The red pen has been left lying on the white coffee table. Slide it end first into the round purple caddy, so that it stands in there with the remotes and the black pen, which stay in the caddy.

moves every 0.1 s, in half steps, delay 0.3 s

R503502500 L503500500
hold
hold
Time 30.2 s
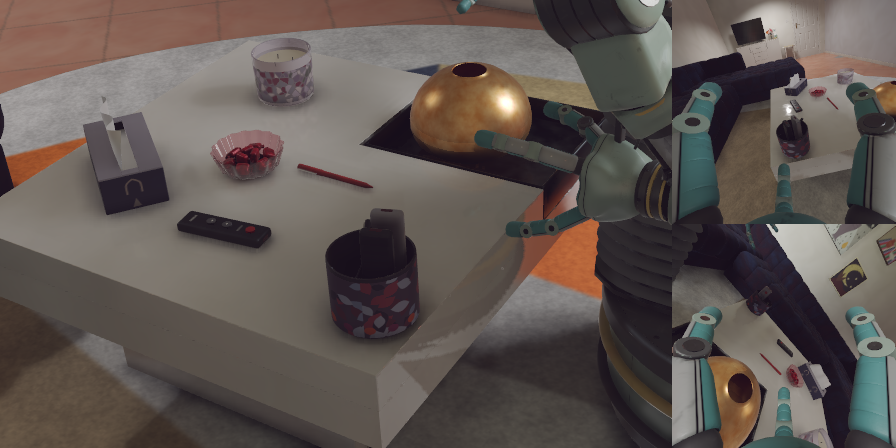C533 R554664676453507412416465542142t500418647i571541647m429541647e644655696 L538654513422507563558469575142t500582647i571459647m429459647e550590472

L501502501
R500500500
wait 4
L500502503t500499500i499501500m501501500
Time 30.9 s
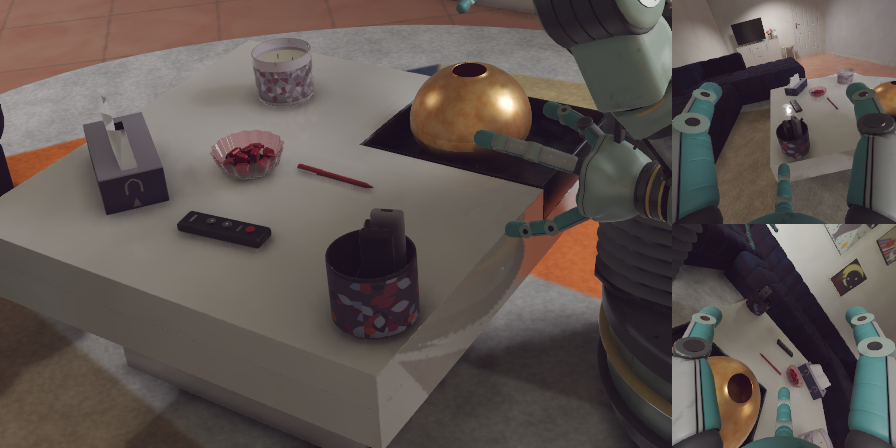C533 R554664676453507412416465542142t500418647i571541647m429541647e644655696 L538654513422507563558469575142t500582647i571459647m429459647e550590472

L495508518496504496500t500491500i492505500m508505500
L488514536490508490500t500488500i490506500m510506500
L480522558485514484500t500489500i490505500m510505500
L474526572482518481500t500492500i490505500m510505500
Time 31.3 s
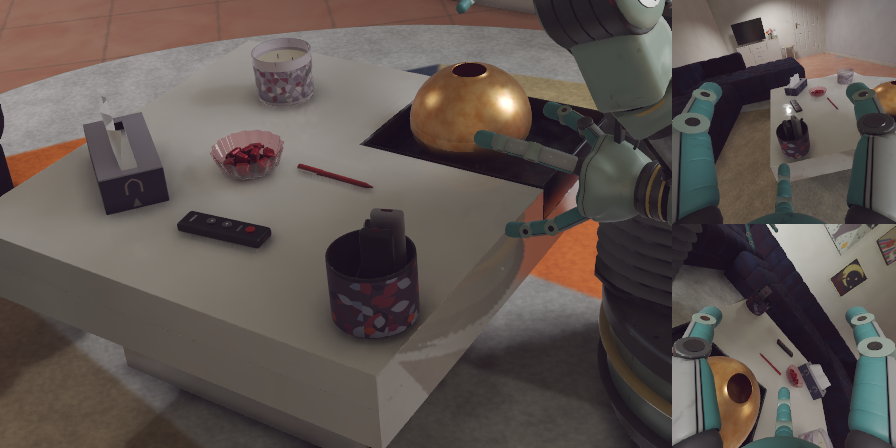C533 R554664675453507412416465542142t500418647i571541647m429541647e644655696 L538654513422507563558469575142t500581647i570460647m430460647e550590473

L470532581481522477500t500494500i490505500m510505500
L465534585477524475500t500495500i490506500m510506500
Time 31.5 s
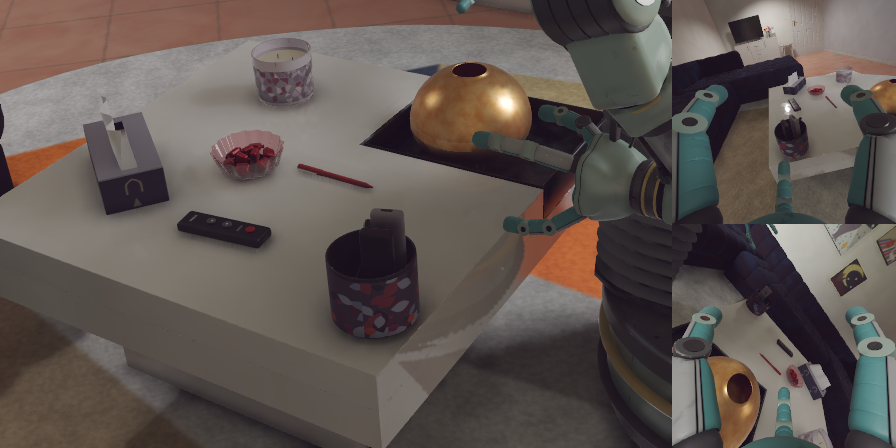C533 R554664675453507412416465542142t500418647i571541647m429541647e644655696 L537655516424511564559469575128t500572647i562464647m438464647e547588475

L464536590474528475500t500495500i491506500m509506500
L462536591472528477500t500493500i490506500m510506500
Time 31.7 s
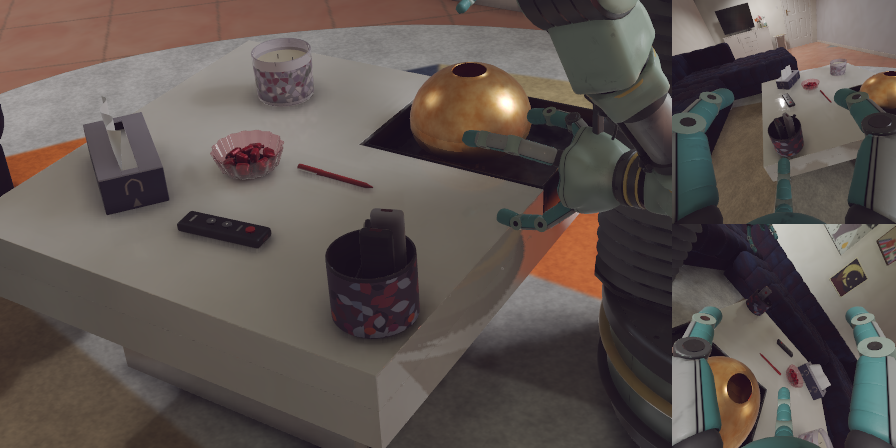C533 R554664675453507412416465542142t500418647i571541647m429541647e644655696 L535658523429519568561470573117t500567647i557467647m443467647e542585481

L464536592472530480500t500492500i490506500m510506500
L462538594472530482500t500491499i490506498m510506498
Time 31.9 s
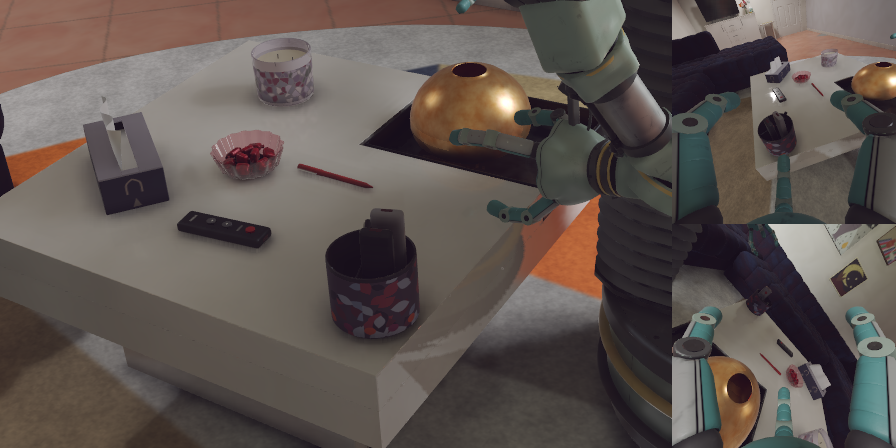C533 R554664675453507412416465542142t500418647i571541647m429541647e644655696 L531661530436529571564470570105t500564647i551470647m449470647e536582490

L461538595471530484500t500491500i490506494m510506494
L459540599469530488500t500492500i490506490m510506490
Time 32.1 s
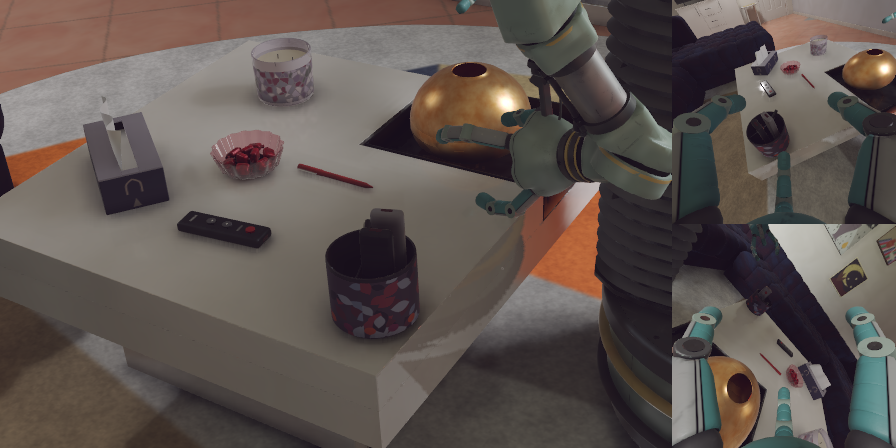C533 R554664675453507412416466542142t500418647i571541647m429541647e644655696 L528664538444539573568471567094t500560647i545474647m455474647e530579502

L458542604466528491500t500492500i489506488m511506488e485488719
L456544605465528495500t500489494i490506491m510506491e506496726
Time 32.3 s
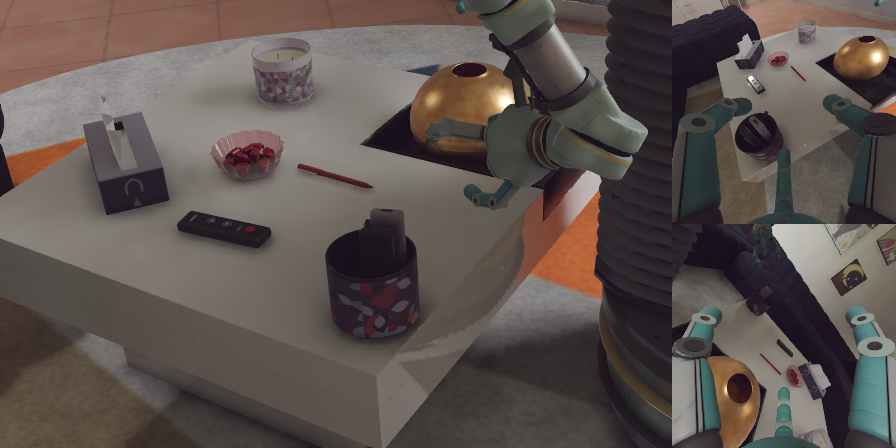C533 R554664676453507412416466542142t500418647i571541647m429541647e644655696 L525668546453548575573473563080t500554647i539477646m461477646e524577518

L455544606465524498500t500488490i491505495m509505495e531520747
L454546608465522501500t500488488i492505498m508505498e561550770
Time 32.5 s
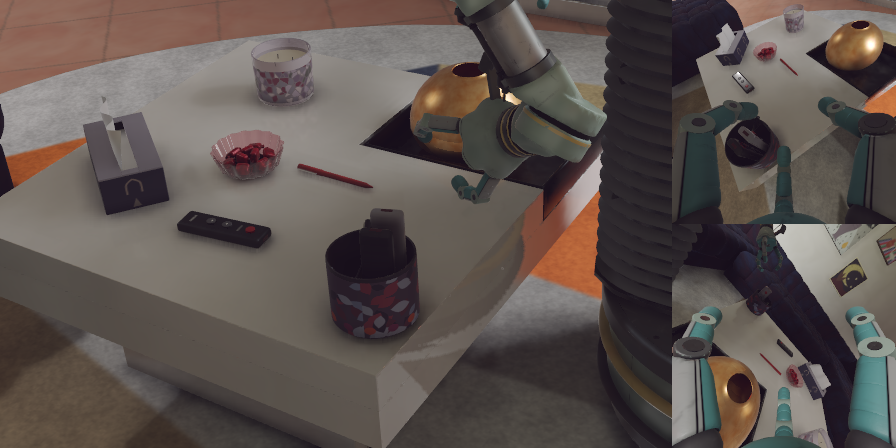C533 R554664676453507412416466542142t500418647i571541647m429541647e644655696 L521671555462556574577475559066t500549647i532482639m468482639e522576537

L453548611464518506500t500488491i495503500m505503500e597586775
L455550612464514509500t500491495i497502500m503502500e621592746
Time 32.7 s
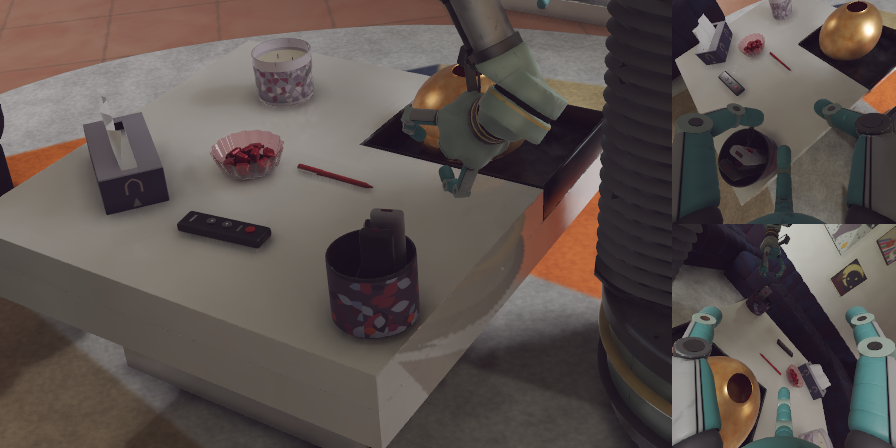C533 R554664676453507412416466542142t500418647i571541647m429541647e644655696 L518675564469564570581480554052t500542644i526485633m474485633e523577556

L458552615466510510500t500493498e631586698
L456552614466508510500t500495500e626570650
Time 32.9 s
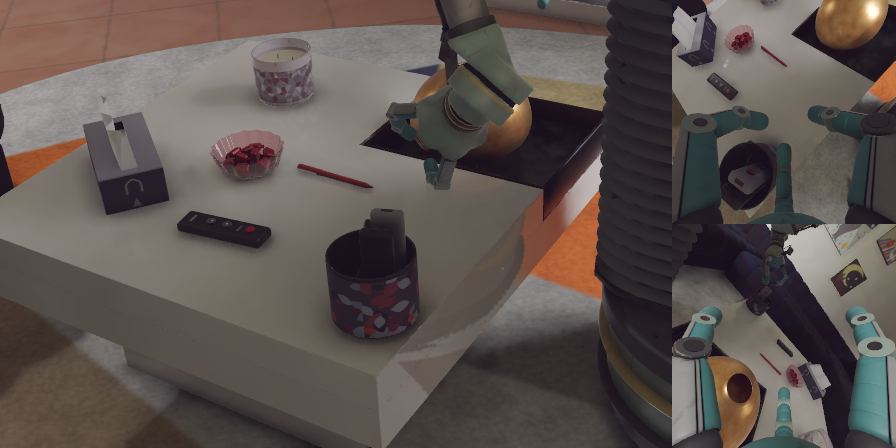C533 R554664676453507412416465542142t500418647i571541647m429541647e644655696 L514680572474571565585485551039t500534636i521488632m479488632e529584580

Re497496500 L456556611467504512500t500495500e619558616
L456558611469502513500t500501500i497502499m503502499e598544586
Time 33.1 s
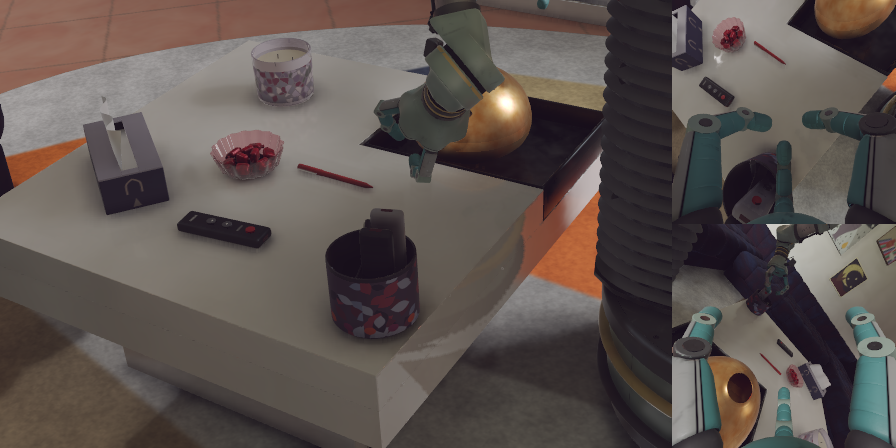C533 R554664676453507412416466542142t500418647i571541647m429541647e644656696 L510684582475577558587492548033t500528633i520489633m480489633e540592599

L459564608470500512500t500498500i499500500m501500500e564520550
L459568605471498511500e535502525
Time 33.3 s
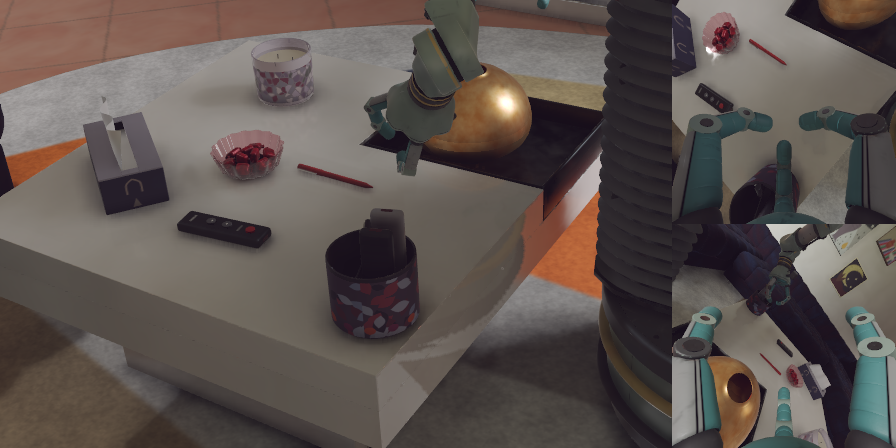C533 R554664676453507412416465542142t500418647i571541647m429541647e644656696 L506689592474582551589499546031t500525633i520489633m480489633e550597610

L461572601476498509500i501499500m499499500e511504509
L465574597480498508500e506526503
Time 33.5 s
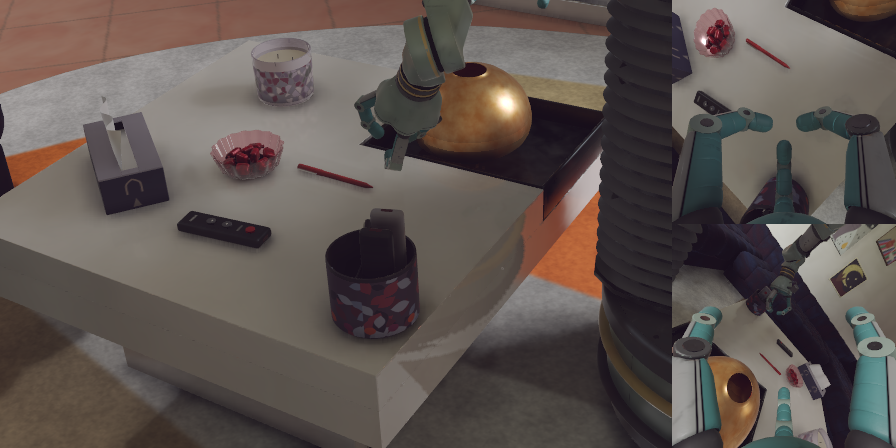C533 R554664676453507412416465542142t500418647i571541647m429541647e644655696 L502694601472586543589506545028t500525633i518490632m482490632e557600615

L472574584484498507500e503540500
L481570570486498505500
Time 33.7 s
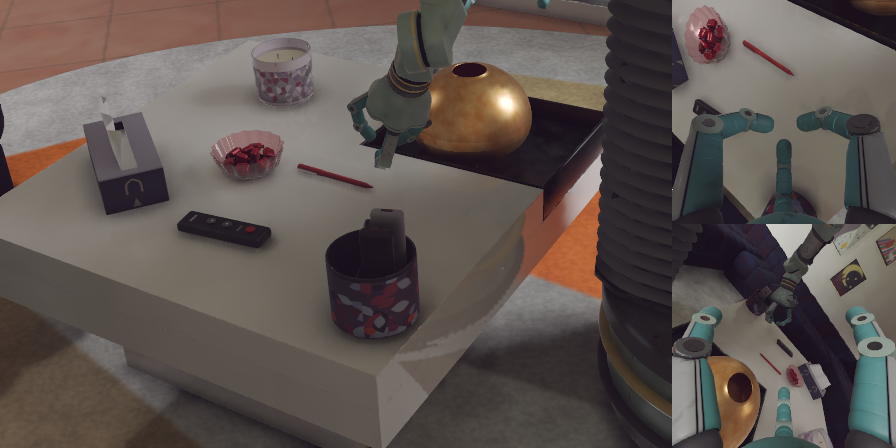C533 R554664676453507412416465542142t500418647i571541647m429541647e644655696 L499700610470588536588512545027t500523633i518489632m482489632e559600616

L489562552490498504500
L494548534
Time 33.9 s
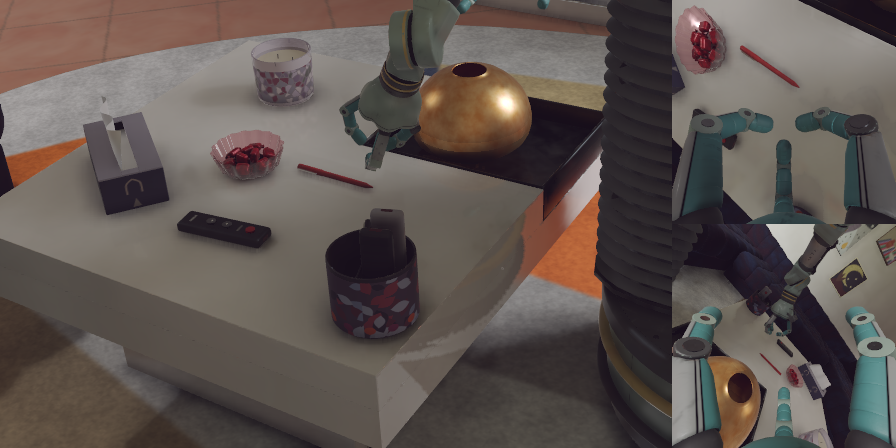C533 R554664676453507412416466542142t500418647i571541647m429541647e644656696 L496707618468590530588517545028t500522633i519489632m481489632e559604617

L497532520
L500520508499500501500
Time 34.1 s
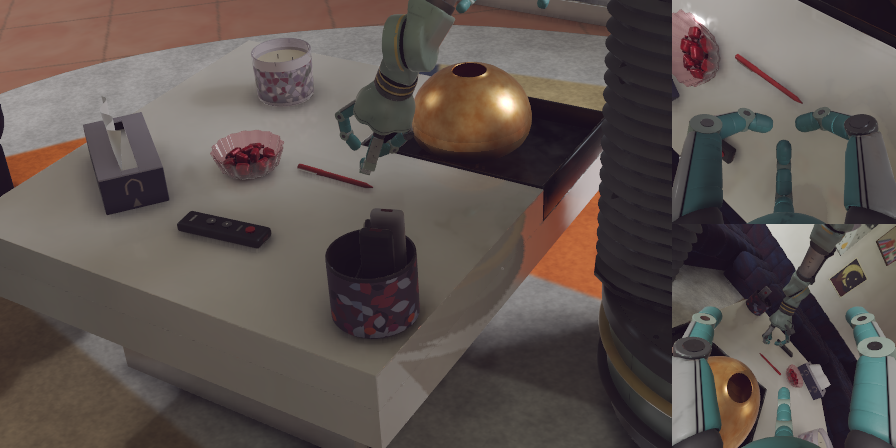C533 R554664676453507412416465542142t500418647i571541647m429541647e644656696 L494713625466590526587520544028t500522633i519489632m481489632e559608616

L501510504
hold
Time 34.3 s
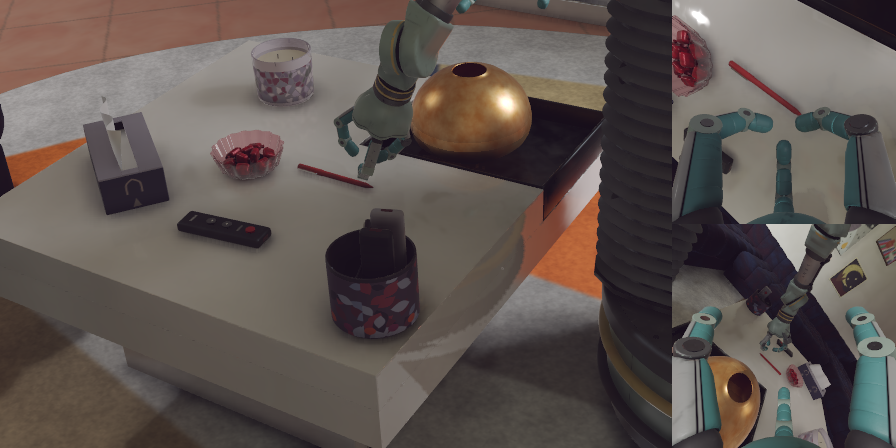C533 R554664676453507412416465542142t500418647i571541647m429541647e644656696 L493717628466591525587521544028t500522633i519489632m481489632e559611616

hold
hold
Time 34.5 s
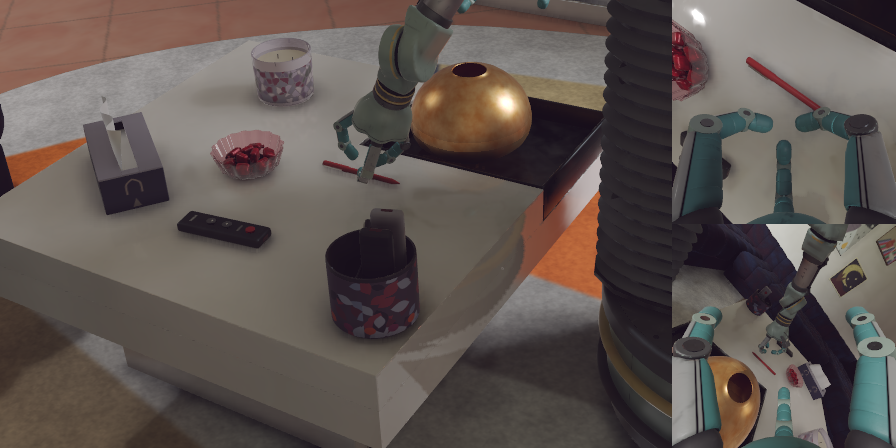C533 R554664676453507412416465542142t500418647i571541647m429541647e644656696 L493718628465591525587521544028t500522633i519489632m481489632e559612616

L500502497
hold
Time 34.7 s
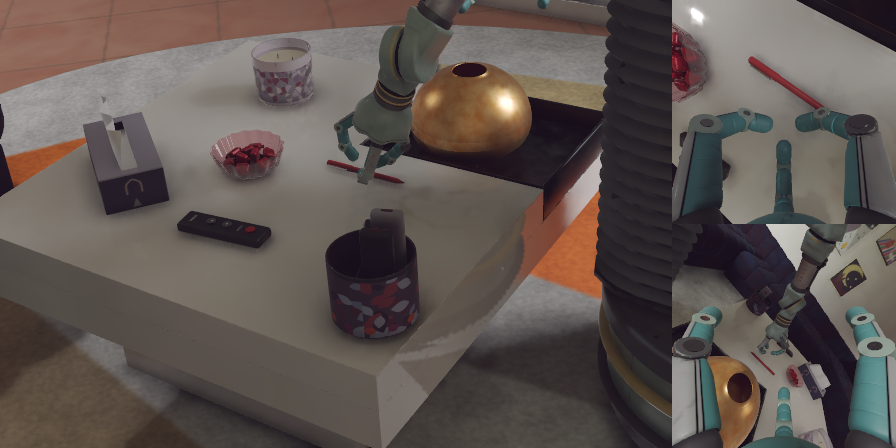C533 R554664676453507412416465542142t500418647i571541647m429541647e644656696 L493719629465591524587522544028t500522633i519489632m481489632e559612616

L508502500500502500500
L521502505499508499500
L534502512497516497500e506488506
L538504514496524496500e499484501
L538512514497528494500
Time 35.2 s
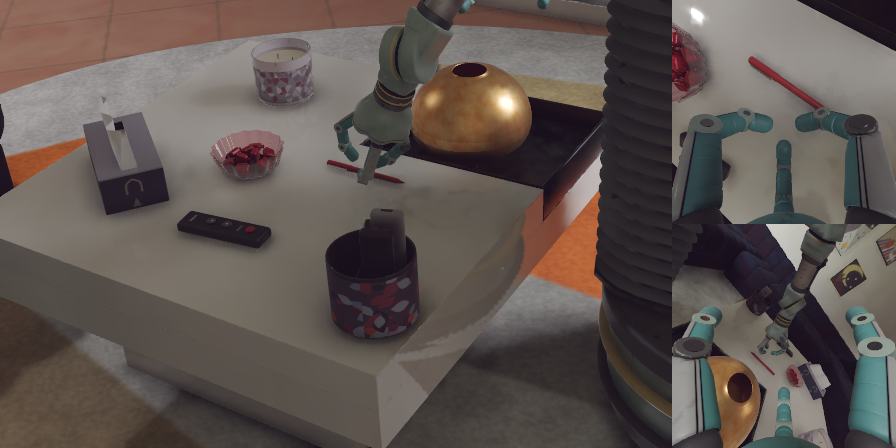C533 R554664676453507412416465542142t500418647i571541647m429541647e644656696 L494719629466591524587521544028t500522633i519489632m481489632e560612616

L535524511497530494500
L530532508497524494500
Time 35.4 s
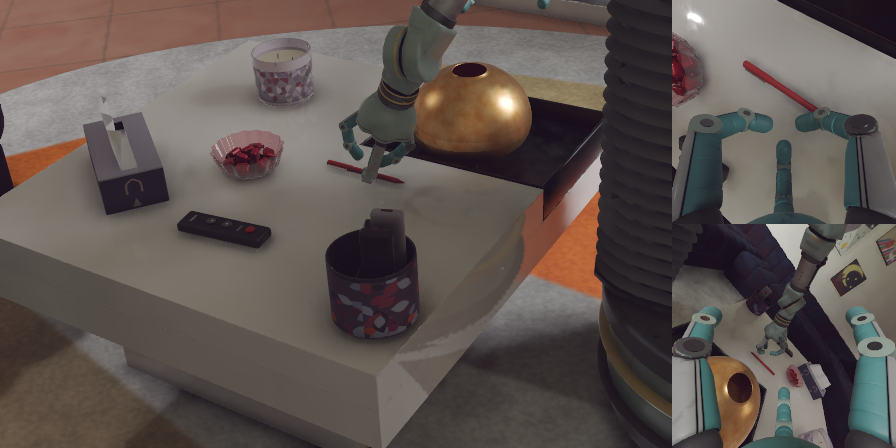C533 R554664676453507412416465542142t500418647i571541647m429541647e644655696 L497719630468591525590521539028t500522633i519489632m481489632e560611617

L522538506
L514536503
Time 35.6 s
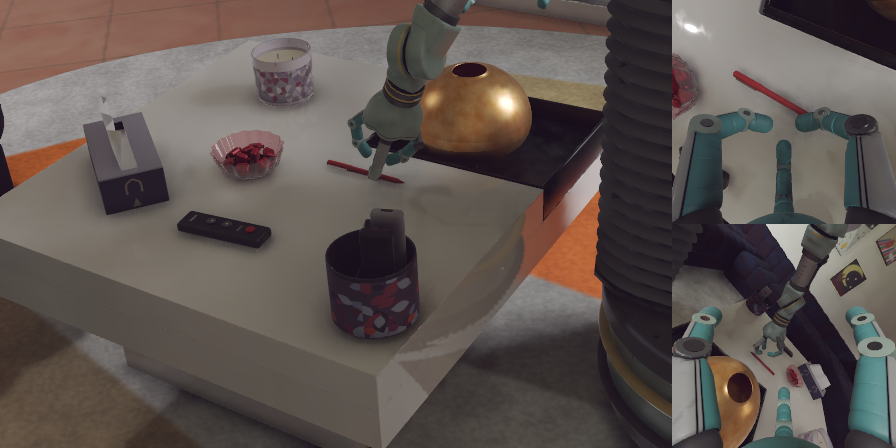C533 R554664676453507412416465542142t500418647i571541647m429541647e644656696 L500720631471592527593520531028t500522633i519489632m481489632e560611617

L507534502
L501524499
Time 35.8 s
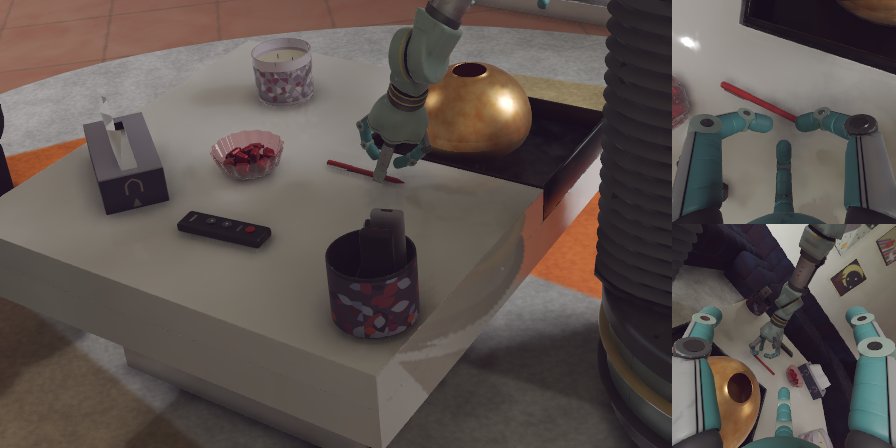C533 R554664676453507412416465542142t500418647i571541647m429541647e644656696 L503722632475593528595519524028t500522633i519489632m481489632e560613616

L500514497
hold
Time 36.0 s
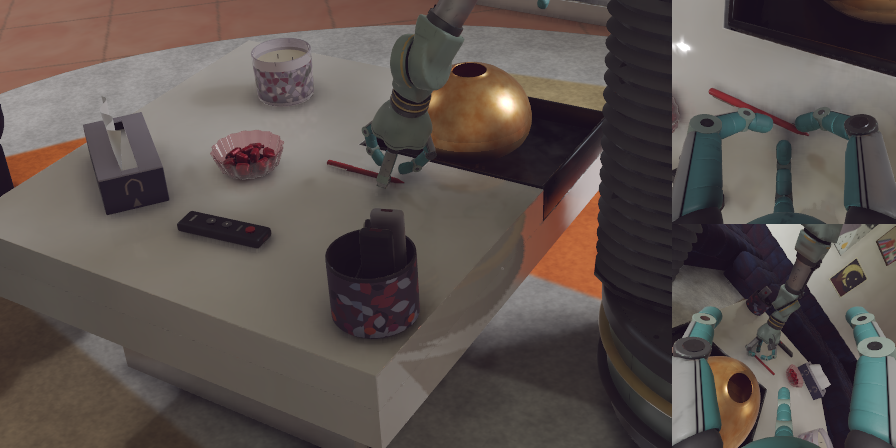C533 R554664676453507412416465542142t500418647i571541647m429541647e644656696 L504726633475593528596518523028t500522633i519489632m481489632e560616616

hold
Lt500496501i496502500m503502501
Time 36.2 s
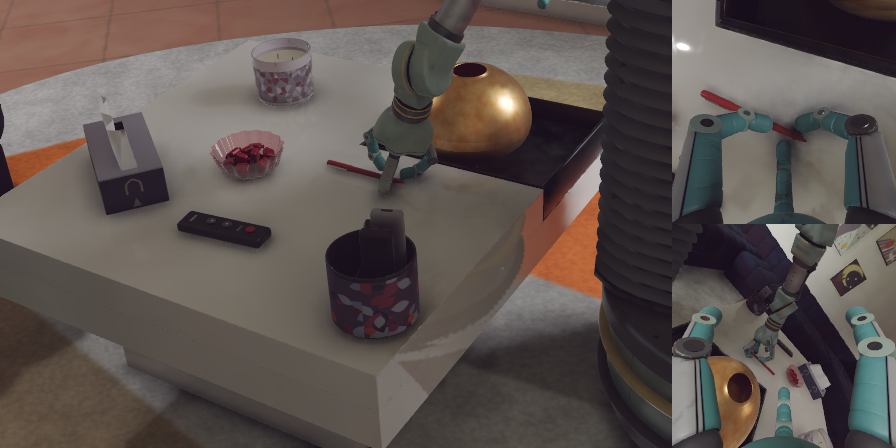C533 R554664676453507412416465542142t500418647i571541647m429541647e644655696 L504727633475593528596518523027t500522632i519489632m481489632e560617616

hold
Li496502500m503502501
Lt500497501i496503500m503503501
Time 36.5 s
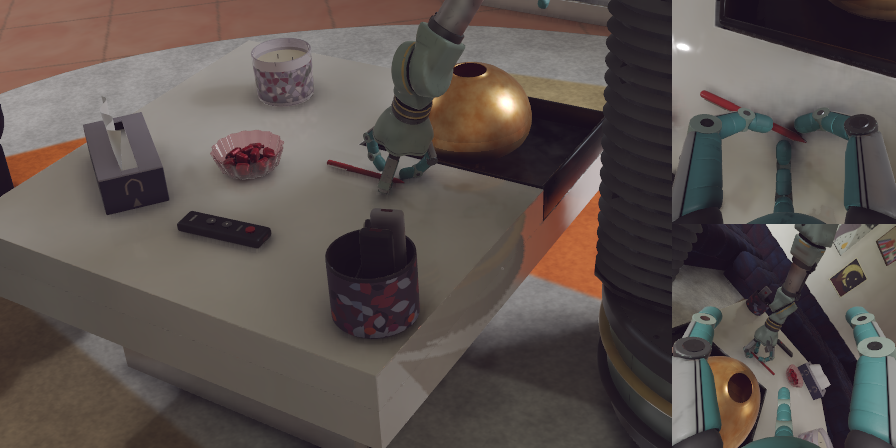C533 R554664676453507412416465542142t500418647i571541647m429541647e644655696 L504727633475593528596518523027t500521632i519489632m482489632e560617616

Lt500497501i496503500m503503501
Lt500497501m503503501
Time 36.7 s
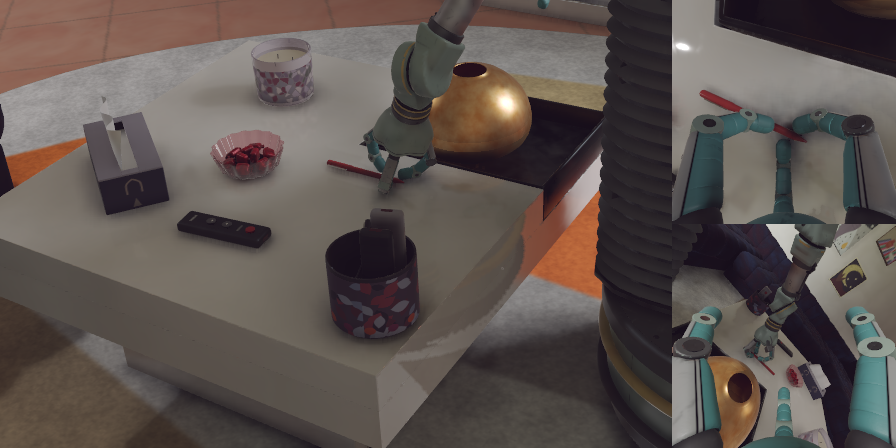C533 R554664676453507412416465542142t500418647i571541647m429541647e644655696 L504727633475593528596518523020t500517632i516490632m484490632e560617615

Lt500496500i496502500m504503500
Lt500496500i497502501m504502500
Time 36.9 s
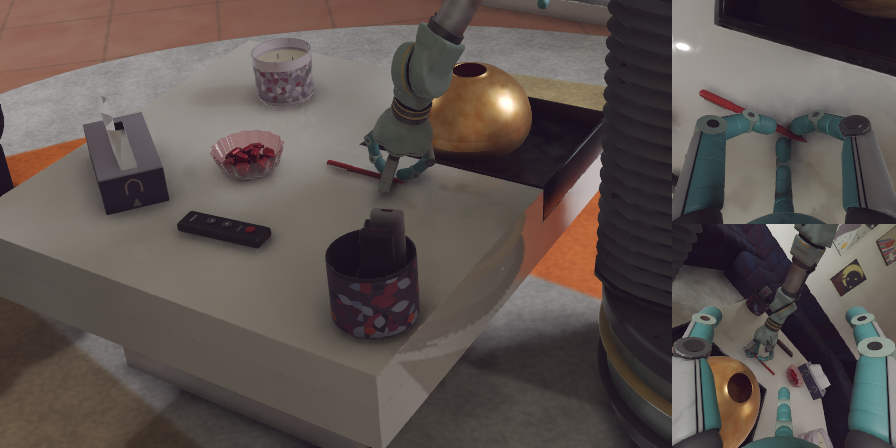C533 R554664676453507412416465542142t500418647i571541647m429541647e644655696 L504727633475593528596518523016t500516632i514492632m486491632e560617615

Lt500496500i497502501m500499500
Lt500501500i496502501
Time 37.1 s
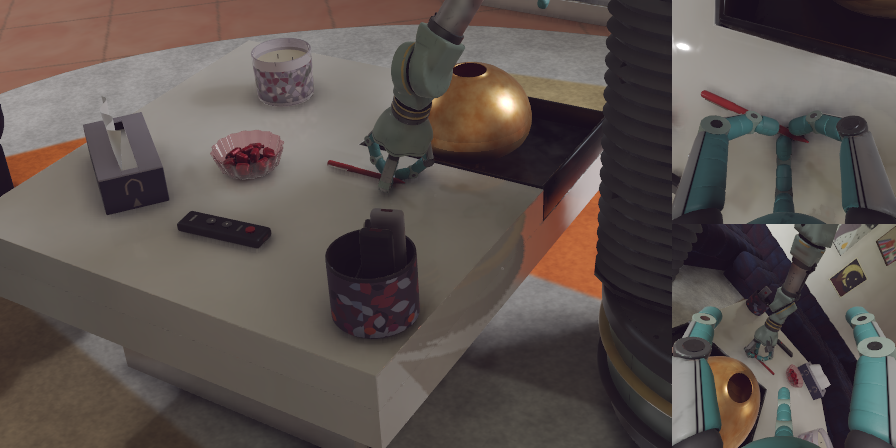C533 R554664676453507412416465542142t500418647i571541647m429541647e644655696 L503727633475593528596519523012t500514632i512493632m488493633e560617615

hold
Li496502501
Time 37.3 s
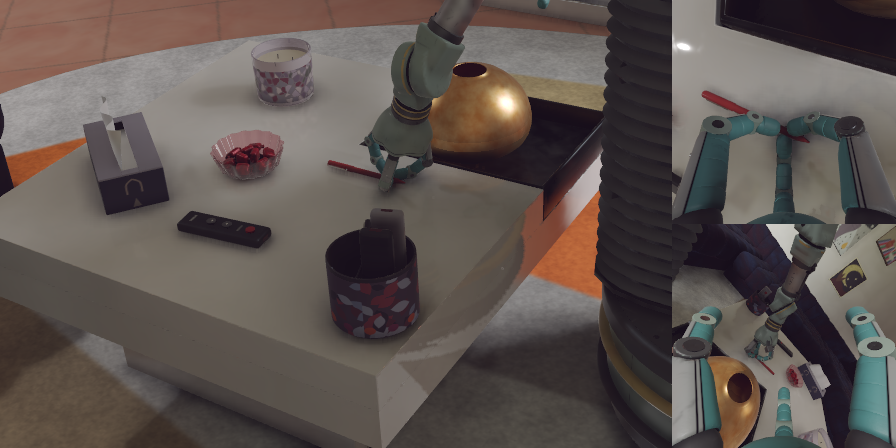C533 R554664676453507412416465542142t500418647i571541647m429541647e644655696 L503727633475593528595519523009t500512633i512494632m489494633e560617616

Li497502501m500501500
Li497502501
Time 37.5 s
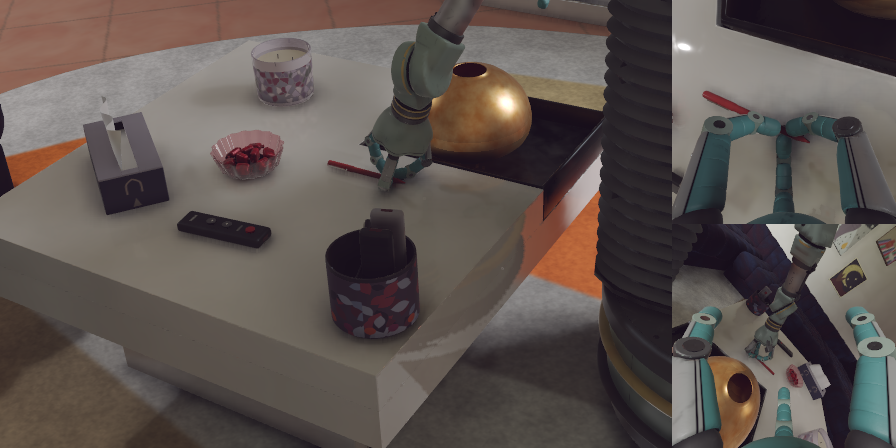C533 R554664676453507412416465542142t500418647i571541647m429541647e644655696 L503727633475593528595519523009t500512633i510494632m488493633e560617616

hold
Li497502502
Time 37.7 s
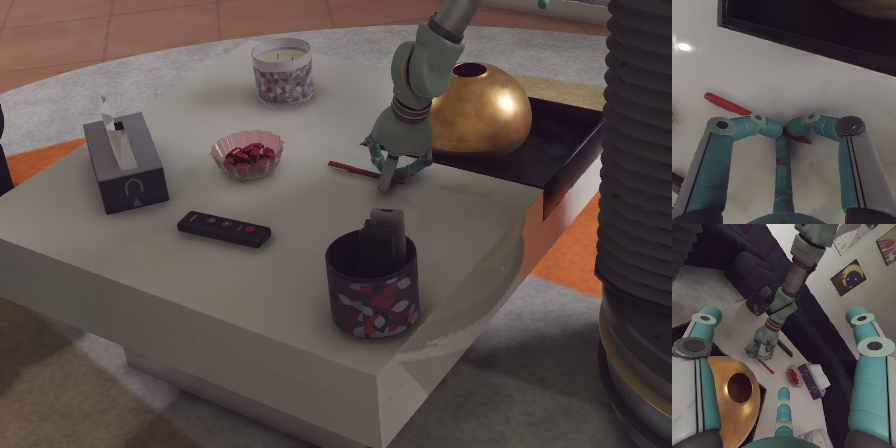C533 R554664676453507412416465542142t500418647i571541647m429541647e644655696 L503727633475593528595519523008t500513633i508495631m488492633e560617616

hold
hold
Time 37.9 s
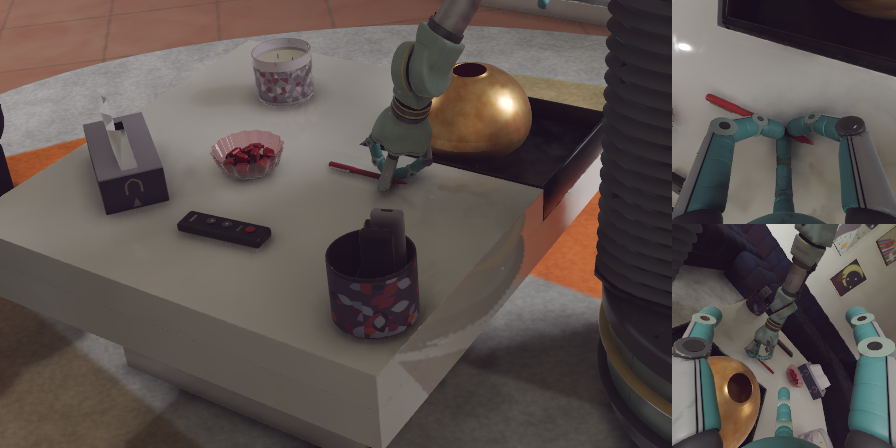C533 R554664676453507412416465542142t500418647i571541647m429541647e644655696 L503727633475593528595519523007t500513633i506496631m488493633e560617616

Lt500498499i500500501m503502498
Lt500496498i499501499m506503496
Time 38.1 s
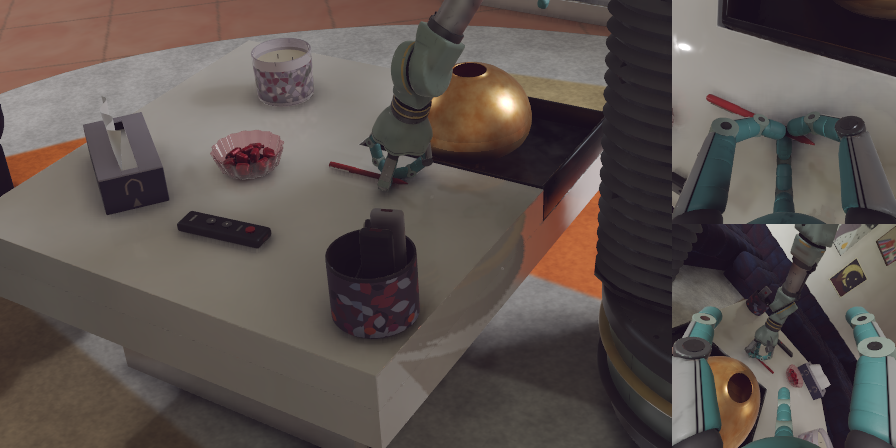C533 R554664676453507412416465542142t500418647i571541647m429541647e644655696 L503727633475593528595519523006t500513632i505497631m487493633e560617616

Lt500494497i496502497m509505494
hold
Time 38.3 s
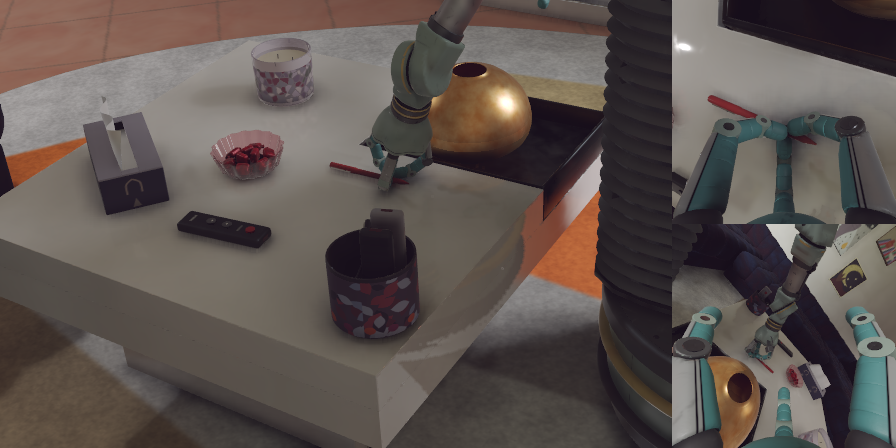C533 R554664676453507412416465542142t500418647i571541647m429541647e644655696 L503727633475593528595519523005t500513632i504497630m488493633e560617616

L504500496i497502500
L503486497
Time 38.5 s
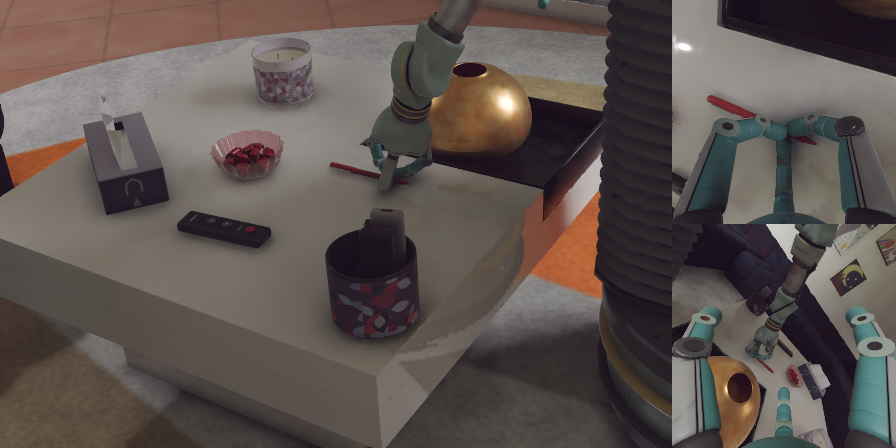C533 R554664676453507412416465542142t500418647i571541647m429541647e644655696 L503727633475593528596519523003t500511632i504498628m489493633e560617615

L502462496e501456507
L497436494t500496497i500500502m505504496e497436508
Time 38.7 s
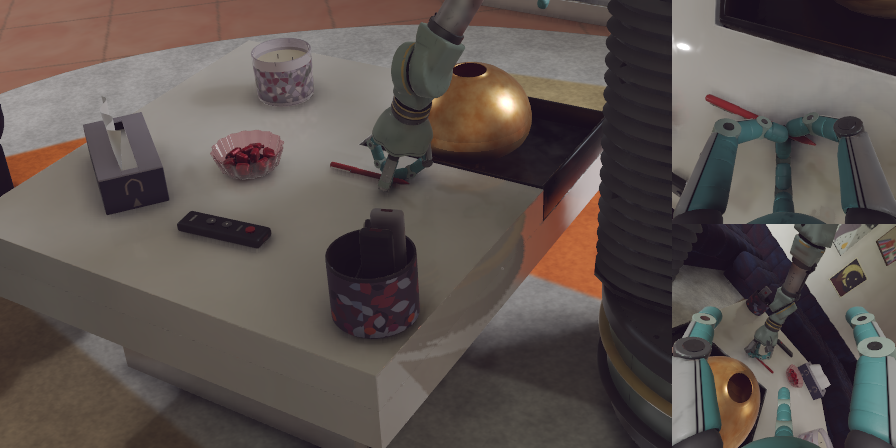C533 R554664676453507412416465542142t500418647i571541647m429541647e644655696 L503727633475593528596519523002t500511632i503498628m489493633e560617616

L492412483497508500500e496416507
Re494498500 L489394474493520501500i500500501e494402503
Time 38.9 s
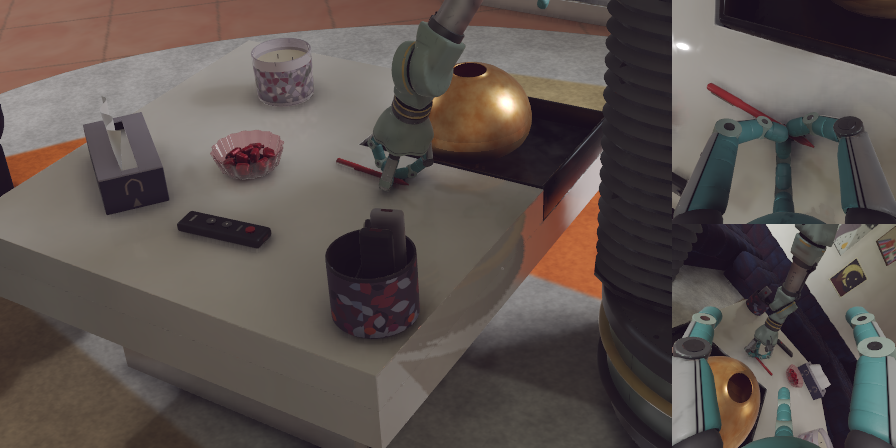C533 R554664676453507412416465542142t500418647i571541647m429541647e644656696 L504725633475593528596519523002t500512633i503498629m489493633e560615616

L485380461486532502500e496392498
L484376452483542502500
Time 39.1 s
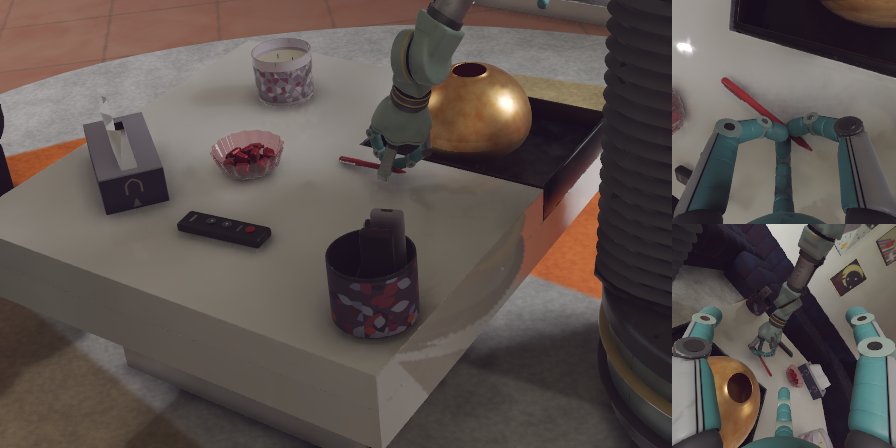C533 R554664676453507412416465542142t500418647i571541647m429541647e644656696 L503718632475593528596519522003t500512633i503498630m489493633e560608617

L480382439480546502500t500495496i498501499m505505495
L475388427479550501500m506506495
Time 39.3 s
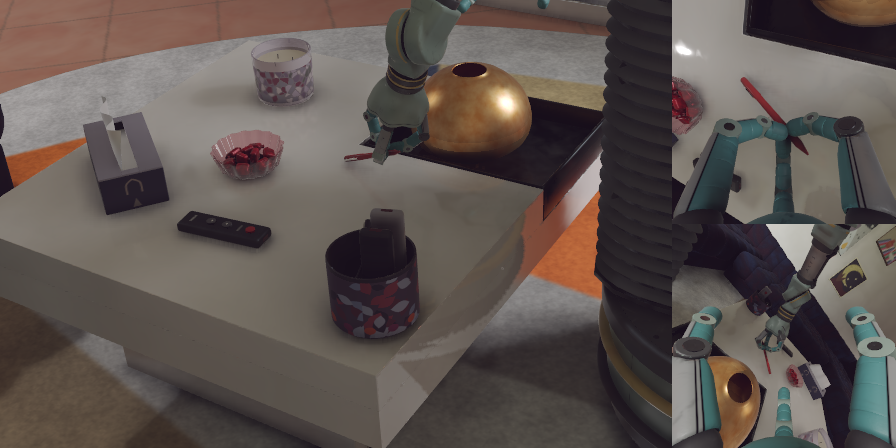C533 R554664676453507412416465542142t500418647i571541647m429541647e644656696 L502708629477593527597520513003t500512633i503498630m489493633e560599617

L471396420477550502500i497502498m506506494
L467402413476552501500e475422463
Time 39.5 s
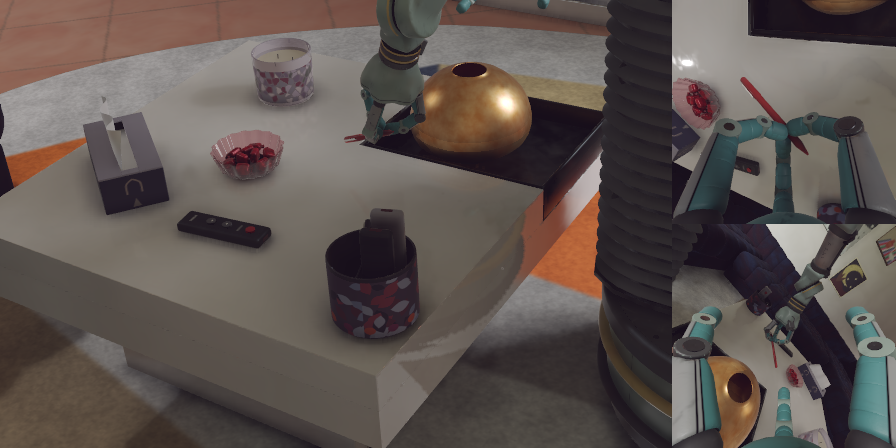C533 R554664676453507412416465542142t500418647i571541647m429541647e644656696 L501697625479595524598522499003t500512633i503498630m489493633e560590616

L465410409474554502500t500494496e473432460
L463416403472554502500t500496496i500500501m504505496e473438457
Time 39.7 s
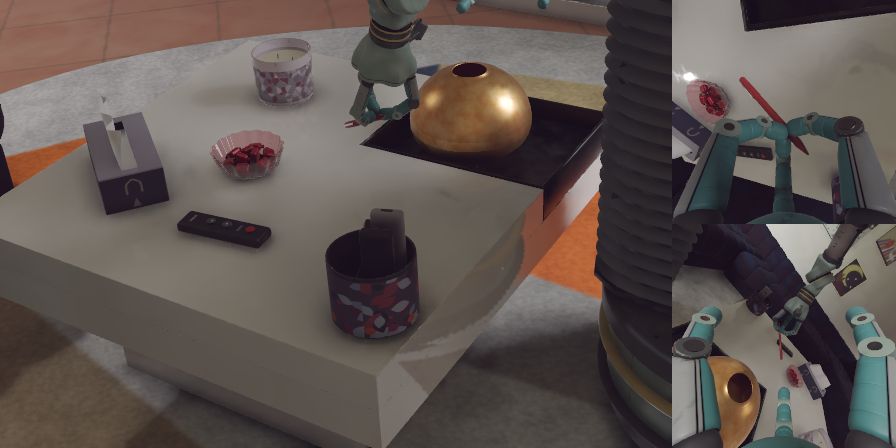C533 R554664676453507412416465542142t500418647i571541647m429541647e644656696 L498688618482596521596522483003t500512633i503498630m489493633e558583614

L463426400470554504500
L460432397469554502500
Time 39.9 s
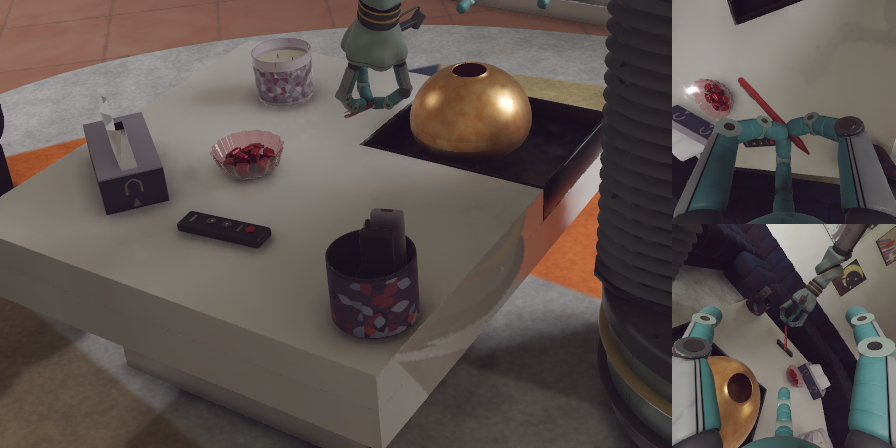C533 R554664676453507412416465542142t500418647i571541647m429541647e644656696 L495680610484597516592520466003t500512633i503498630m489493633e556576611

L462440396466554502500
L460446394465554501500
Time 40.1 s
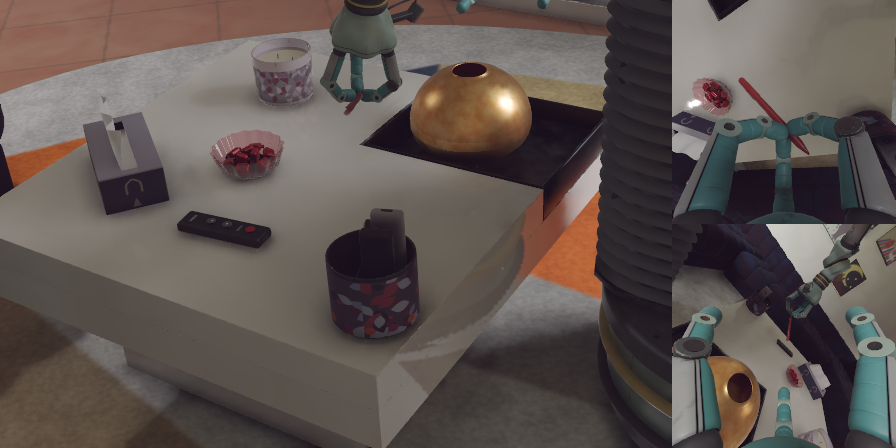C533 R554664676453507412416465542142t500418647i571541647m429541647e644656696 L492673602486598510585518450003t500512632i503498630m489493633e554571607

L462452396462552500500e479484473
L460458394462550500500
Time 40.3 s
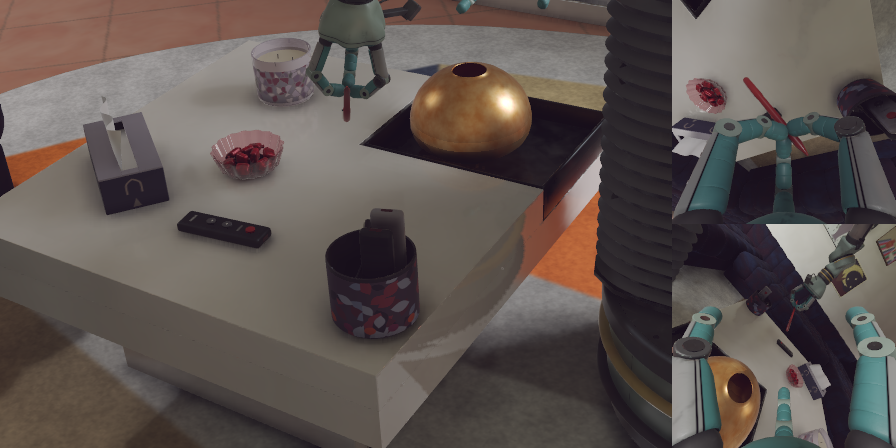C533 R554664676453507412416465542142t500418647i571541647m429541647e644656696 L489667593486599503575513435003t500512632i503498630m489493633e552568604

L460464394459548500500t500495497i499501500m504505496
L460470394458546499500
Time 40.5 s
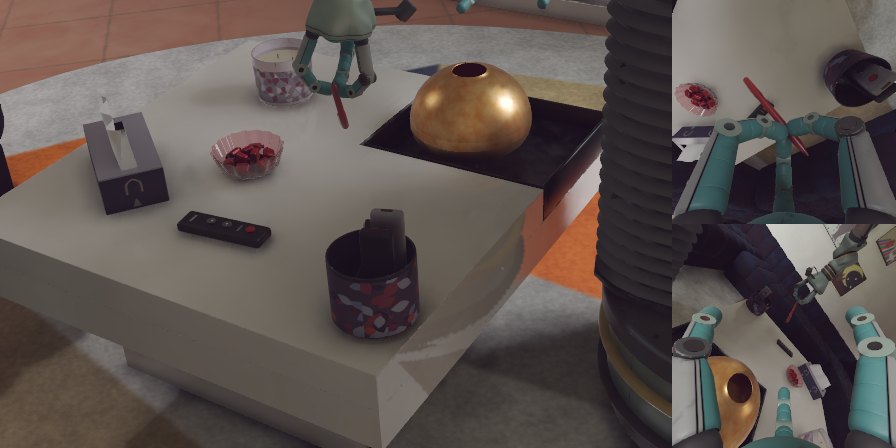C533 R554664676453507412416465542142t500418647i571541647m429541647e644656696 L485663583486599495564505423003t500512632i503498630m489493633e551567602

L462474396456544498500t500495496
L462478396458542496500e476516484
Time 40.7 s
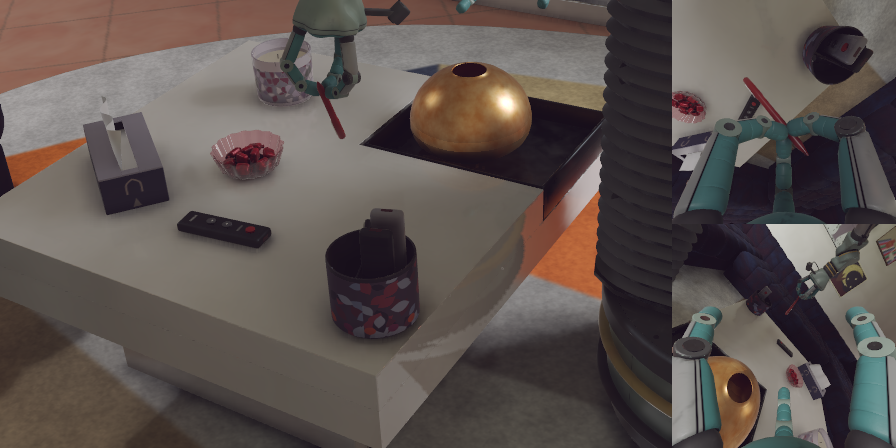C533 R554664676453507412416465542142t500418647i571541647m429541647e644656696 L482659574484598485552496415003t500512632i503498630m489493633e549566599

L463484397459540495500m505506496e474518481
L466490403463534493500t500494496i498501499m505506495
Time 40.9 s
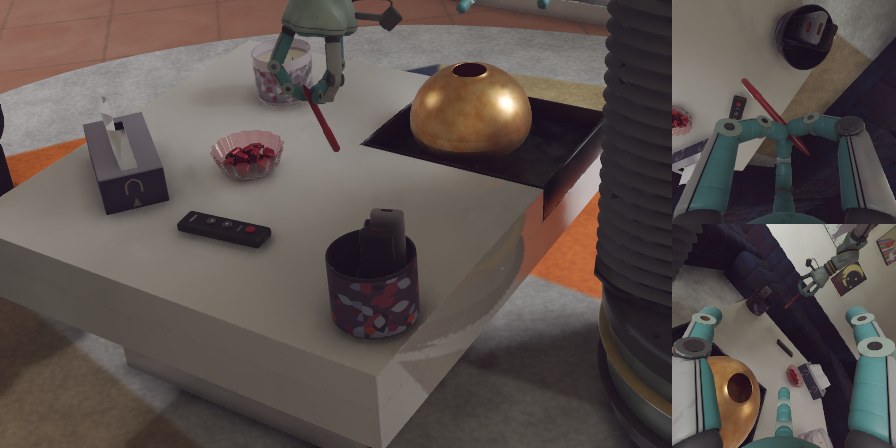C533 R554664676453507412416465542142t500418647i571541647m429541647e644656696 L478657565482595475540484410003t500512633i503498630m489493633e547567598

L474500420469528494500i499501500
L482508437476518495500t500495496i500500501m503505496
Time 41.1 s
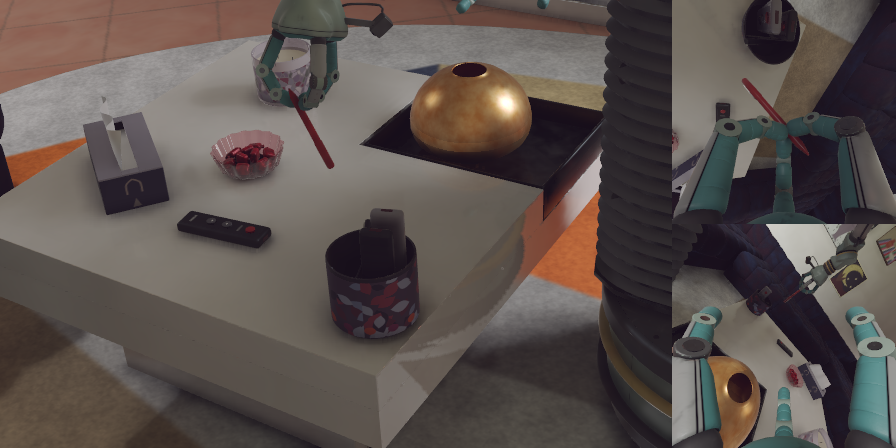C533 R554664676453507412416465542142t500418647i571541647m429541647e644656696 L475655555480592466528472408003t500512632i503498630m489494633e545568596

L490512457484512498500
L494510473492506500500
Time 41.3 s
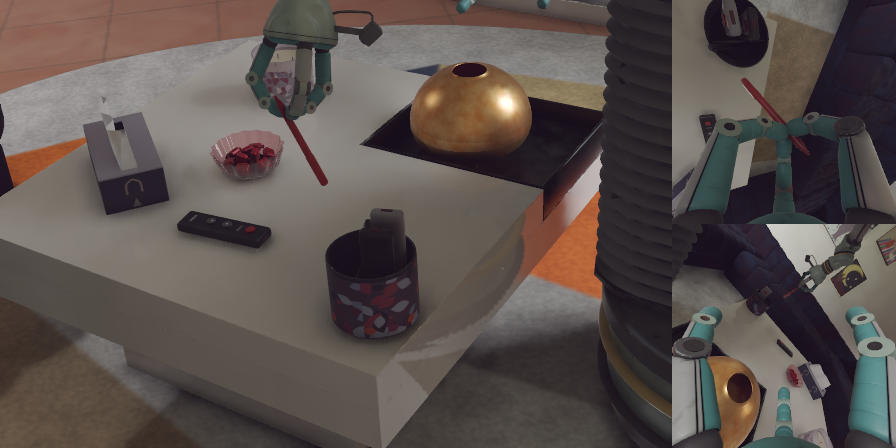C533 R554664676453507412416465542142t500418647i571541647m429541647e644656696 L472654548479589459519462409003t500512633i503498630m489494633e543570595

L498506486
hold
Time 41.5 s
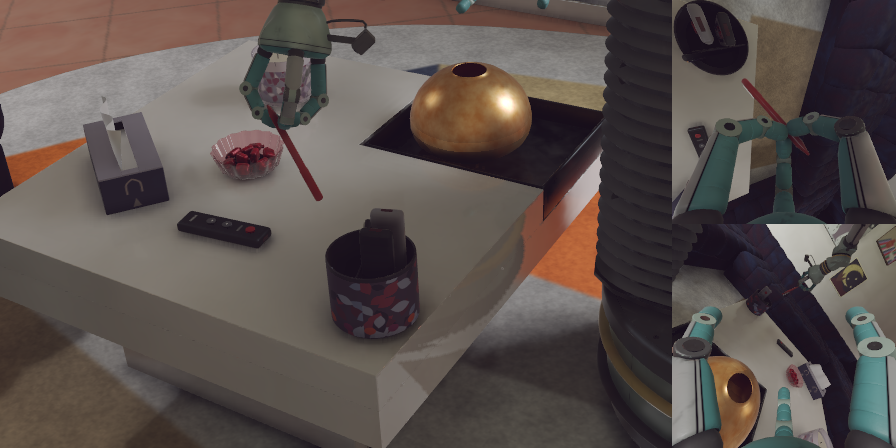C533 R554664676453507412416465542142t500418647i571541647m429541647e644656696 L471655543478586455515457411003t500512632i503498630m489494633e541572594

hold
L501502499500500500500
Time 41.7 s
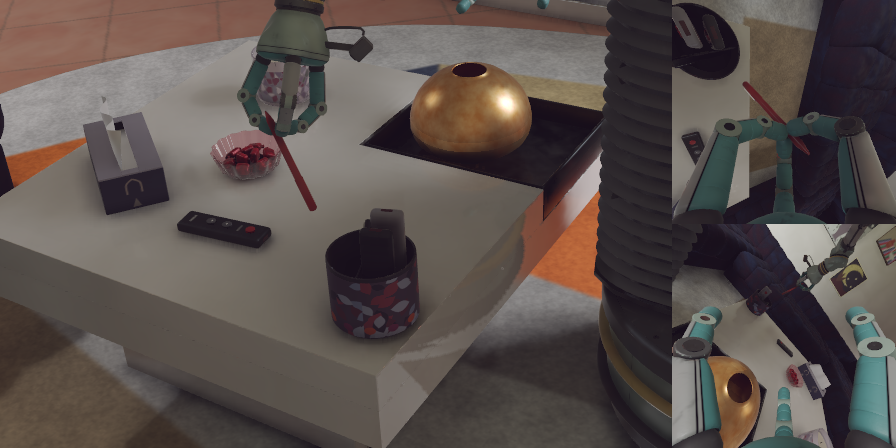C533 R554664676453507412416465542142t500418647i571541647m429541647e644656696 L470656542477586454514456411003t500512632i503498630m489494633e541573594

hold
hold
hold
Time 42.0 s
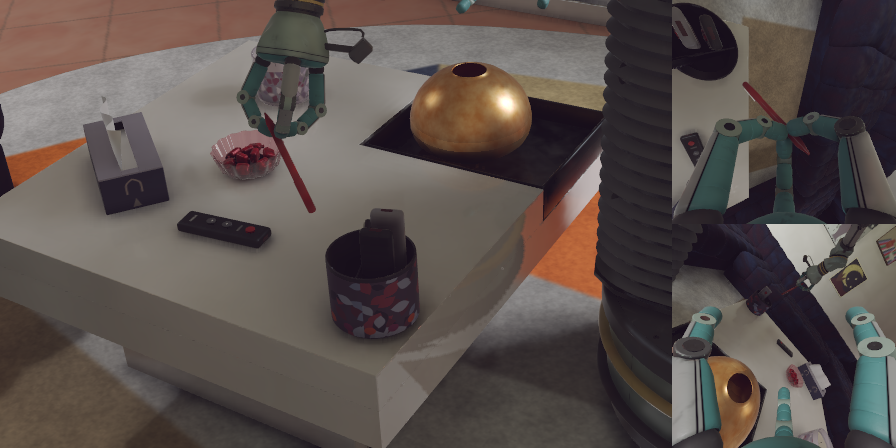C533 R554664676453507412416465542142t500418647i571541647m429541647e644656696 L470656541477586454514456411003t500512632i503498630m489494633e541573594

hold
L504502499
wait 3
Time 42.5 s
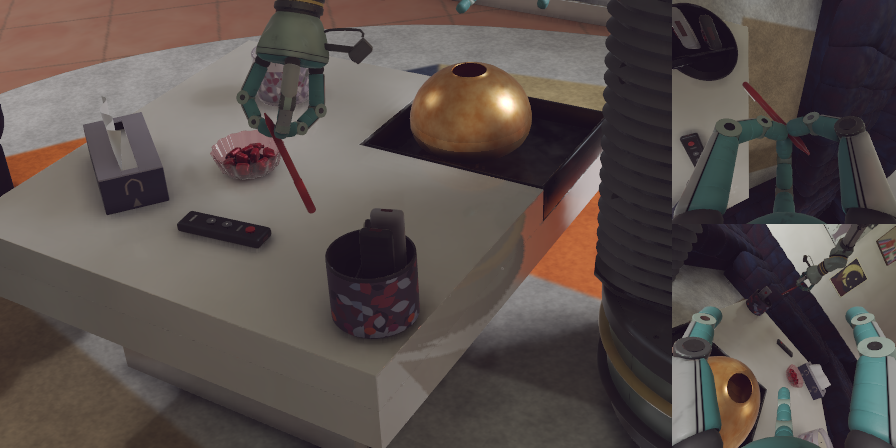C533 R554664676453507412416465542142t500418647i571541647m429541647e644656696 L470656541477586454514456411003t500512632i503498630m489494633e541573594

L508516503503502500500
L515532510504502502500
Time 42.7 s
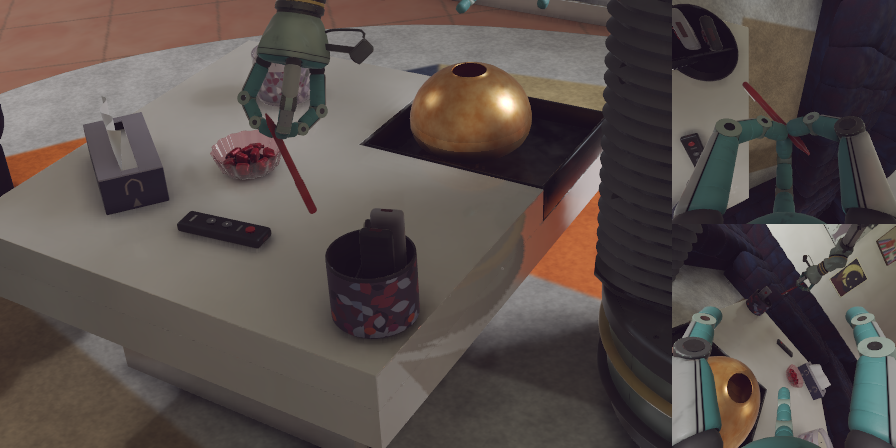C533 R554664676453507412416465542142t500418647i571541647m429541647e644656696 L471656541477586454514456411003t500512632i503498630m489494633e541573594

L524550513510506502500
L528560515514508503500
L529570513516508502500
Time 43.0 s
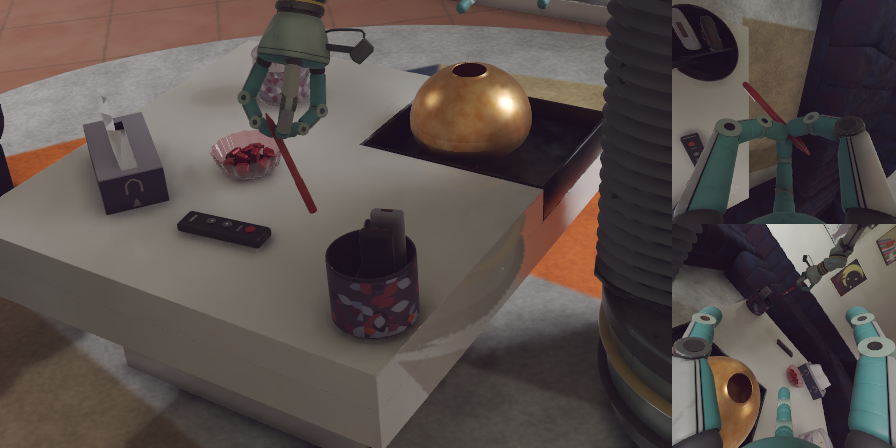C533 R554664676453507412416465542142t500418647i571541647m429541647e644656696 L471657542477586454513456411003t500512632i503498630m489494633e541573594

L529578513513504502500
L528582512507502502500m503504497
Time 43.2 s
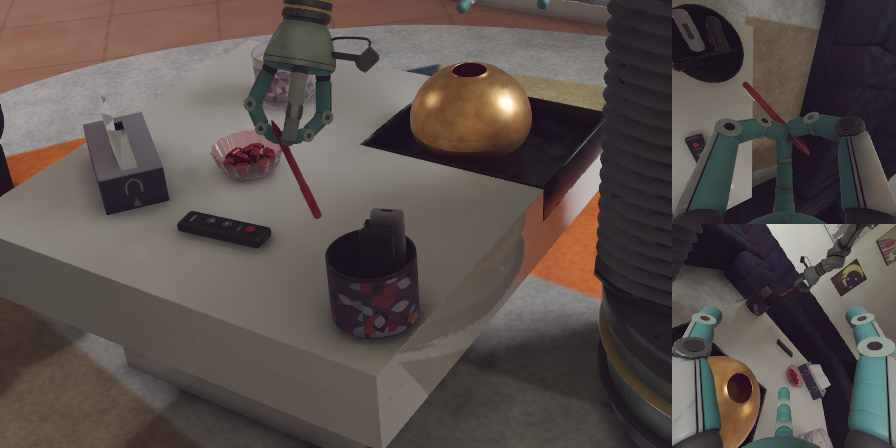C533 R554664676453507412416465542142t500418647i571541647m429541647e644656696 L473661543476587457512459410003t500512632i503498630m489494633e541573593

L527582511e486538500
L525578509e489540503
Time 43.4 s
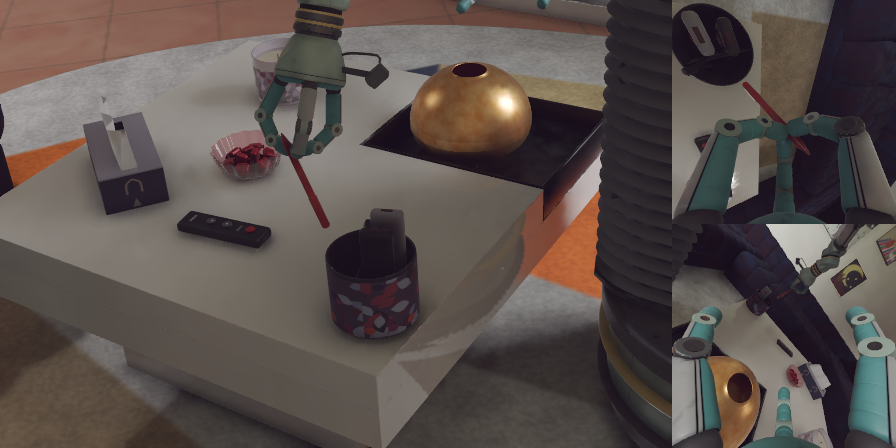C533 R554664676453507412416465542142t500418647i571541647m429541647e644656696 L475667545474589462510463408003t500512632i503498630m489494633e539573592

L522572509
L520568509
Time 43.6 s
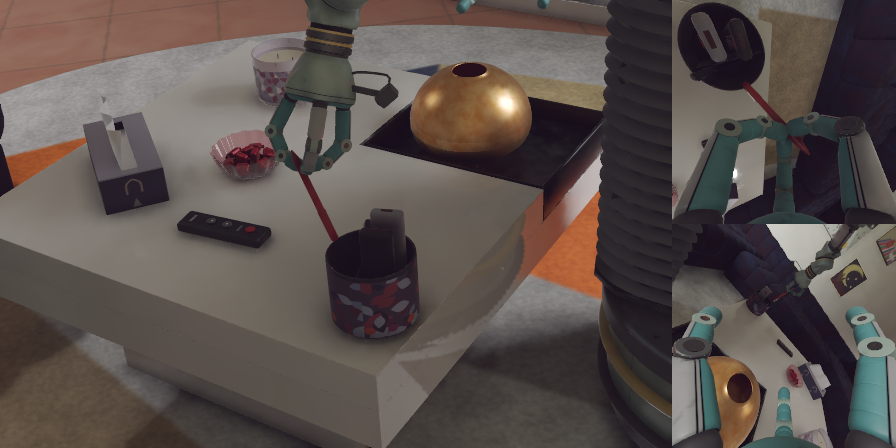C533 R554664676453507412416465542142t500418647i571541647m429541647e644656696 L478674546474589463510465407003t500512632i503498630m489494633e538576592

L518562508
L515558507
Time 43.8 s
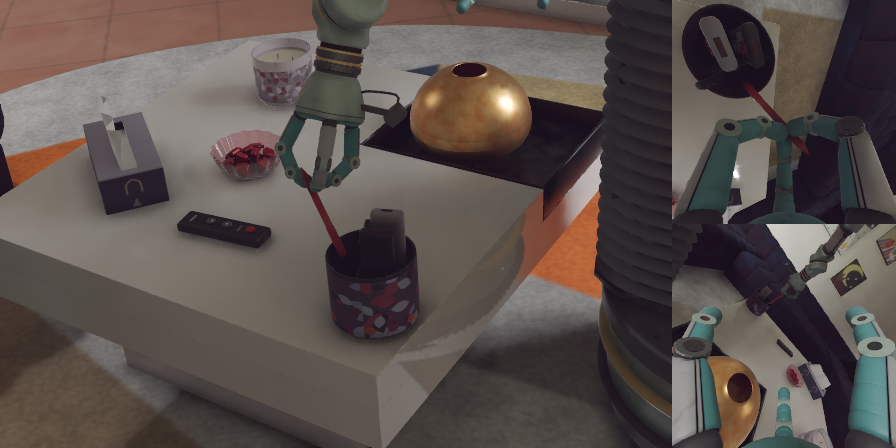C533 R554664676453507412416465542142t500418647i571541647m429541647e644656696 L480681547473589463510465407003t500512632i503498630m489494633e537579592

L514552506
L513542505
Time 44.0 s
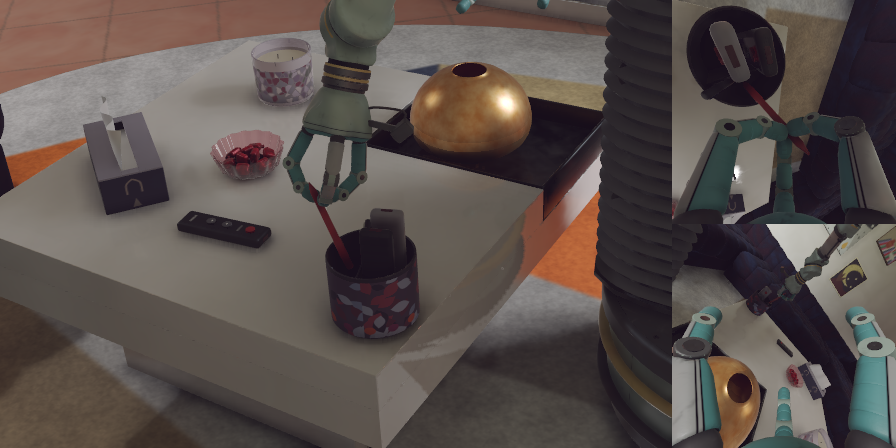C533 R554664676453507412416465542142t500418647i571541647m429541647e644656696 L481687548473589463510465407003t500512632i503498630m489494633e537583592

L510534502
L507520502
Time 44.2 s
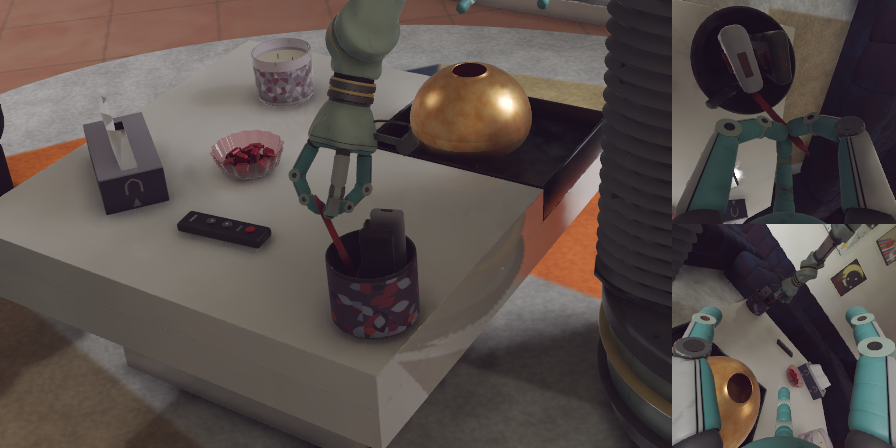C533 R554664676453507412416465542142t500418647i571541647m429541647e644656696 L482692548473589463510465407003t500512632i503498630m489494633e536586593

hold
Li501501500m503504498
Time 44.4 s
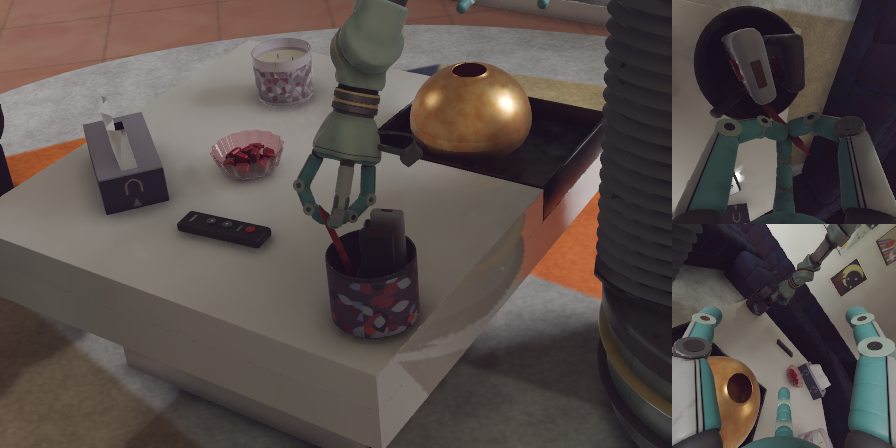C533 R554664676453507412416465542142t500418647i571541647m429541647e644656696 L483695549473589463510465407003t500512632i503498630m489494633e536588593

hold
hold
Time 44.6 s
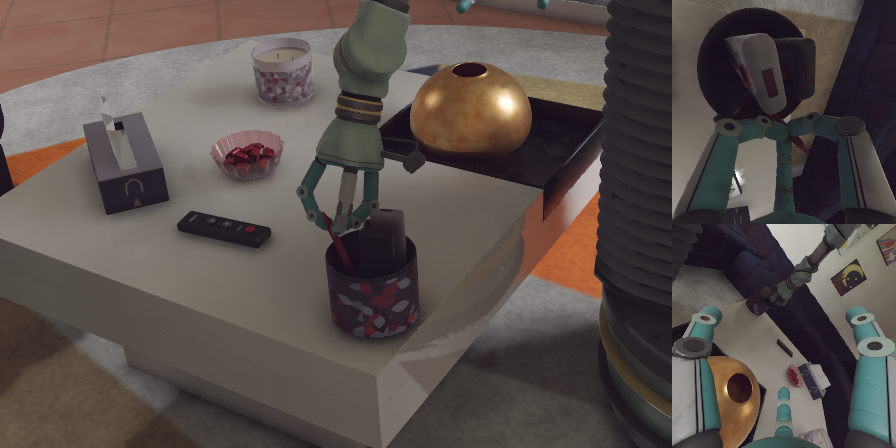C533 R554664676453507412416465542142t500418647i571541647m429541647e644656696 L484697549473589463510465407003t500512632i503498630m489494633e536589593

Lt500497498i500501500m501502499
L500498497t500500501i499500500m500500499
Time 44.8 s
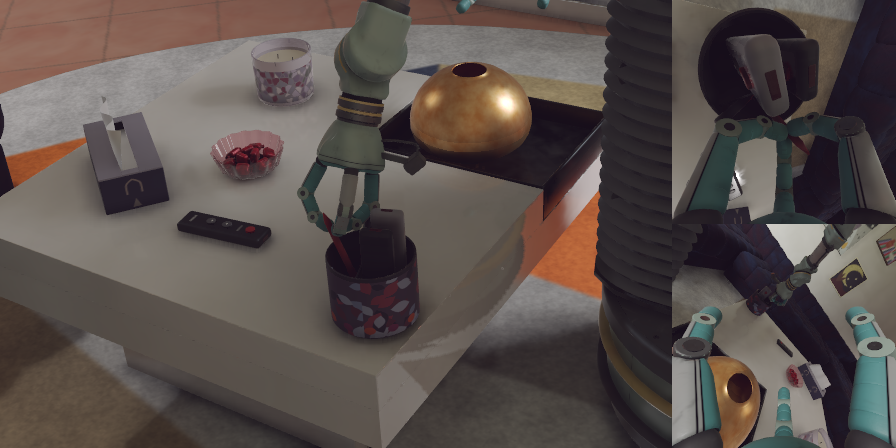C533 R554664676453507412416465542142t500418647i571541647m429541647e644656696 L484697549473589463510465407003t500512632i504498630m489494633e536589593

Lt500502500i501499500m499499500
L499496499t500503500i503498500m497498500
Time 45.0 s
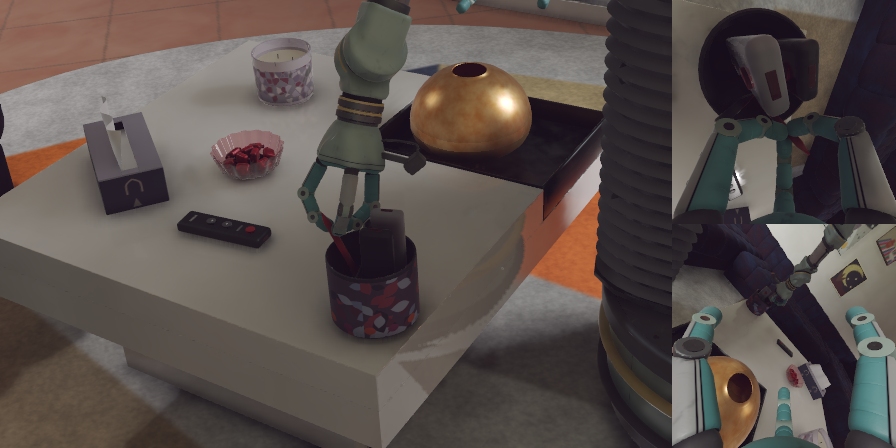C533 R554664676453507412416465542142t500418647i571541647m429541647e644656696 L484697549473589463510465407003t500512632i504498630m489494633e536589593

L500494500t500505499i504498500m496498500
L500492500t500509500i512493502m492495500
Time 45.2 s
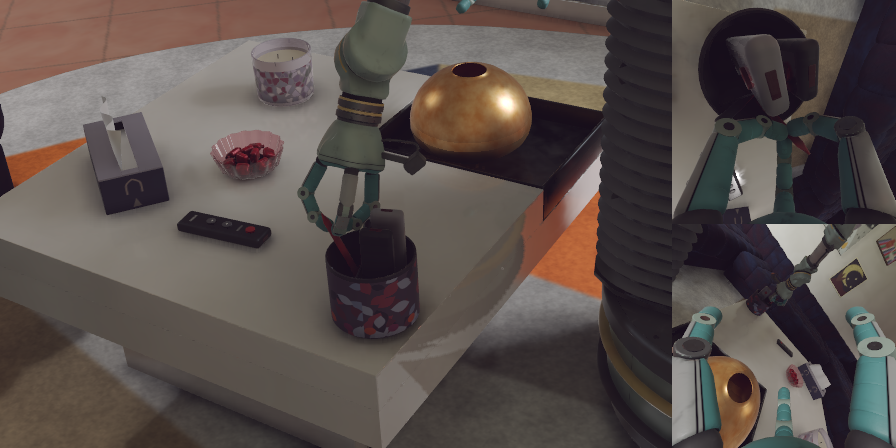C533 R554664676453507412416465542142t500418647i571541647m429541647e644656696 L484697549473589463510465407003t500512633i503498630m488494633e536589593

L500484500t500516501i519489502m486492500
L500478500t500517505i525486510m481489509
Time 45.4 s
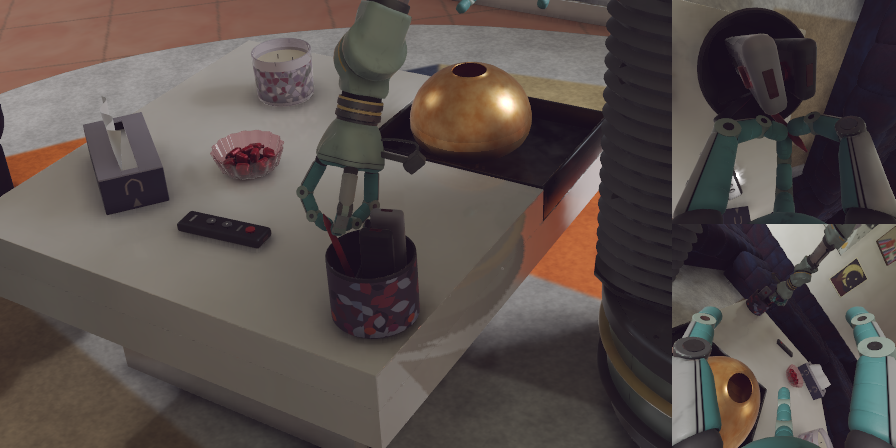C533 R554664676453507412416465542142t500418647i571541647m429541647e644656696 L484696549473589463510465407007t500514633i505497630m487493633e536589593

L497464503t500518512i519489512m484491512
L497452503t500513511i512493510m490494509
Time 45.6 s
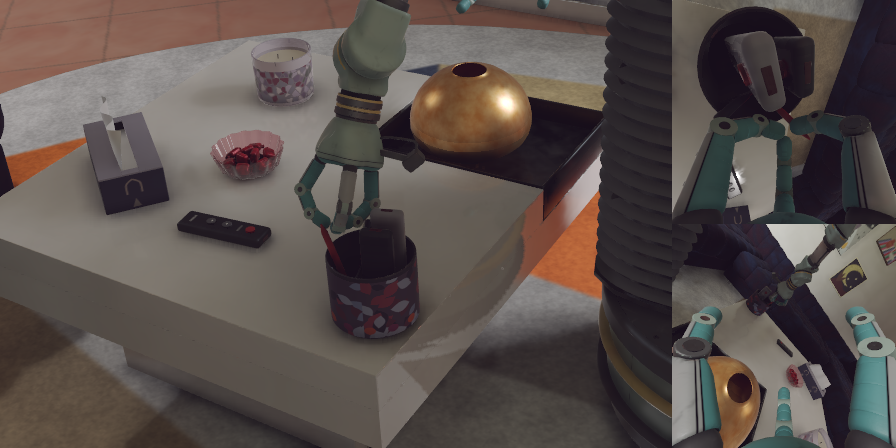C533 R554664676453507412416465542142t500418647i571541647m429541647e644656696 L483695549473589463510465407018t500520632i511494631m483490633e536588593

L496432507i508495507m494497505
L497416508t500503502
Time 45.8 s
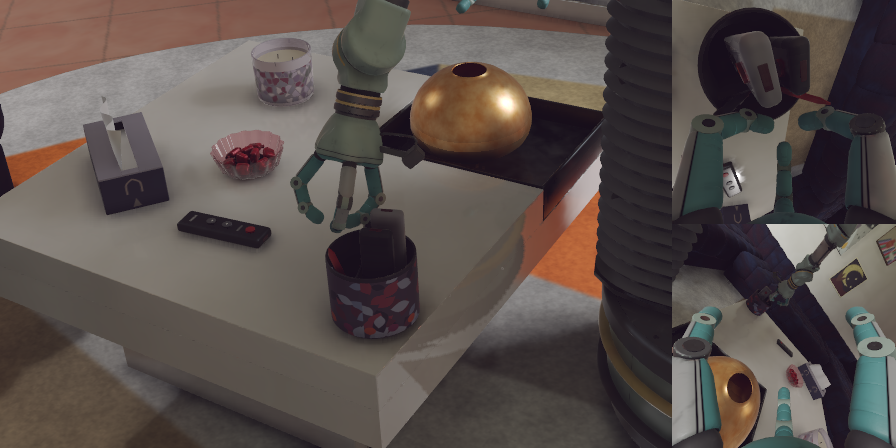C533 R554664676453507412416465542142t500418647i571541647m429541647e644656696 L483693549473589463510465407047t500531636i526485636m471484638e537586593

L498404513
L502398514
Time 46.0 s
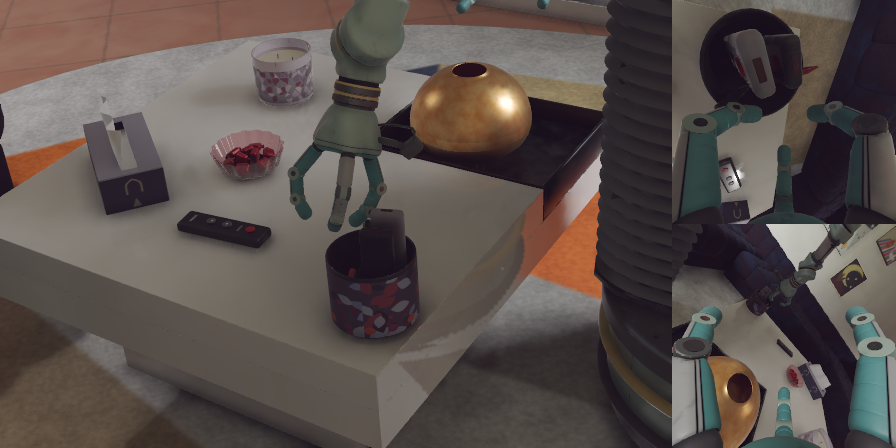C533 R554664676453507412416465542142t500418647i571541647m429541647e644656696 L483689550473589464510465407063t500540644i533481643m465480644e538582594

L505402517t500501500e542436518
L508410517e542444518
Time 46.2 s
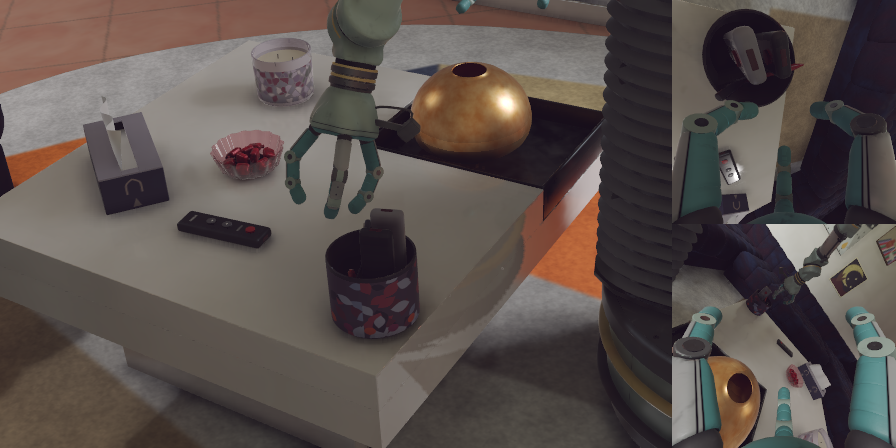C533 R554664676453507412416465542142t500418647i571541647m429541647e644656696 L483681551473589464510465407068t500542646i537479646m463479645e541576595

L511426517e538456516
L511442514e535468516
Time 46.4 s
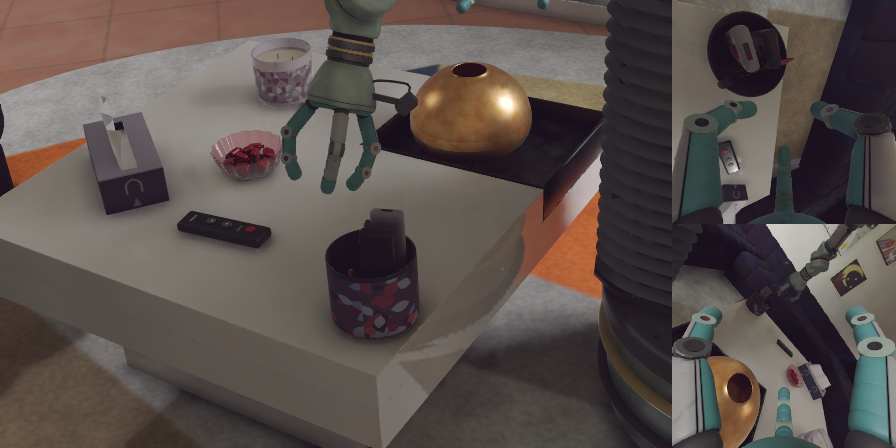C533 R554664676453507412416465542142t500418647i571541647m429541647e644656696 L483672552473589464510465407069t500542645i537478646m462479645e545570597

L510464510e522482512
Le511492506
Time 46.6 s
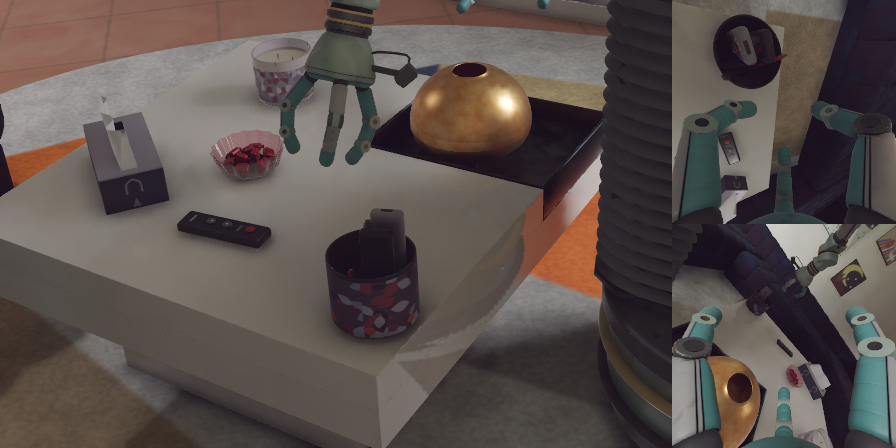C533 R554664676453507412416465542142t500418647i571541647m429541647e644656696 L483664554473589464510465407070t500543645i537478646m462479646e548566598

hold
hold
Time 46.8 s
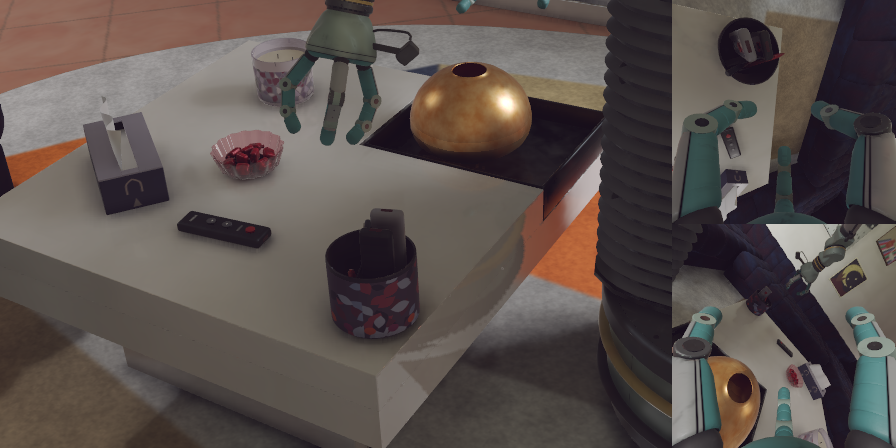C533 R554664676453507412416465542142t500418647i571541647m429541647e644656696 L484659555473589464510465407070t500543645i537478646m462479646e550563599

hold
hold
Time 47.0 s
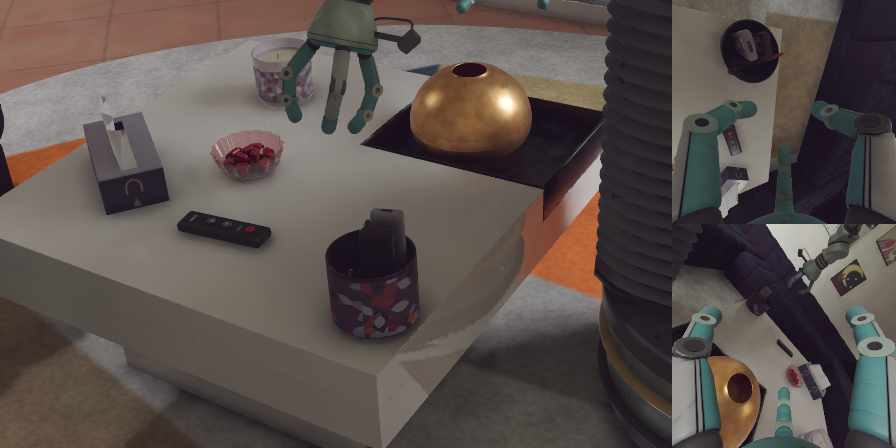C533 R554664676453507412416465542142t500418647i571541647m429541647e644656696 L485658556473589464510465407070t500543645i537478646m462479646e551563599

hold
hold
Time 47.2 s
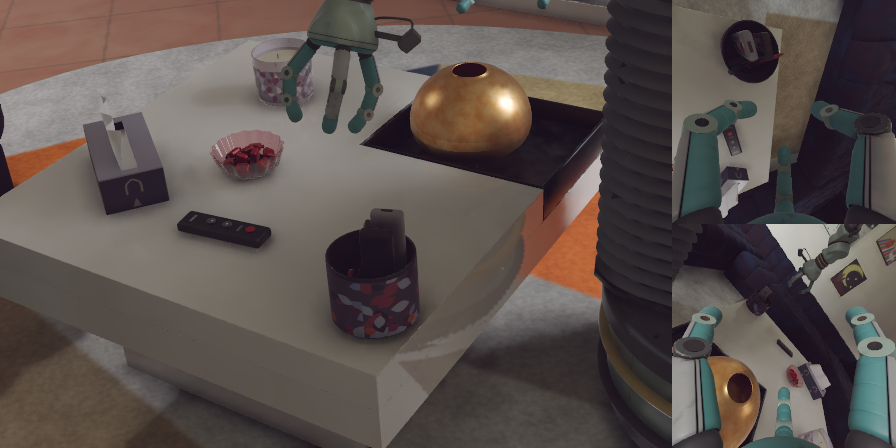C533 R554664676453507412416465542142t500418647i571541647m429541647e644656696 L484658556473589464510465407070t500543645i537478646m462479646e551563599

hold
hold
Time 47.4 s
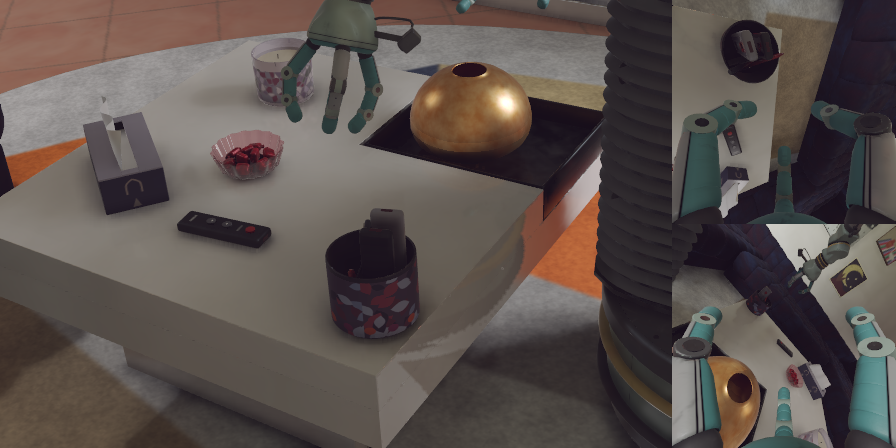C533 R554664676453507412416465542142t500418647i571541647m429541647e644656696 L484658556473589464510465407070t500543645i537478646m462479646e551563599

hold
hold
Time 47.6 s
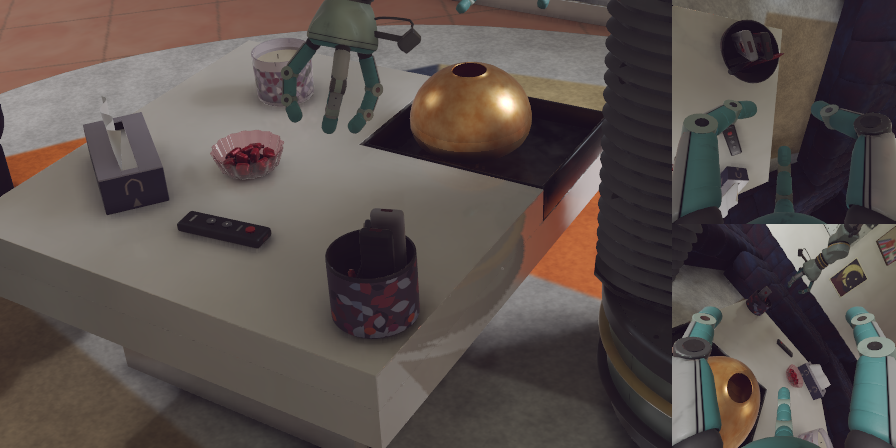C533 R554664676453507412416465542142t500418647i571541647m429541647e644656696 L484658556473589464510465407070t500543645i537478646m462479646e551563599

hold
hold
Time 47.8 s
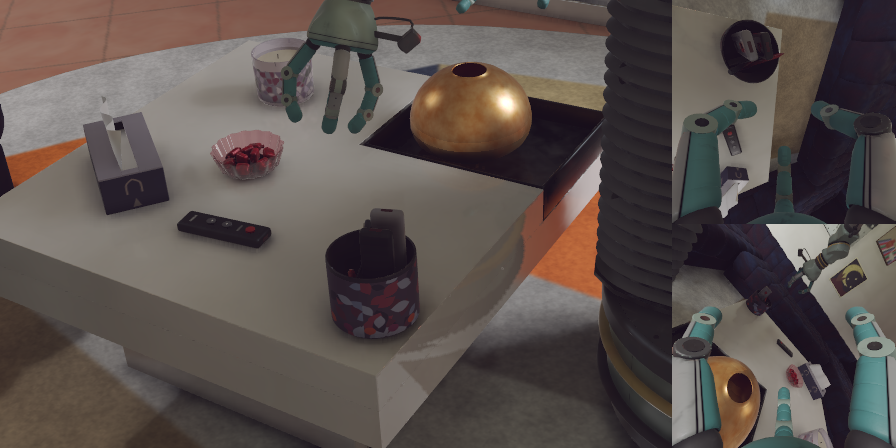C533 R554664676453507412416465542142t500418647i571541647m429541647e644656696 L484658556473589464510465407070t500543645i537478646m462479646e551563599

done
